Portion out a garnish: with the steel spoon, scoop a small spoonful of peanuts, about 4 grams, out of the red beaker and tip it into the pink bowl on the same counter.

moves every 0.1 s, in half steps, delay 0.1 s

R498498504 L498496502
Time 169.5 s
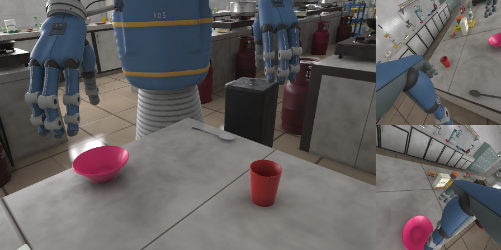C525 R434562402500600500500500400153t526483696i537667699m507668700r478668694e390422507 L559555462500600500500500600153t526517696i537333698m507332700r478331694e566390541

Li499500500m500503500
Li496500500m500531498r500517502
Li493500499m501569477r500566490
Li492500499m503584440r502592454
Li494500499m503558434r504576417
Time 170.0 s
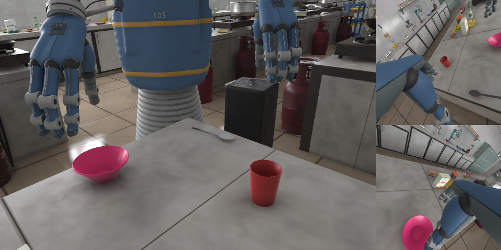C525 R434562402500600500500500400153t526483696i537667699m507668700r478668694e390422507 L559555462500600500500500600139t526517696i533334698m507372694r478361695e566390541

Li497500500m502523455r504533429
Lm501506483
Lm500502490r500500490
Lt500499500
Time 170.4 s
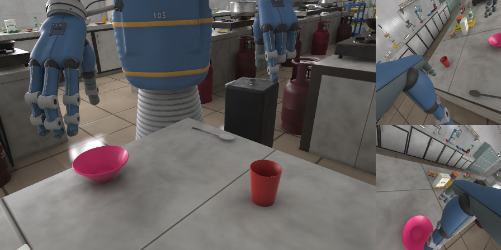C525 R434562402500600500500500400153t526483696i537667699m507668700r478668694e390422507 L559555462500600500500500600110t527518696i527333697m510430627r482436609e566390541

L494500502500502500500t500491502i499508502m500500495r500500499
L490508504500506500500t500486502i500511502
L478520505500514500500t500487501i500510501
L468536505500520500500i500513500
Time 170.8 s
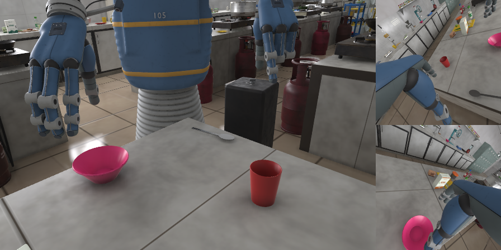C525 R434562402500600500500500400153t526483696i537667699m507668700r478668694e390422507 L559556462500600500501500600098t526510698i527341700m510430620r482436607e566390541

L456548505498528500500t500496500i500512500
L448560507498532500500i500512500
L444564507498536500500t500496498i500512500
L442566509500538500500t500490500i500512500
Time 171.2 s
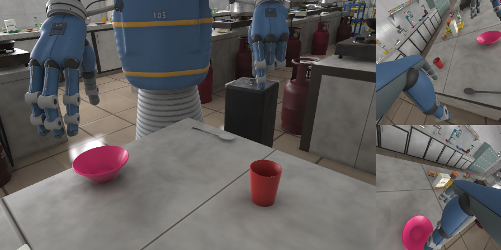C525 R434562402500600500500500400153t526483696i537667699m507668700r478668694e390422507 L553563462500600500515500599081t526501698i527357700m510430619r482436607e571396535

L442566507500538502500t500488500i500512500
L442566507498538502500t500488500i500512498
L444566507498536502500t500490500i501512492
L442568509498536502500t500490500i502512485
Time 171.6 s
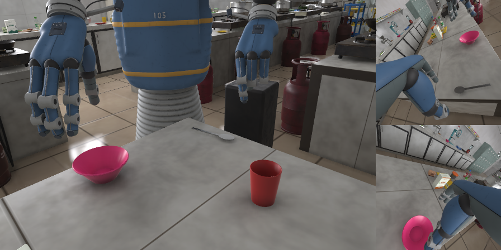C525 R434562402500600500500500400153t526483696i537667699m507668700r478668694e390422507 L544574463501600501535499594060t527488698i527373699m510430619r482436607e576406527

L442566507498536502500t500490500i503511482
L444564507498534502500t500490496i503510488
L446560507498528502500t501490491i502509495
L450554507498520502500t502489485i501507499
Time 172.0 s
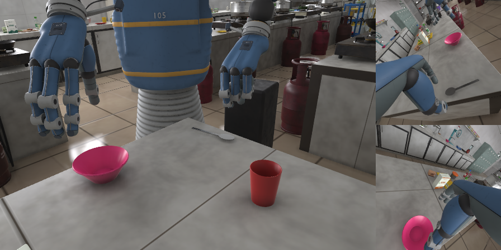C525 R434562402500600500500500400153t526483696i537667699m507668700r478668694e390422507 L535586464501600500553499584039t527475697i530390679m510430619r482436607e580417519

L452548507498512502500t502490482i500506500
L454542507t501489487
L458536507t500491494i500502500
L464534505t500492498
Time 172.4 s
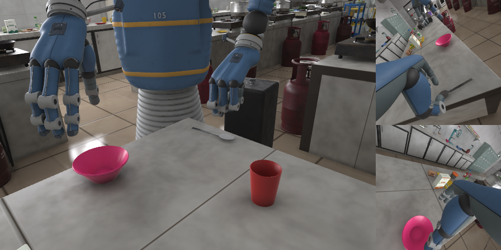C525 R434562402500600500500500400153t526483696i537667699m507668700r478668694e390422507 L528595465501600500561500579020t529461678i531398679m510430619r482436607e578425513

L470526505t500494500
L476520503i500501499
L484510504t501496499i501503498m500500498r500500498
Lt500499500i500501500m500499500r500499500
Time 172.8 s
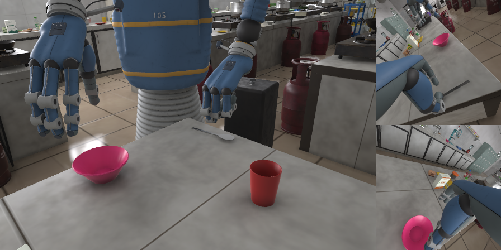C525 R434562402500600500500500400153t526483696i537667699m507668700r478668694e390422507 L523600465500600500561500579012t529452676i531398679m510430619r482436607e572430508

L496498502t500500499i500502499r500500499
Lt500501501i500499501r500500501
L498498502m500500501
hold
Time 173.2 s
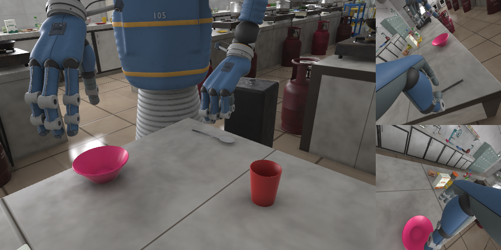C525 R434562402500600500500500400153t526483696i537667699m507668700r478668694e390422507 L522601465500600500561500579010t529451676i532400678m510430619r482435606e571430507

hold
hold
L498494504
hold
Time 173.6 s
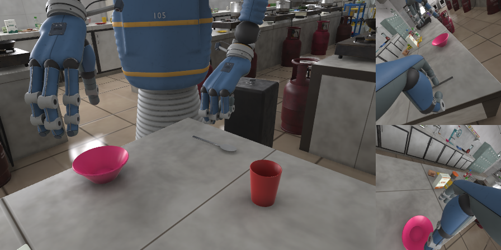C525 R434562402500600500500500400153t526483696i537667699m507668700r478668694e390422507 L522601465500600500561500579011t529451677i532399679m510430619r482435606e571430507

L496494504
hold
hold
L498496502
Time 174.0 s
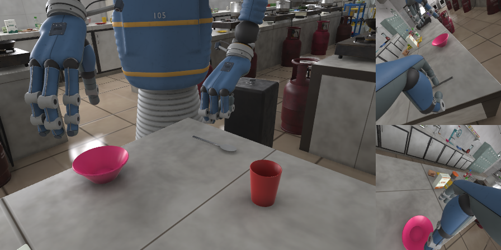C525 R434562402500600500500500400153t526483696i537667699m507668700r478668694e390422507 L522600465500600500561500579011t529451677i532399679m510430619r482435606e571430507

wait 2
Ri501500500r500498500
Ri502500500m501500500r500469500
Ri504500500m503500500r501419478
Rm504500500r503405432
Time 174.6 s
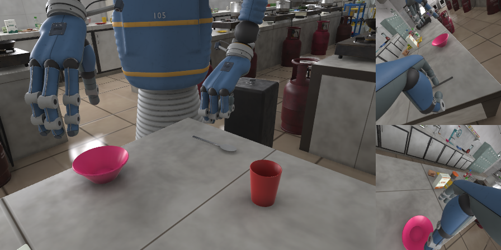C525 R434562402500600500500500400153t526483696i538667699m507668700r478658694e390422507 L522600465500600500561500579011t529451677i532399679m510430619r482435606e571430507

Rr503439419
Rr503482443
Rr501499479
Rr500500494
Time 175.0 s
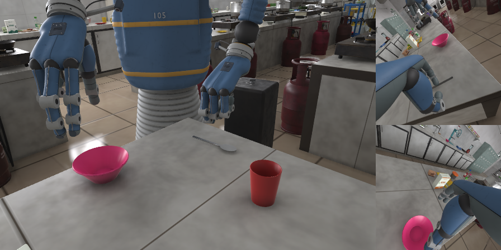C525 R434562402500600500500500400153t526482696i541667699m511668700r481564613e390422507 L522600465500600500561500579011t529451677i532399679m510430619r482435606e571430507

Rt500504501i501492501m500496500r500500498 L498498500500502500500
Rt500511502i501484501m500488500 L498500492
Rm500488500 L499506478
Rt500514500i500489500m500488500 L499514460500502500500
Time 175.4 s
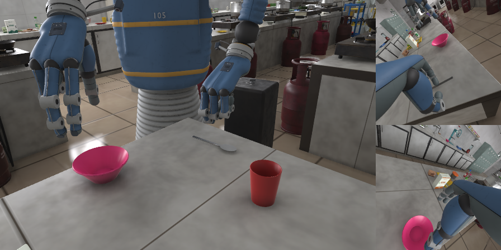C525 R434562402500600500500500400146t527488698i542657700m511662700r482564607e390422507 L522601465500600500562500579011t529451677i532399679m510430619r482435606e571430507

Rt500511500i500488500m500488500 L499520446500504500500
Rt500510500i500488500m500488500 L498524436
Rt500512500i500488500m500488500 L498522434498504500500
Rt500511500i500488500m500488500 L498524438
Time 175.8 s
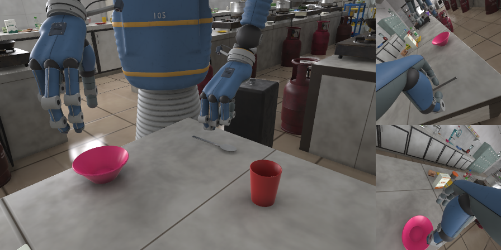C525 R434562402500600500500500400114t526503698i542640700m511646700r482564607e390422507 L521604457500600500563499577011t529451677i532399679m510430619r482435606e573435506

Rt500510500i500488500m500488500 L497526446498504502500
Rt500510500i500488500m500488500 L499532462
Rt500510500i500488500m500488500 L497536478
Rt500510500i500488500m500488500 L500534492
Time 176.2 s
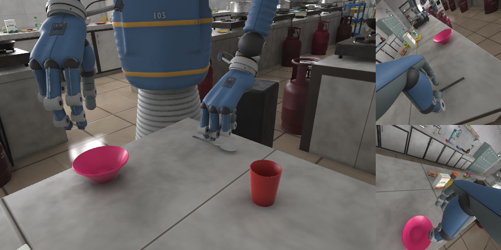C525 R434562402500600500500500400085t526517698i542625700m511630700r482564607e390422507 L521609448500600501565499576011t529451677i532399679m510430619r482435606e577443504

Rt500509500i500488500m500488500 L498530500
Rt500510500i500488500m500488500 L498522502
Rt500510500i500487500m500488500 L498516504
Rt500511500i500493500m500488500
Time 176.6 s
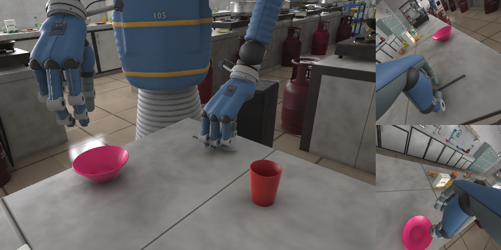C525 R434562402500600500500500400057t526529698i542609700m511614700r482564607e390422507 L521615446500600501565500576011t529451677i532399679m510430619r482435606e578449502

Rt500511500i500494500m500489500 Lt500500499
Rt500512500m500495500 Li499499501
Rt500512500m500496500 L500504504500500498500i499498501
Rt500505499i499496499m500496499r500500498
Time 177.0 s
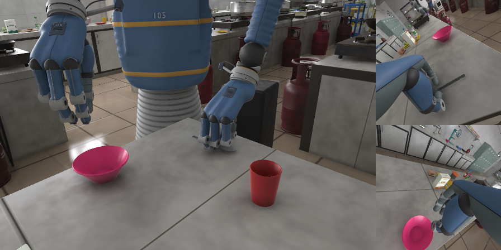C525 R434562402500600500500500400031t527543698i542600700m511601700r482564607e390422507 L521615446499600500565501576010t529451676i532400678m510430619r482435606e578450502

Rt500503500i500499500m500498500r500500499
Rt500502500 L500502504i499497502
Rm500501500r500500501
R498496504i500501500 Li498496503
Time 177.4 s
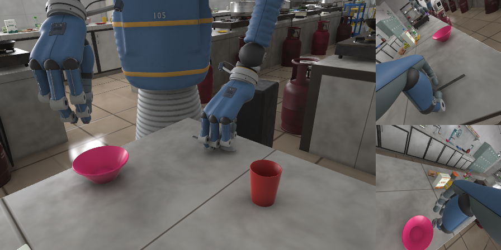C525 R434562402500600500500500400022t527550698i542598700m511598700r482564606e390422507 L521615446499600500565501576010t529451676i532400677m511430619r482435606e578450502

R498496506
hold
R498496506 Li498496503
Li498495503
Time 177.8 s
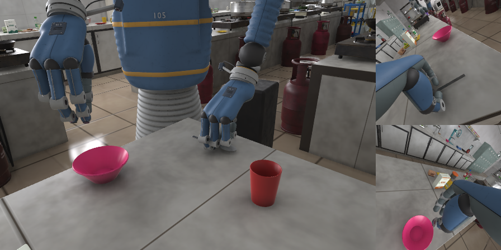C525 R434562402500600500500500400022t527551698i542599700m511599699r482564607e390422507 L521615446499600500565501576010t529451676i532400678m511430619r482435606e578450502

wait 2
Lt500495501i500503502
Lt500495500i500503501
Lt500495500i500504501
Lt500497500i500504501
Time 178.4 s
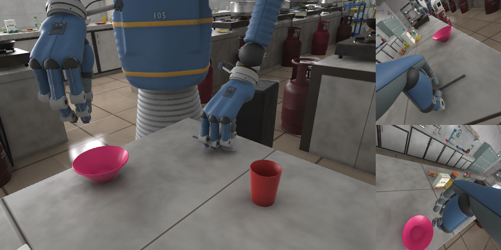C525 R433562402500600500500500400022t527551698i542599700m511599699r482564607e390421508 L521615446499600499565501576005t529447676i532402678m511430619r482435606e578450502

Li500504501
R498496504 Lt500498500i500504501
Lt500497500i501504501
Lt500496500i501504501
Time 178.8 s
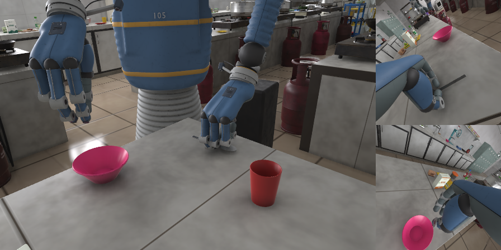C525 R433561402500600500500500400022t527551698i542599700m511599699r482564607e390421508 L521615446499600499565501576000t529444676i533407678m511430619r482435606e577450502

Lt500496500i500504501
Lt500496500i500504501
Lt500496500i500504501
Lt500496500i500504501
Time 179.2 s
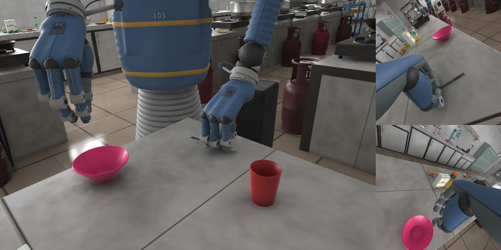C525 R433561402500600500500500400022t527551698i542599700m511599699r482564607e390421508 L521615446499600500565501576000t530440676i533412678m511430619r482435606e577450502

Lt500500499i500501500
Lt500498498i500502498m500500496r500500497
Lm500501495r500500495
Lt500496498i500503499m500501495r500500495
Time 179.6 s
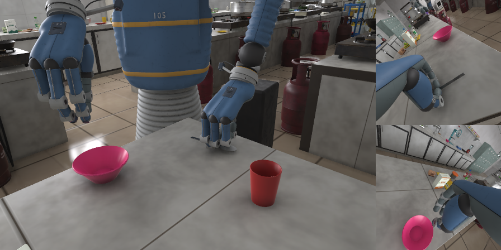C525 R433561402500600500500500400022t527551698i542599700m511599699r482564607e390421508 L521615446499600500565501576000t530440676i533412678m511430617r482435605e577450502

Lm500500495r500500495
Lm500500495r500500495
R500498504 Lm500500495r500499495
R502498508504504496500 L500500506m500500496
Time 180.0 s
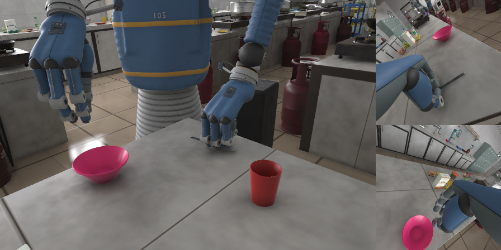C525 R433561402500600500500500400022t527551698i542599700m511599699r482564607e390421508 L521615446499600500565501576000t529439676i533412678m511430610r482435598e577450502

R508498514508508492500 L500498506m500499497r500498498
R515496522518516484500 L500490506
R523496531525524475500 L500482506
R527496541535532467500 L498468502500502500500
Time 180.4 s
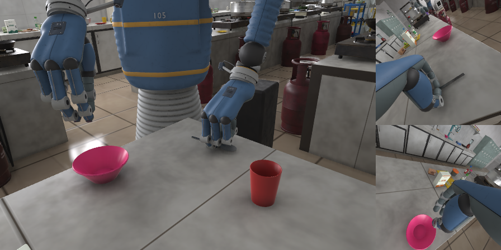C525 R435561404505600506495506400022t527551698i542599700m511599699r482564607e387422507 L521615446500600500565500576000t529439676i533412678m511429607r482433595e577449502

R531496549541538461500 L492450498500506500500
R531496549545540457500 L488430492500512500500
R533498551547542455500 L482410488500518500500i501504498m500499498r500499498
R533500551549542453500 L471394479500528500500m500499496r500499497
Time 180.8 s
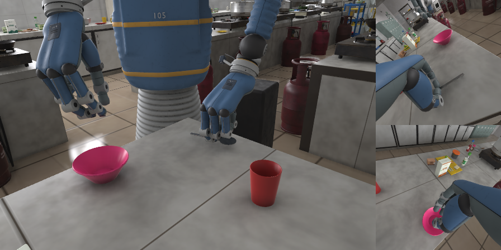C525 R442561412528593524478530407022t527551698i542599700m511599699r482564607e374429505 L520607446500600500568500574000t529439675i533412679m511429607r482433595e579445504

R533502553549544453500 L461384471500538500500
R531502553549544453500e440586485 L455378457500548500500m500500497r499499497e629578545
R531504553549544455500 L453376449500552500500e609604531
R531504553549544453500 L447374443500558502500e570612510
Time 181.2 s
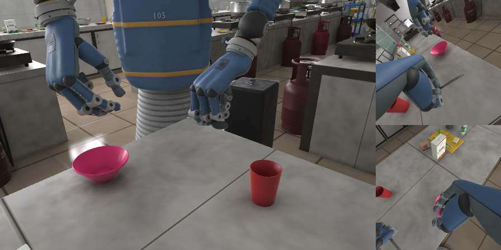C525 R449560421557574536468560426022t527551698i542599700m511599699r482564607e362440504 L514590440502600500582499558000t530439675i533412679m511428602r481431591e593444511

R533506555549544453500e436596496 L441372443500560504500
R533508559551544453500e426610502 L441376443500560506500
R536508561551544453500e418628508 L441382449500556506500
R536508563549544455500e414638516 L451404459500546504500
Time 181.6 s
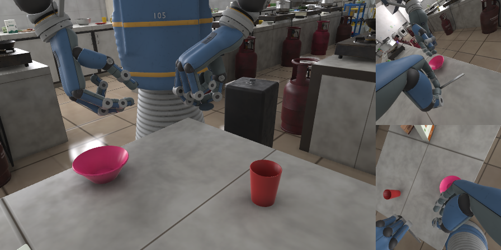C525 R456560430581547535472584454022t527551698i542599700m511599699r482564607e351451504 L506571431501600500596499528000t529439675i533412679m511429602r481431590e601457512

R538506565549544455500e419642522 L461428471500534502500
R540506565545542457500e425636528 L478458485e457518473
R544506563543538459500e439628530 L488478494500508502500e469514479
R551504555535532465500e463612521
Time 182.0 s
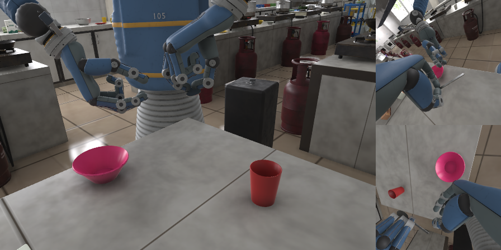C525 R464560439596518521486597483022t527551698i542599700m511599699r482564607e337470508 L500560426501600500600500509000t529439675i533412679m511429602r481431590e594461507

R559502547527524473500e482590512
R567502534518514482500e512560494 L500498502500500500500
R569500522e533536479 L502498502
R560498515504502496500e539522475
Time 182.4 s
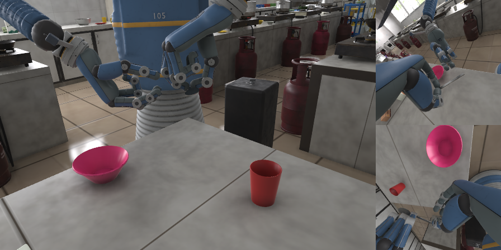C525 R473560445600501509499600499022t527551698i542599700m511599699r482564607e331483512 L499559426500600500600500509000t530439675i533412679m511429602r481431590e593461507

R546496507e533512479
R528500507e524510485 L500498502
Re520508488 Lt501498500i501505498m500499499
hold
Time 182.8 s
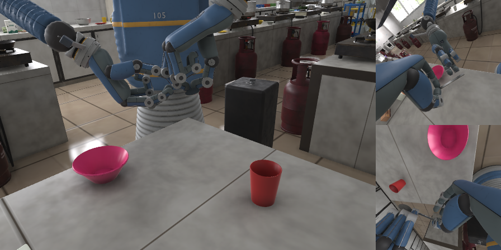C525 R480559446600500509500600500022t527551698i542599700m511599699r482564607e335485509 L500559426500600500600500509000t530439675i533412679m511428602r481431590e593460506

hold
R498498502500500500500
hold
hold
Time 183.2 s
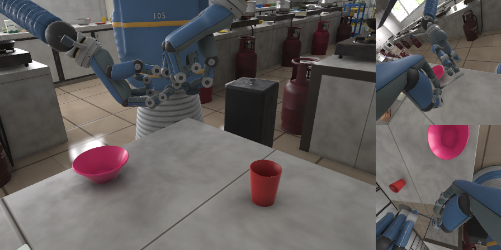C525 R481559446600500509500600500022t527551698i542599700m511599699r482564607e336485509 L499559426500600500600500509000t530439676i534413679m511428601r481431590e593461506

R500496502
L502498502
hold
hold
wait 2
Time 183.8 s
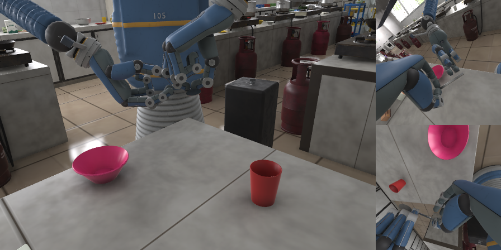C525 R481559446600500509500600500022t527551698i542599700m511599699r482564607e336485509 L500559426500600500600500509000t530439676i534413679m511428601r481431590e593461506

R508498502498496500500
R518500502496494500500
R532504499494490500500
R542506499494488500500
R546504499494488500500
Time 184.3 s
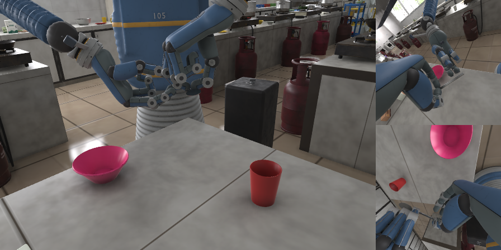C525 R483560446599500511500600498022t527551698i542599700m511599699r482564607e338486507 L500559426500600500600500509000t530439676i534413679m511428601r481431590e593461506

R544500503
R540498505
R534498509498500500500
R528498507
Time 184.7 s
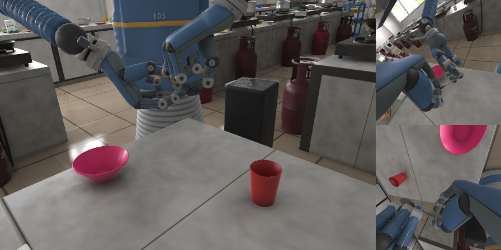C525 R490561446598501517500600496022t527551698i542599700m511599699r482564607e344488504 L500560425500600500600500509000t530439676i534413679m511428601r481431590e593461506

R520498506
R512496504
hold
hold
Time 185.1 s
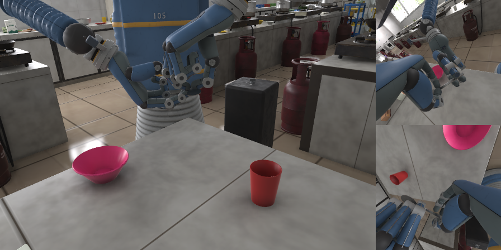C525 R494561446599501517500600495022t527551698i542599700m511599699r482564607e347488503 L500559426500600500600500509000t530439676i534413679m511428601r481431590e593461506

hold
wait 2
Rt500505500i500495500m500496500
hold
Rt499505500i500494500m500495500
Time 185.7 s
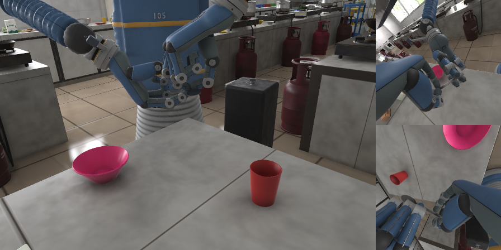C525 R494561446599501517500600496017t527553698i542596700m511597699r482564607e347488503 L500559426500600500600500509000t530439676i534413679m511428601r481431590e593461506

Rt499505500i500494500m500495500
Rt500505500i500494500m500495500
Rt500505500i500494500m500495500
Rt500505500i500494500m500495500
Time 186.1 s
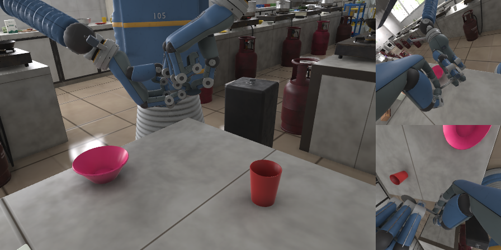C525 R494561446599501517500600496004t526560698i542589700m511590699r482564607e347488503 L500559426500600500600500509000t530439676i534413679m511428601r481431590e593461506

Rt500505500m500495500
Rt500505498i499496498m500499499
Rt501515495i498493497m500495497r500501496
Rt502524491i497489495m499491495r500500495
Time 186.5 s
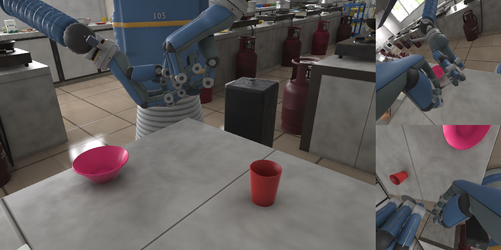C525 R494561446599501517500600496000t526561699i542586700m511587699r482564606e347488503 L500559426500600500600500509000t530440676i534413679m511428601r481431590e593461506

Rt503526490i497487495m499490495r500500495
Ri497486495m499489495r500500495
Rr500500495
Rr500501495
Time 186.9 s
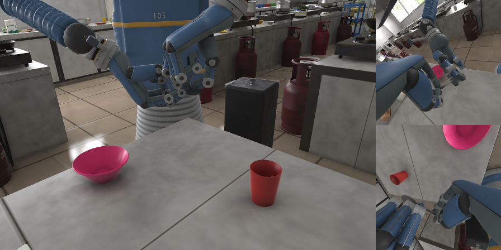C525 R494561446599501517500600496000t526563698i542586700m511587699r482565599e347488503 L500559426500600500600500509000t530440676i534413679m511428601r481431590e593461506

Rr500501496
Rr500501496
Rr500501496
hold
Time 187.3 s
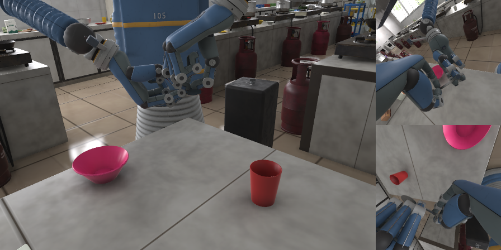C525 R494561446599501517500600496000t526563698i542586700m511587699r482566593e347488503 L500559426500600500600500509000t530440676i534413679m511428601r481431590e593461506

Rr500502498 Lt500498499i500502498
Lt499500500i500501500
Lt500502500i500498500
Lt500503500i500497500
Lt500505500i499495500
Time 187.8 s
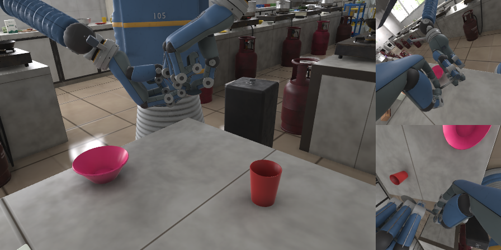C525 R494561446599501517500600496000t526563698i542586700m511587699r482568591e347488503 L500559426500600500600500509000t530440676i534413679m511428601r481431590e593461506

Lt500508500i499491500m500501505r500502504
Lt500514501i498484500m500501509r501503509
Lt500518503i497479503m500500509r501504510
Lt498517512i494476518m500500510r500501509
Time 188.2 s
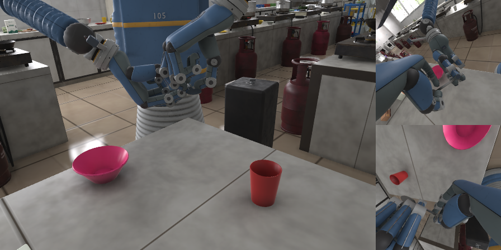C525 R494561446599501517500600496000t526563698i542585700m511587699r482568591e347488503 L500559426500600500600500509009t530450677i532402679m511429606r481433595e593461506

Lt500525520i496480519m500501508r500501507
Lt499518516i498488512m500501507
Lt500510507i500491504r500500503
Lt497504501
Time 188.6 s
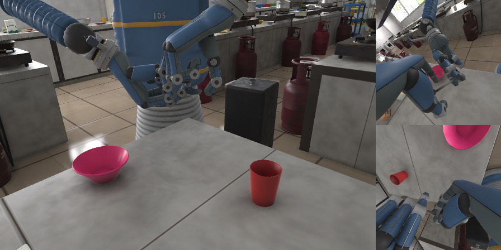C525 R494561446599501517500600496000t526563698i542585700m511587699r482568591e347488503 L500560426500600500600500509051t529478696i527374698m511430617r481436605e593461506

Lt501502500m500500501
Lt500502500
Lt499501500
hold
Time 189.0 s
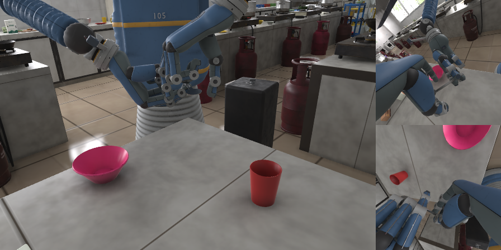C525 R494561446599501517500600496000t526563698i542585700m511587699r482568591e347488503 L500559426500600500600500509057t527482698i527368700m511430619r481435606e593461506

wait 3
L498492502
L498484502
L498468502
L498448504
L500434504500498502500
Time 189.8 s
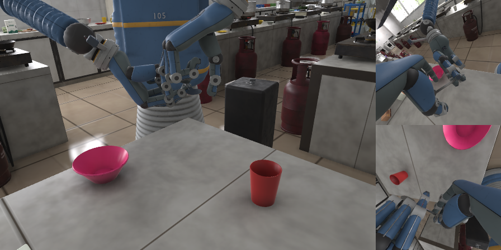C525 R494561446599501517500600496000t526563698i542585700m511587699r482568591e347488503 L500558426500600500600500509057t527482698i527368700m511430619r481435606e593460507

L502426502502492504500
L506434502508482510500
R500498502 L510444498514470520500
L514460498521456528500
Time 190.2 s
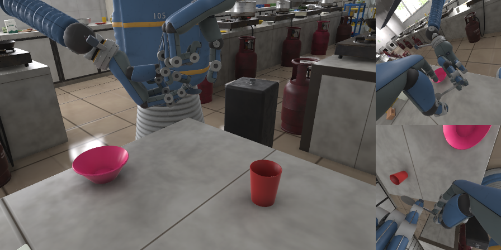C525 R494561446599501517500600496000t526563698i542585700m511587699r482568591e347488503 L500548426498600501599502512057t527482698i527368700m511430619r481435606e595455509

L520472496525444535500
L522478497527438539500
L524482497529434541500
L524486497527434541500e571544544
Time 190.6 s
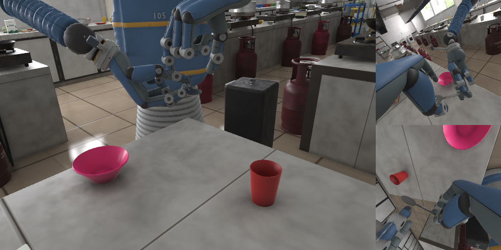C525 R494561446599501517500600496000t526563698i542585700m511587699r482568591e347488503 L501542425480597510591515539057t527482698i527368700m511430619r481435606e604456514

L528494495527436541500
L540510485527438539500
L557530471525442537500
L577556454523446533500
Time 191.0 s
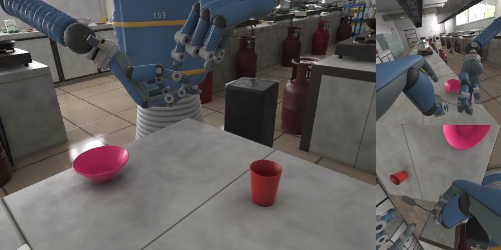C525 R495561446599501517500600496000t526563698i542585700m511587699r482568591e347488503 L504540424454588512566524571057t527482698i527368700m511430619r481435606e616461523

L597580440523450531500
L608596427521450531500
L616604421521450529500
L618608421519450530500
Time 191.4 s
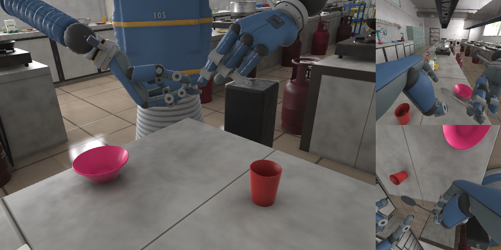C525 R495561446599501517500600496000t526563698i542585700m511587699r482568591e347488503 L517551415436576508538523590057t527482698i527368700m511430619r481435606e623474528

L618608421519450530500
L616610421519450528500
L616610421519450528500
L610606425519450526500
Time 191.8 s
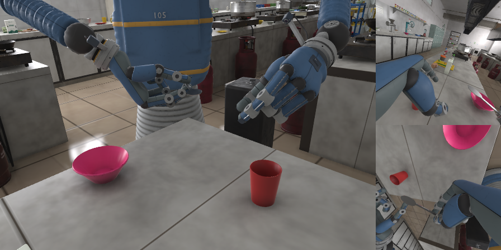C525 R495561446599501517500600496000t526563698i542585700m511587699r482568591e347488503 L536567401423564497509515598057t527482698i527368700m511430619r481435606e624491530

Rt504525491i496486494r500501499 L602598429517452526500
L587582442514458520500
L565562456510468516500
L541538473506478508500
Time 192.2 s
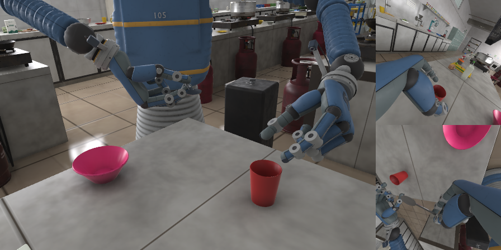C525 R495561446599501517500600496000t526563698i542585700m511587699r482569590e346488503 L553583388416553484484504599057t527482698i527368700m511430619r481435606e619506529

L518518486
L504504496
hold
hold
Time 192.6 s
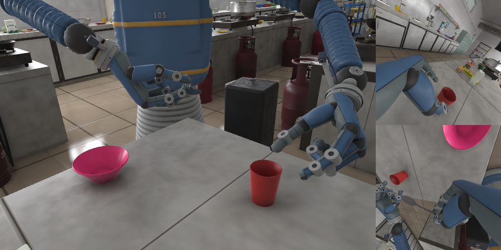C525 R495561446599501517500600496000t526563698i542585700m511587699r482569590e346488503 L558589384416550478475500597057t527482698i527368700m511430619r481435606e617511528

hold
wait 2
L496494502
hold
hold
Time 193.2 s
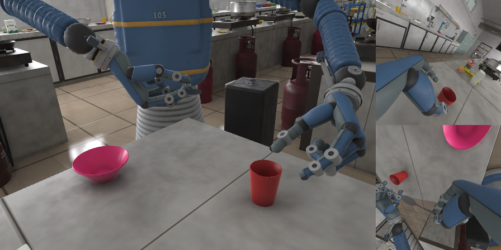C525 R495561446599501517500600496000t526563698i542585700m511587699r482569590e346488503 L558589384416550478474500597057t527482698i527368700m511430619r481435606e617510529

L496494502
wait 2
L492500502
L486506500
L476516497
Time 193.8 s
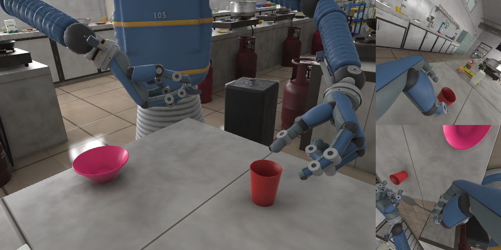C525 R495561446599501517500600496000t526563698i542585700m511587699r482569590e346488503 L558589384417550478474500597057t527482698i527368700m511430619r481435606e617510528

L466524495
L460530493
L456534493
L456534493
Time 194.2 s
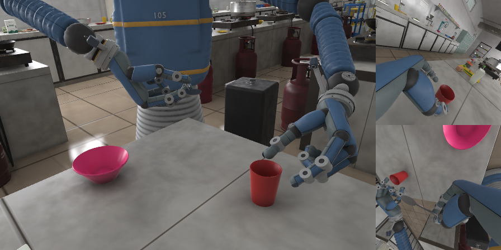C525 R495561446599501517500600496000t526563698i542585700m511587699r482569590e346488503 L552593383416550478475500597057t527482698i527368700m511430619r481435606e614513526

L458532493
L456532493
L458532495
L464526495
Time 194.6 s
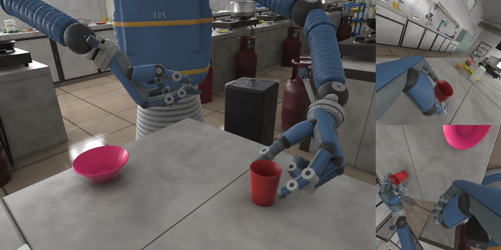C525 R495561446599501517500600496000t526563698i542585700m511587699r482569590e347488503 L546599381416550478475500597057t527482698i527368700m511430619r481435606e609518524

L474518497
L486508498
hold
hold
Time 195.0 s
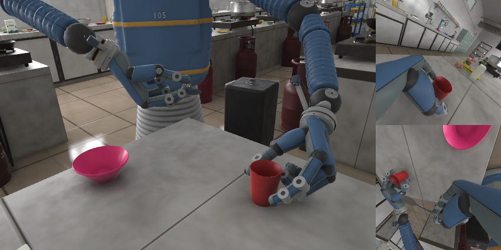C525 R495561446599501517500600496000t526563698i542585700m511587699r482569590e347488503 L542603380416550478474500597057t527482698i527368700m511430619r481435606e605521522

L496496504
hold
hold
Lt500495500i500505500
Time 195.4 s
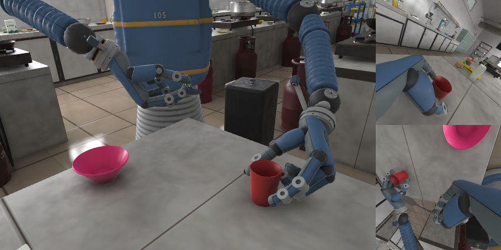C525 R494561446599501517500600496000t526563698i542585700m511587699r482569590e347488503 L542603380416550478474500597057t527482698i527368700m511430619r481435606e605522522

hold
Lt500495500i500505500
Lt500496500i500505499
Lt500496500i500505498
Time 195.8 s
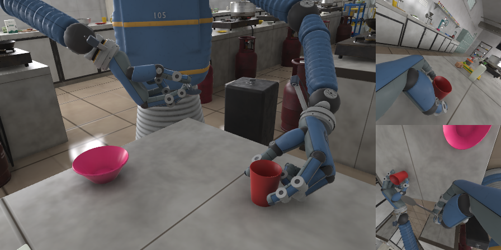C525 R494561446599501517500600496000t526563698i542585700m511587699r482569590e347488503 L542603380416550478474500597049t527477698i527374700m511430619r481435606e605522522

Lt500496498i500505494
Lt500496495i501505491
Lt500496493i501504491
Lt501497493i502504491
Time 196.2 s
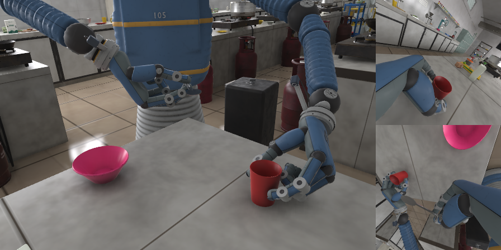C525 R494561446599501517500600496000t526563698i542585700m511587699r482569590e347488503 L542603380416550478474500597039t527471694i528382691m511430619r481435606e605522522

Lt501499498i501503494
Lt500500506i500501502m500500499r500500499
Lt499496507i500503504m500500495r500500495
Lt499492504i500505503m500501495
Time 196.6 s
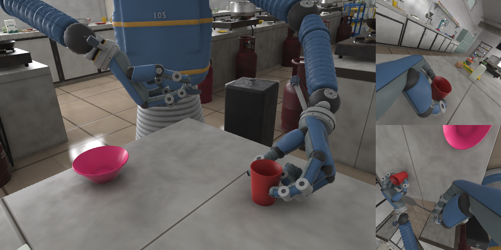C525 R495561446599501517500600496000t526563698i542585700m511587699r482569590e347488503 L542603380416550478474500597039t528472695i528384687m511430619r481435606e605522522

Lt500491497i501508494m500500495r500500495
Lt501492494i502508493m500500495r500500495
Lm500500495
Li501505498m500500495r500499496
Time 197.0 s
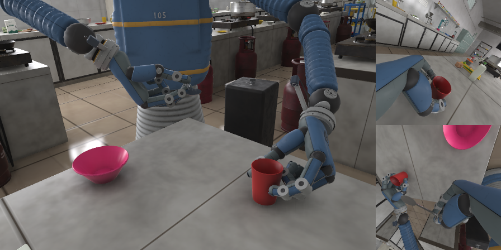C525 R494561446599501517500600496000t526563698i542585700m511587699r482569590e347488503 L542603380417550478474500597034t527469693i529387684m511430611r481435598e605522522

Lm500500495r500499496
Lm500500495r500499496
Lm500500495r500499496
hold
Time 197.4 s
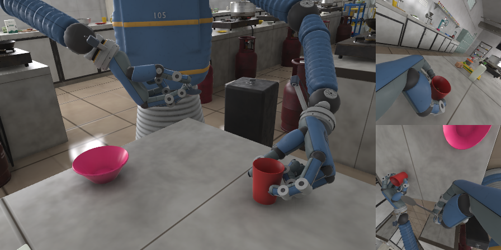C525 R495561446599501517500600496000t526563698i542585700m511587699r482569590e347488503 L542603380416550478474500597034t527469692i530387684m511430605r481434593e605522522

L498488502m500498497r500498498
L498482504
L498468504
L496458504498500500500
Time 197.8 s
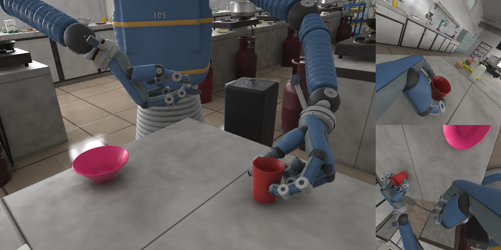C525 R495561446599501517500600496000t526563698i542585700m511587699r482569590e347488503 L542602380416550478474500597035t527469692i530387684m511428601r481432591e605521522

L492450506494502498500
L482450512486506496500
L469456521476510493500
L457464527466512491500
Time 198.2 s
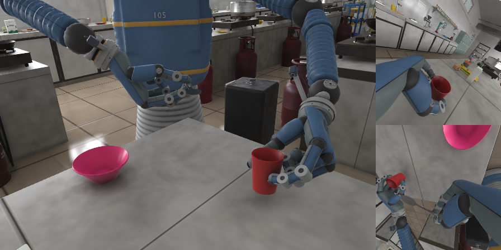C525 R495561446599501517500600496000t526563698i542585700m511587699r482569590e347488503 L540595381417550476475505597035t527469692i530387684m511428601r481432591e609518524

L449472531458514489500
L445474533452514491500
Ri497487495m499489494 L443474533450516491500
L443476535448516491500e453606535
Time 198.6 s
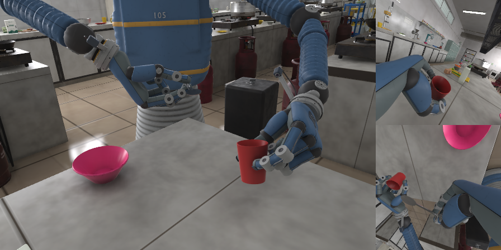C525 R494561446599501517500600496000t526563698i542585700m511587699r482569590e347488503 L532590385419551472484528595035t527469692i530387684m511428601r481432591e610527531

L443476533448516489500t502492499i500504499r500499499
R498496504 L443478535448516489500
R500492506508500502500 L443478535448516489500
R504488510518502504500e520512492 L443478535448516489500
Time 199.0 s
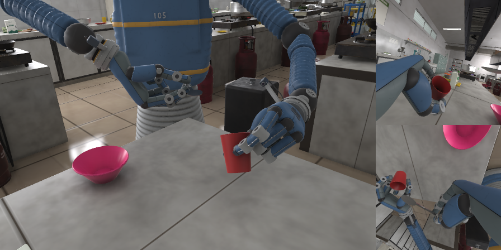C525 R495561447599501517500600496000t526563698i541586700m511586699r482569590e347488503 L524586389420548465496554584035t528468692i529386684m511428601r481431590e606541537

R512482516534504509500e534502485 L441478535448516491500e440546493
R520476520548506513500e546504481 L441478533450516491500e446528481
R527468523562508516500e559506475 L445480531452516491500e451512473
R531466523568508518500e569524474 L449478527458514491500e457506469
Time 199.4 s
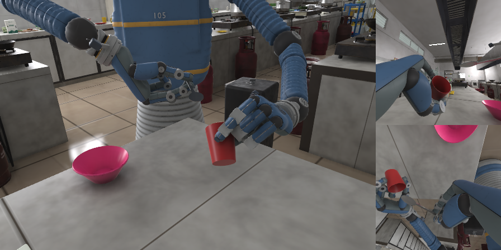C525 R497559448599502514495599515000t526563698i541586700m511586699r482569590e349487502 L515583394419542459506576565035t528468692i529386684m511428601r481431590e599550540

R528474513564506516500e573540476 L459482523466512493500t500493498i501507496e463502471
R524486501552504513500e575552478 L468484517476508495500t500492496e469498473
R518502484534502507500e572550482 L482490510
R511512470520502504500
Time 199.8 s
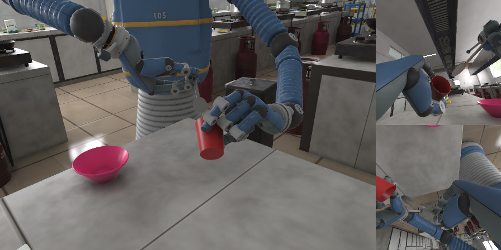C525 R501556450599508512487587548000t526563698i541586700m511586699r482569590e359490498 L509580397419538455513586549035t528469691i530388681m511428601r481431590e595551537

R507516468
R503514474 L498496504500502500500
Lt501491496i501506497
hold
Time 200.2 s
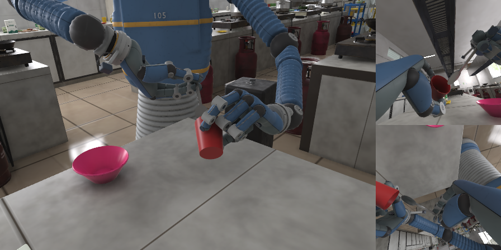C525 R502559445599508513486583554000t526563698i541586700m511586699r482569590e367494496 L508581397418537456514587548035t527469689i530388681m511428601r481431590e595551537

R498496500
Lt501490497i501506497
R498496500
L498496502
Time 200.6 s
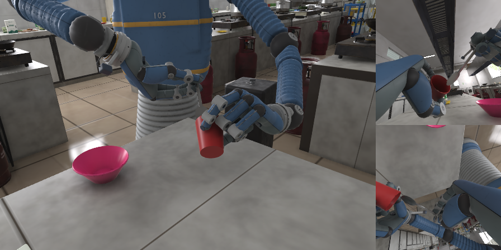C525 R502559444599508512487583554000t526563698i541586700m511586699r482569590e367495496 L508580398418537456514587548035t528469687i530389679m511428600r481431590e595550536

Lt501489494i501507497
hold
hold
hold
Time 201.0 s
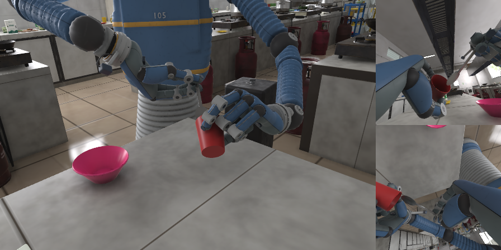C525 R502559444599508512487583553000t526563698i541586700m511586699r482569590e367495496 L508581397418537456514587548035t529469685i530390678m511427600r481431590e595550536

hold
hold
hold
hold
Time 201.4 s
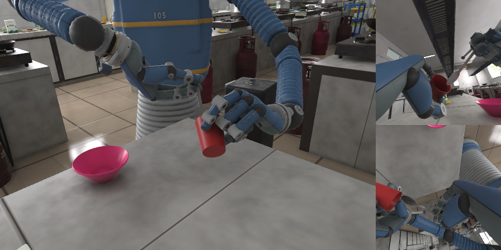C525 R502559444599508512487583553000t526563698i541586700m511586699r482569590e367495496 L508581397418537456514587548035t529469684i531390678m511427600r481431590e595550536

hold
hold
hold
R504496502498500500500
R508496502
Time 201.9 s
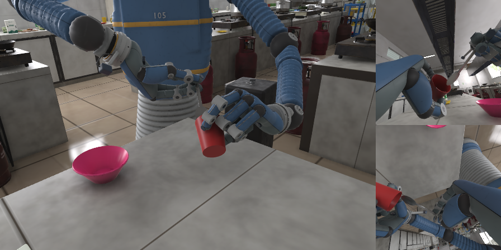C525 R502559444599508512487583553000t526563698i541586700m511586699r482569590e367495496 L508581397418537456514587548035t529469684i531390678m511427600r481431590e595550536

R514496502496498500500
R516498500496498500500
R512506488
R507518474498500500500
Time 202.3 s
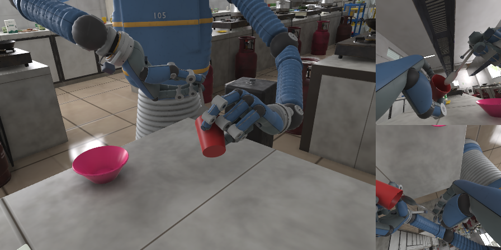C525 R504559444599509513486584552000t526563698i541586700m511586699r482569590e369495496 L508581397418537456514587548035t529469684i531390678m511427600r481431590e595550536

R505528464
R503532458
R503530464496502500500
R503526468494502500500
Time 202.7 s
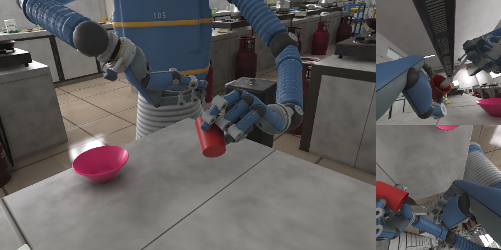C525 R506563438599509514486584552000t526563698i541586700m511586699r482569590e375498495 L508581397418537456514587548035t529469684i531390678m511427600r481431590e595550536

R501522472492502500500
R501522472490502500500
R501522474490502500500
R499524476488502498500
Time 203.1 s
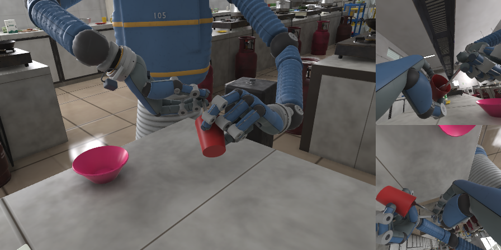C525 R506567433599509513486586549000t526563698i541586700m511586699r482569590e381500494 L508580397418537456514587548035t529469684i531390678m511427600r481431590e595550536

R500522486482502498500
R498524496474502497500
R496522504466504497500
R496522510464502497500
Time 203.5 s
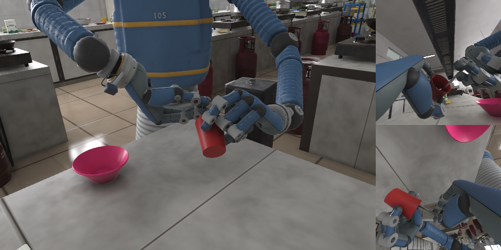C525 R507572429599509512487590541000t526563698i541586700m511586699r482569590e382502495 L508581397418537456514587548035t529469684i531390678m511427600r481431590e595550536

R496520510462502497500
R496520510464502497500i498487495m499490496
R496522510462500497500 L498496502
R496520512466500497500
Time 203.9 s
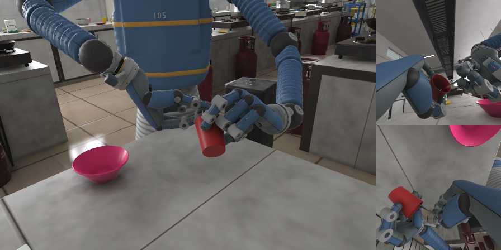C525 R507576430599509510489597522000t527563698i542586700m511586698r482569590e372503496 L508580398418537456514587547035t529469684i531390678m511427600r481431590e595550536

R494508516
R494494520492500500500
R495482522504502502500
R497476522508500502500
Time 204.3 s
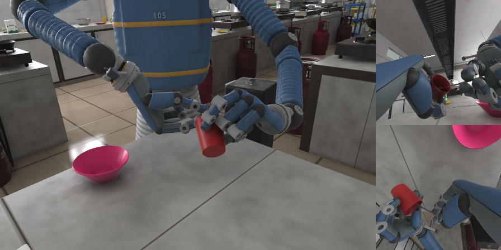C525 R506579432599509508491599507000t527563698i543585700m511587699r482569590e366504498 L508581397418537456514587548035t529469684i531390678m511427600r481431590e595550536

R499476522510500502500
R499478522508498500500
R497488524502498500500e502492498
R495500530494498498500e492500502
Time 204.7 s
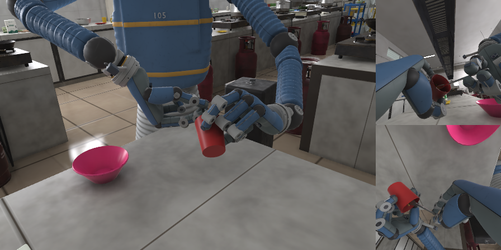C525 R506576435599509508490599512000t527563698i543585700m511587699r482569590e364501498 L508581397418537456514587548035t529469684i531390678m511427600r481431590e595550536

R495508534488500498500e482504506
R493512536486500498500e482510506
R493512540486500498500
R493512544486498498500
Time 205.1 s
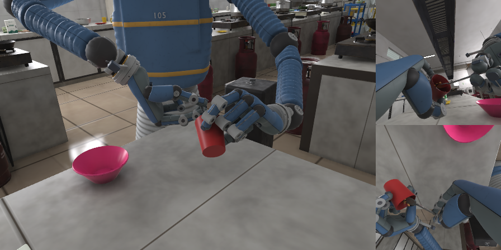C525 R506577440599509508490599507000t527563698i543585700m511587699r482569590e361500499 L508580397418537456514587548035t529469684i531390678m511427600r481431590e595550536

R493514548486498498500
R495512546486498498500
R495508534
R496502520
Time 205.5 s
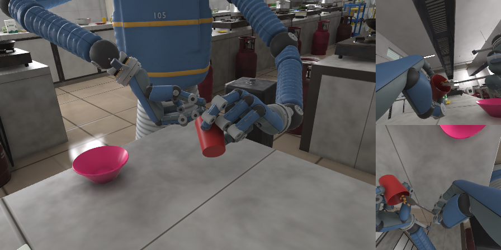C525 R505579447599509507491600499000t527563698i543585700m511587699r482569590e356500501 L508580397418537456514587548035t529469684i531390678m511427600r481431590e595550536

hold
hold
hold
hold
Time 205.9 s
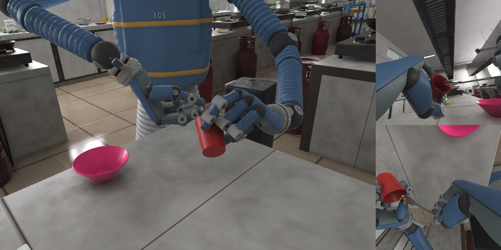C525 R505580449599509508491600497000t527563698i543585700m511587699r482569590e354499501 L508581397418537456514587548035t529469684i531390678m511427600r481431590e594550536

hold
R500498486502500500500
R501498470506500500500
R505500454508502502500
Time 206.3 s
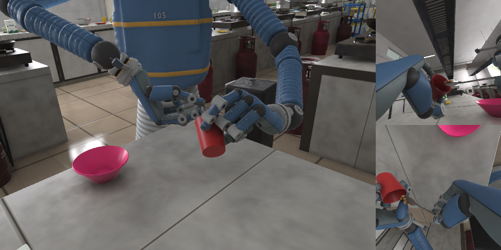C525 R505580449599509508491600498000t527563698i543585700m511587699r482569590e355499501 L508580397418537456514587548035t529469684i531390678m511427600r481431590e595550536

R505498452512502502500
R505486460520502504500
R503470468532502503500
R501458474542502503500
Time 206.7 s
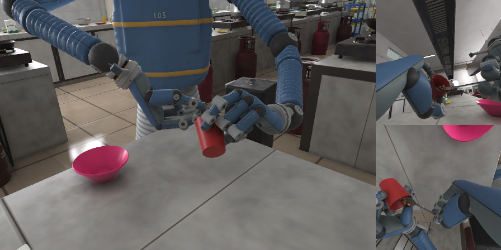C525 R506580441599509508490599505000t527563698i543585700m511587699r482569590e360502500 L508581397418537456514587548035t529469684i531390678m511427600r481431590e595550536

R501454478546500503500
R502454480548500503500
R502454480546500503500
R503468476536500503500
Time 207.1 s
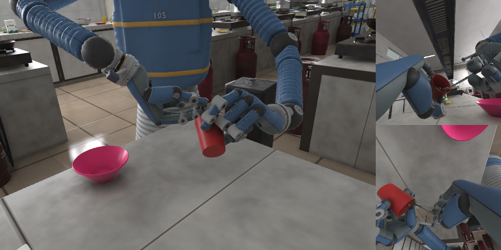C525 R506574437599509510488595529000t527563698i543585700m511587699r482569590e369501497 L508581397418537456514587548035t529469684i531390678m511427600r481431590e595550536

R503482472524500501500
R503494470512500500500
R501502472506502500500
R500510482494502498500e532526503
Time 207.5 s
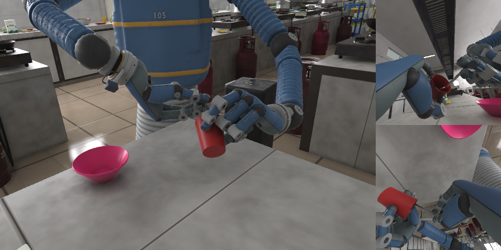C525 R506571432599509513486588545000t527563698i543585700m511587699r482569590e381502495 L508581397418537456514587548035t529469684i531390678m511427600r481431590e595550536

R498516494480502498500e496526506
R498522504468502497500
R496522508462502497500m498489494
R496522510462502495500
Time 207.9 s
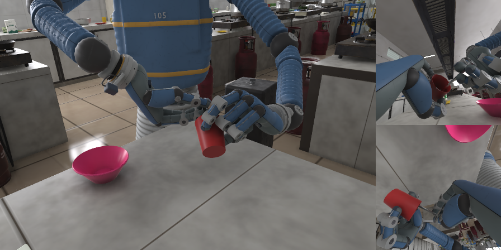C525 R507573430599509512487591539000t527563698i543585700m511587699r482569590e380504495 L508581397418537456514587548035t529469684i531390678m511427600r481431590e595550536

R496522512464500497500
R496522512464500497500
R496520512466500497500
R496508514
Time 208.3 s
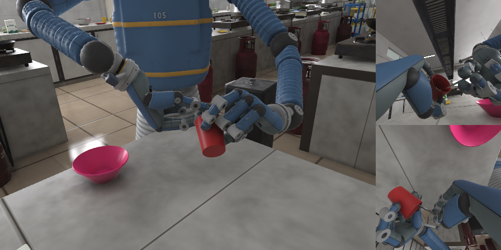C525 R507577431599509509489598519000t527563698i543585700m510586699r482569590e371506497 L508580397418537456514587548035t529469684i531390678m511427600r481431590e595550536

R496494518492500498500
R496482520504500500500
R496478520508500502500
R497476522510500502500
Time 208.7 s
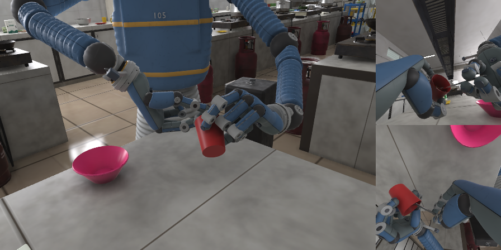C525 R506578433599509508491599510000t527563698i543585700m510586699r482569590e366506499 L508580397418537456514587548035t529469684i531390678m511427600r481431590e595550536

R497478522508500502500
R495488526502500500500
R495500530494498500500
R495510534488498498500
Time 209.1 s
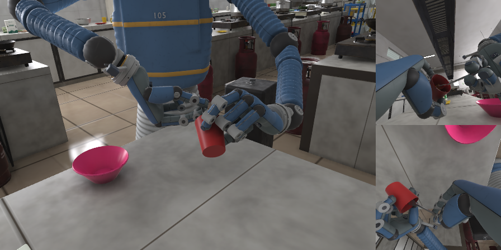C525 R506575436599509508490598515000t527563698i543585700m510586699r482569590e364504499 L508580397418537456514587548035t529469684i531390678m511427600r481431590e595550536

R495512536486498498500
R495512540486500498500
R495512544486500498500
R493514546486500498500
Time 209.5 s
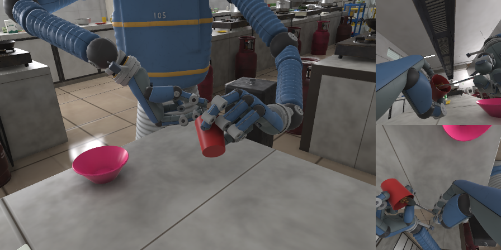C525 R506577441599509508490599508000t527563698i543585700m510586699r482569590e360504500 L508581397418537456514587548035t529469684i531390678m511427600r481431590e595550536

R493512546486498498500t504525491m500490496
R495508534
hold
hold
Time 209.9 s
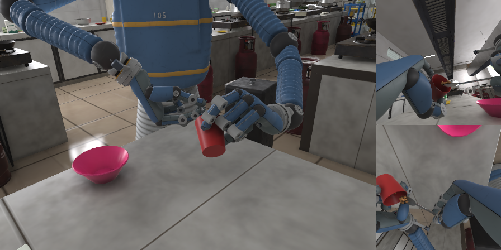C525 R505580448599509507491600500000t527563698i543585700m511587699r482569590e354504502 L508580397418537456514587548035t529469684i531390678m511427600r481431590e595550536

hold
hold
hold
R496496502
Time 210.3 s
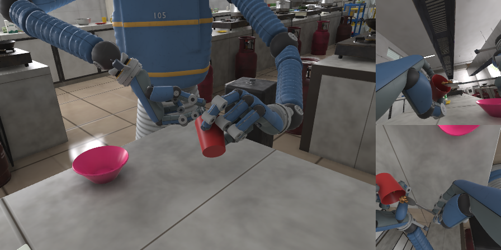C525 R505580449599509508491600500000t527563698i543585700m511587699r482569590e354504502 L508581397418537456514587548035t529469684i531390678m511427600r481431590e595550536

hold
hold
R498496504
R498496508498502500500
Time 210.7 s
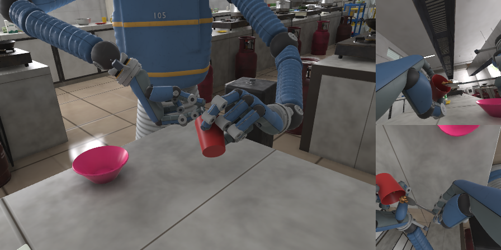C525 R505580449599509508491600500000t527563698i543585700m511587699r482569590e354504502 L508580397418537456514587548035t529469684i531390678m511427600r481431590e595550536

R496496516
R493496522
R483500526500502500500e488498504 L504498498506498502500
R473502525500504500500e478496509 L512500494514496504500
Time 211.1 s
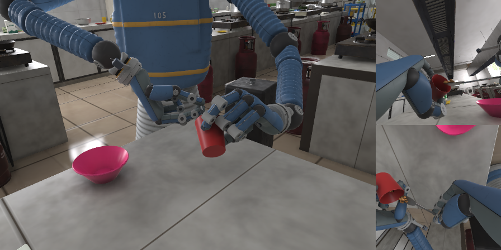C525 R504580451599509507491600499000t527563698i543585700m511587699r482569590e353503502 L508580397418537456514587548035t529469684i531390678m511427600r481431590e595550536

R458504519500508500500e468494513 L528506483528492507500
R444506513500510500500e458496519 L541510475538488509500
R430510502500514500500m499489494e451502525 L553516467550484513500
R418514494502516500500e445500529 L559520463558480515500
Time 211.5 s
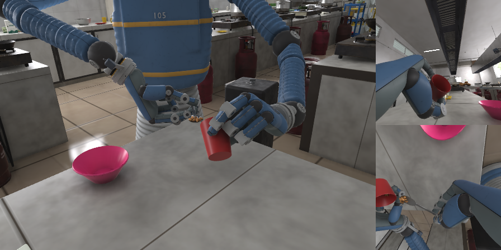C525 R498581453600509502491600500000t527563698i543585700m511587699r482569590e347500504 L513583395418540459508579561035t529469684i531390678m511427600r481431590e597549537

R410516486502518500500 L563520458562480516500
R406516484502518500500 L563522458564478516500
R406516482500520500500 L565522456564478516500
R406514482500520500500 L565524456566478514500
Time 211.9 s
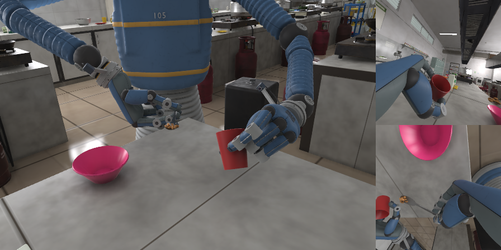C525 R484584450599509492491600502000t527563698i543585700m511586699r482569590e338498509 L522587388418545466494553585035t529469684i531390678m511427600r481431590e603542535

R406516482500520500500 L567524456564480514500
R406516482500520500500 L565524458562480512500
R406516482500520500500 L561528464554482511500
R406516482500520500500 L551534471544484507500
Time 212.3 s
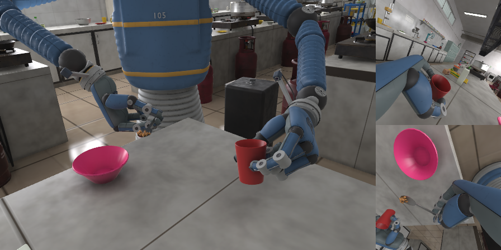C525 R468587446598509480491600502000t527563698i543585700m511586699r482569590e328497515 L532592381416547474480518596035t529469684i531390678m511427600r481431590e607528528

R410514482500520500500 L536544481530490503500
R416514484502518500500 L520548490518494500500
R426512486502516500500 L506548496
R440510489500514500500 L500540500
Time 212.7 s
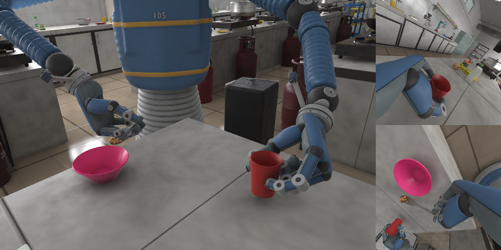C525 R454590442595509470492600504000t527563698i543585700m511586699r482569590e320496522 L539600378415548478475500597035t529469684i531390678m511427600r481431590e603519520

R456506493500510500500 L498528502
R470504497500508500500 L498514504
R482500498 L498504504
L498500504500498498500
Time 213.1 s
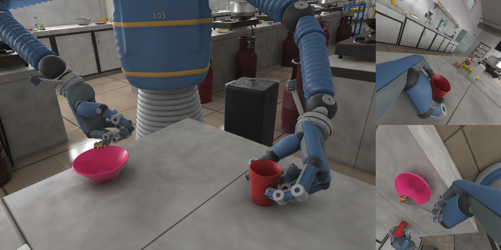C525 R446592441593509464492600505000t527563698i543585700m511586699r482569590e316496526 L538605378416549478475500597035t529469684i531390678m511427600r481431590e599522519

hold
hold
hold
hold
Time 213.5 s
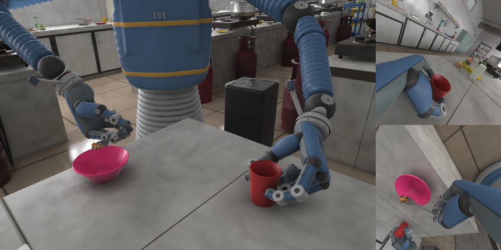C525 R446592440593509464492600505000t527563698i543585700m511586699r482569590e316496526 L538605378416549477474500597035t529469684i531390678m511427600r481431590e600523519

hold
R502496502
hold
hold
R502494502502500500500 Lt500494499i501503500
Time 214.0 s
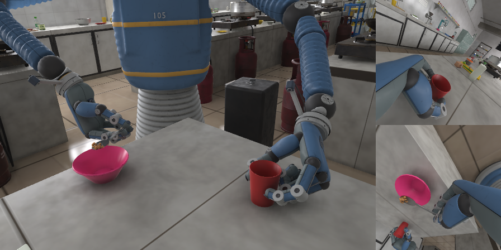C525 R446592440593509464492600505000t527563698i543585700m511586699r482569590e316496526 L538605378416550477474500597035t529469684i531390678m511427600r481431590e600522519

R502494502506500498500 Lt499500500i500501500m500500501
R502492502514500494500 Lt497501503i499499501
R500492502522500491500 Lt500504506i499497504
R500490502530500489500 Lt498504508i499498504
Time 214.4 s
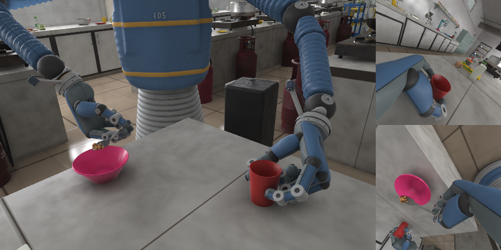C525 R446592440593509464493599508000t527563698i543585700m511586699r482569590e316497526 L538605378416550477474500597037t529471685i530389678m511427600r481431590e600522519

R498488500532500487500 Lt499507510i497492516m500501504r500502504
R500486500534500485500 Lt502510508i497489517m500503511r500502508
R500486496534500485500 L498494504t501506504i499490511m500503512r500502508
R498482494536500485500 L504488506t502502501i499490505m500501506r500501509
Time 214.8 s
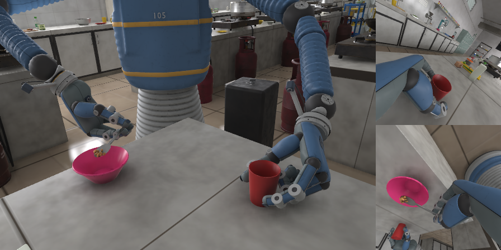C525 R446591440593510466499597526000t527563698i543585700m511586699r482569590e316502527 L539605378416550477474500597051t528480697i527378695m511429605r481433594e600522519

R498478488538500485500 L514482508t501500500m500500505r500502508
R494474482542500483500 L530468511m500499507r500502506
R491470476542500483500 L544456515t497500500i500499500r500501503
R489466472544500481500 L556444517
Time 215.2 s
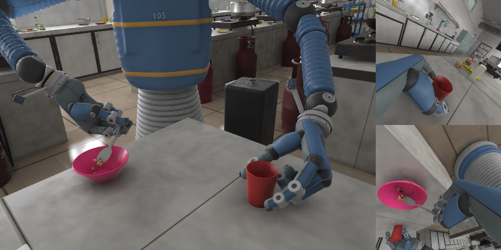C525 R446588439594510468507588546000t527563698i543585700m511586699r482569590e319505525 L540604378416550477474500596057t530483699i526368700m511430616r481435605e602521520

R489462470544500481500 L562434518t497500499r500500501
R489462468546502481500e559542465 L562422516m500500501
R489462468544502481500e565558466 L556410515
R489468470544502483500e569562470 L548390507
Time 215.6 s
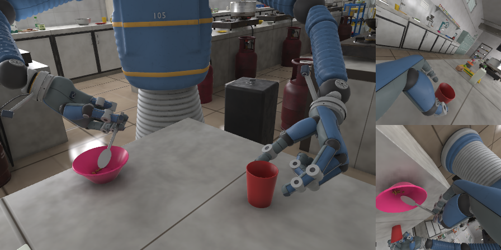C525 R444583434595508470515573567000t527563698i543585700m511586699r482569590e326508520 L550595381417550476473501596057t526482698i526368700m511430619r481435606e611514524

R487472474538502485500e569560470 L542376501
R490476480530502487500e561546474 L534368497
R494482486520502490500e550536481 L528374495
R498490494512502494500e536524487 L520396496
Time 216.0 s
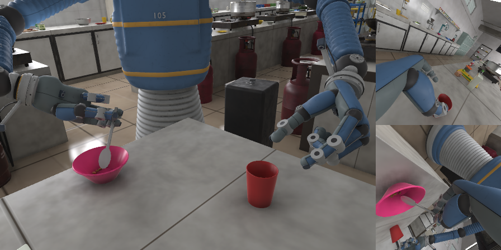C525 R442578429596507472520553582000t527563698i543585700m511586699r482569590e334516517 L557577381416549476473501596058t526483698i526368700m511430620r481435606e619501527

L514422498
L506454498
R498498502 L502476500
hold
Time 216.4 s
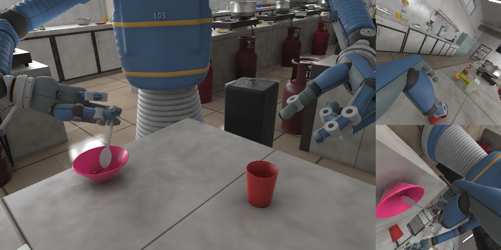C525 R442577428596506472522548585000t527563698i543585700m511586699r482569590e337518516 L560563380416550477473500596058t526483698i526368700m511430620r481435606e622490528

Rt505525491i496487495
hold
hold
hold
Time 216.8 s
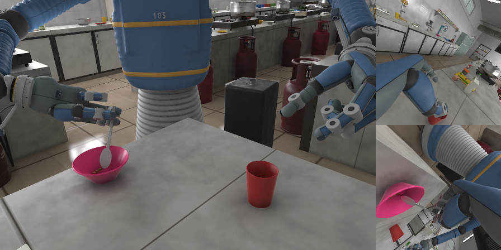C525 R442577428596506472522548585000t527563698i542585700m511586699r482569590e337518516 L561563380416550477474500597058t526483698i526368700m511430620r481435606e621490527

hold
R496498504
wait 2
R500492508494500502500
R502486516486500504500
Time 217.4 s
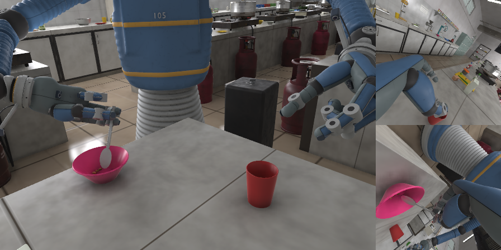C525 R442577428596506472522548585000t527563698i542585700m511586699r482569590e336518516 L561562380416549477474500597058t526483698i526368700m511430620r481435606e621490527

R507474528474498509500
R511466540464496515500 L498494504
R521466545458486519500
R533472545459476525500
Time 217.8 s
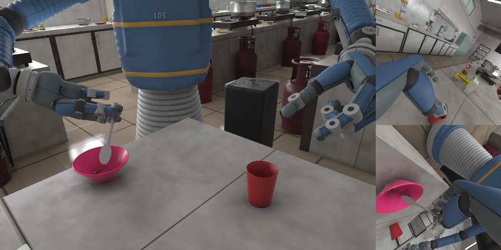C525 R443574431596507471520558579000t527563698i542585700m511586699r482569590e330516520 L561562380416549477474500597058t526483698i526368700m511430620r481435606e621490527

R547488537463460529500
R557502529467448535500
R565512522471438539500
R571516520471434541500 L498496502
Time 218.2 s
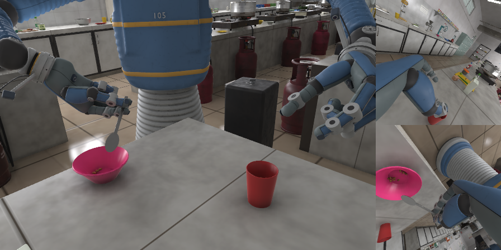C525 R450573438598516485497576565000t527563698i542585700m511586699r482569590e329508518 L561562380416549477474500597058t526483698i526368700m511430620r481435606e621490527

R575516520473432541500
R577518522471434543500
R579518524471434543500
R581518526469436543500
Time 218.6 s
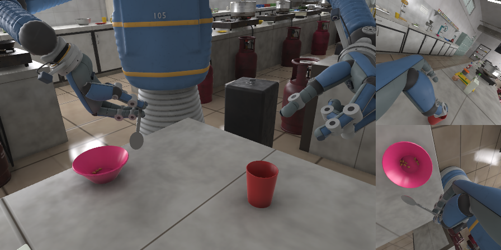C525 R461577443592536517460580544000t527563698i542585700m511586699r482569590e349500504 L561562380416549477474500597058t526483698i526368700m511430620r481435606e622490527

R583516530469436541500
R585516534465438539500 L496496502
R587516540461440537500
R589516548455442533500
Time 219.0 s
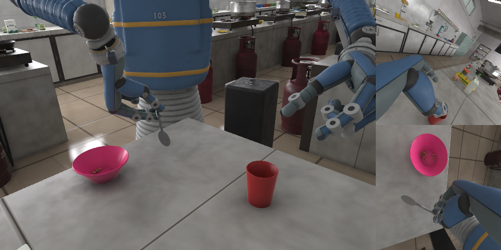C525 R473582448570559539432573511000t527563698i542585700m511586699r482569590e371491495 L561562380416549477474500597058t526483698i526368700m511430620r481435606e622490527

R591518552453442531500
R591516556451442527500
R593518556449440527500
R591518558451442527500
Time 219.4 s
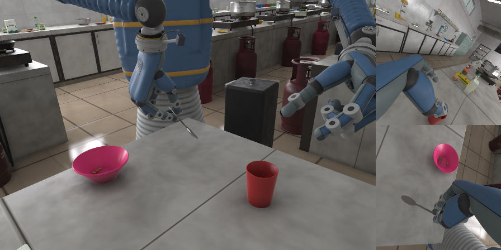C525 R486587456544580541424557470000t527563698i542586700m511586699r482569590e389483492 L561562380416549477474500597058t526483698i526368700m511430620r481435606e622490527

R589522558453444525500
R581526554457448523500e626490511
R565538544464458519500
R547548535474470513500
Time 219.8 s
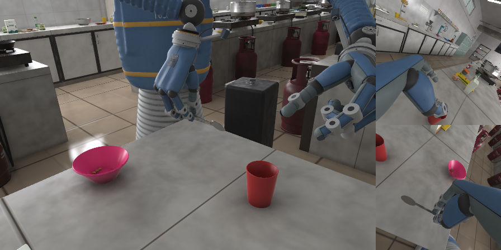C525 R499591464519594528432533434000t527563698i542585700m511586699r482569590e408476492 L561562380416549477474500597058t526483698i526368700m511430620r481435606e621490527

R527562521484482506500t504525491m498490496
R512566512
R502558504
R498544502
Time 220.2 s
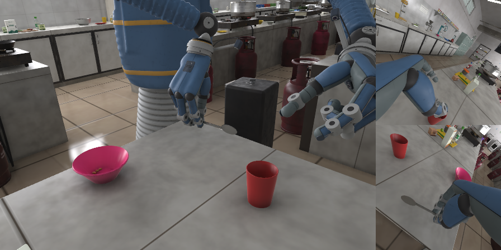C525 R505601468509598518441520422000t527563698i542585700m510586699r482569590e419479494 L560563380416549477474500597058t526483698i526368700m511430620r481435606e621489527

R498528502
R498516504 L498494504
R498506502
hold
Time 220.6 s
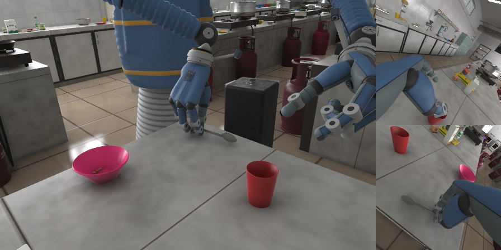C525 R505607467510598518441521422000t526563698i542585700m510586699r482569590e420483494 L561562380416549477474500596058t526483698i526368700m511430620r481435606e621489527

R498498502
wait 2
Rt502512496i499493498m500495498
Rt501500500i500499500m500499500
Rt500499500i500501500m500501500
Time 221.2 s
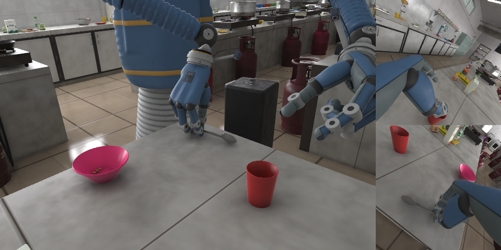C525 R505608468510598518441521422000t526562698i542586700m510587699r482569590e420484494 L560562380416549477474500597058t526483698i526368700m511430620r481435606e621489527

Rt500498500i500504500m500503500
Rt500498500i500504500m500504500
Rt500493500i500510500m500508500r500498504
Rt500487500i499512499m500514500r500498508
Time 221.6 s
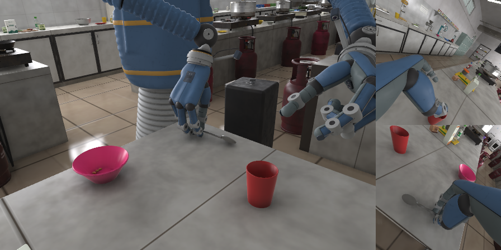C525 R505608468510598518441521422005t526559698i542590700m510590700r482569590e420484494 L560562380416549477474500597058t526483698i526368700m511430620r481435606e621489527

Ri500511500m501511500r500498508
Ri500507500r500499509
Ri500503500r500498508
Rr500498506
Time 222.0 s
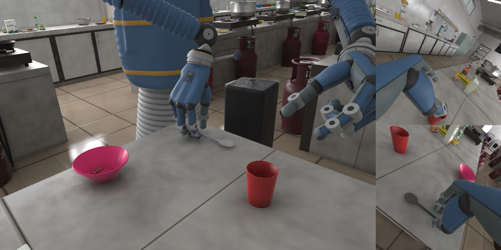C525 R505608468510598518441521422029t526547698i542602700m511603700r482566601e420484494 L560562380416549477474500597058t526483698i526368700m511430620r481435606e621489527

Rr500499503
R498494502i500501500r500500502
R498486502
R496470504
R494446506
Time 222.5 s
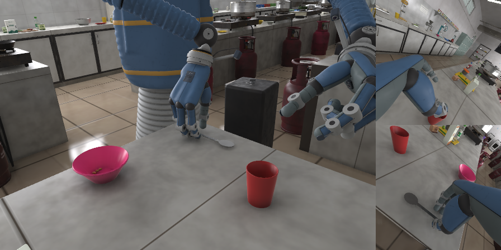C525 R505607468510598518441521422030t526547698i542603700m511603700r482565606e420483494 L560562380416549477474500597058t526483698i526368700m511430620r481435606e621489527

R486418512
R478390521
R471372529
R467362535
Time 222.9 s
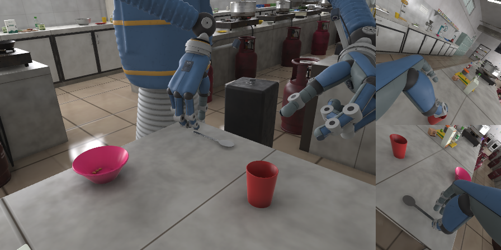C525 R503597469511598517441520422030t526547698i542603700m511603700r482565607e417476494 L560562380416549477474500597058t526483698i526368700m511430620r481435606e621489527

R467376535e458434499
R473400529
R480434520
hold
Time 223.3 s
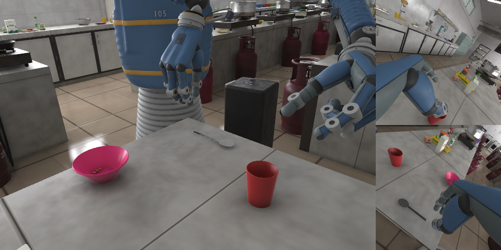C525 R499577474511598516441520421030t526547698i542603700m511603700r482565607e409462493 L560562380416549477474500597058t526483698i526368700m511430620r481435606e621489527

R494486506
hold
hold
hold
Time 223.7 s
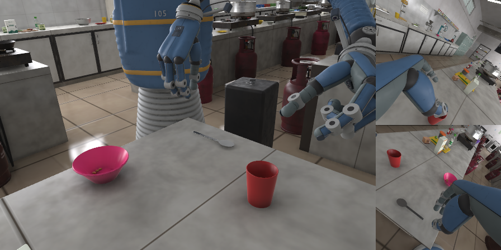C525 R497573475510598518441520422030t526547698i542603700m511603700r482565607e408460493 L561562380416549477474500597058t526483698i526368700m511430620r481435606e621489527

hold
hold
hold
hold
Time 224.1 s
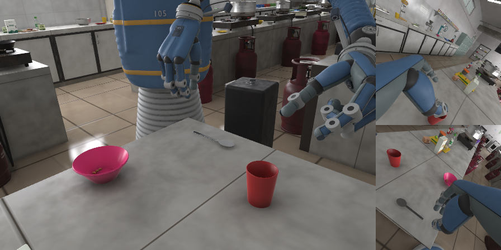C525 R497573475510598518441521422030t526547698i542603700m511603700r482565607e408460493 L560562380416549477474500597058t526483698i526368700m511430620r481435606e621489527

hold
hold
hold
hold
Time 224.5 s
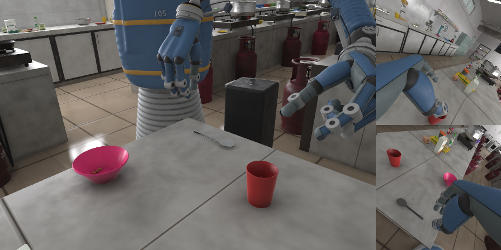C525 R497573475510598518441521422030t526547698i542603700m511603700r482565607e408460493 L560562380416549477474500597058t526483698i526368700m511430620r481435606e621489527

done
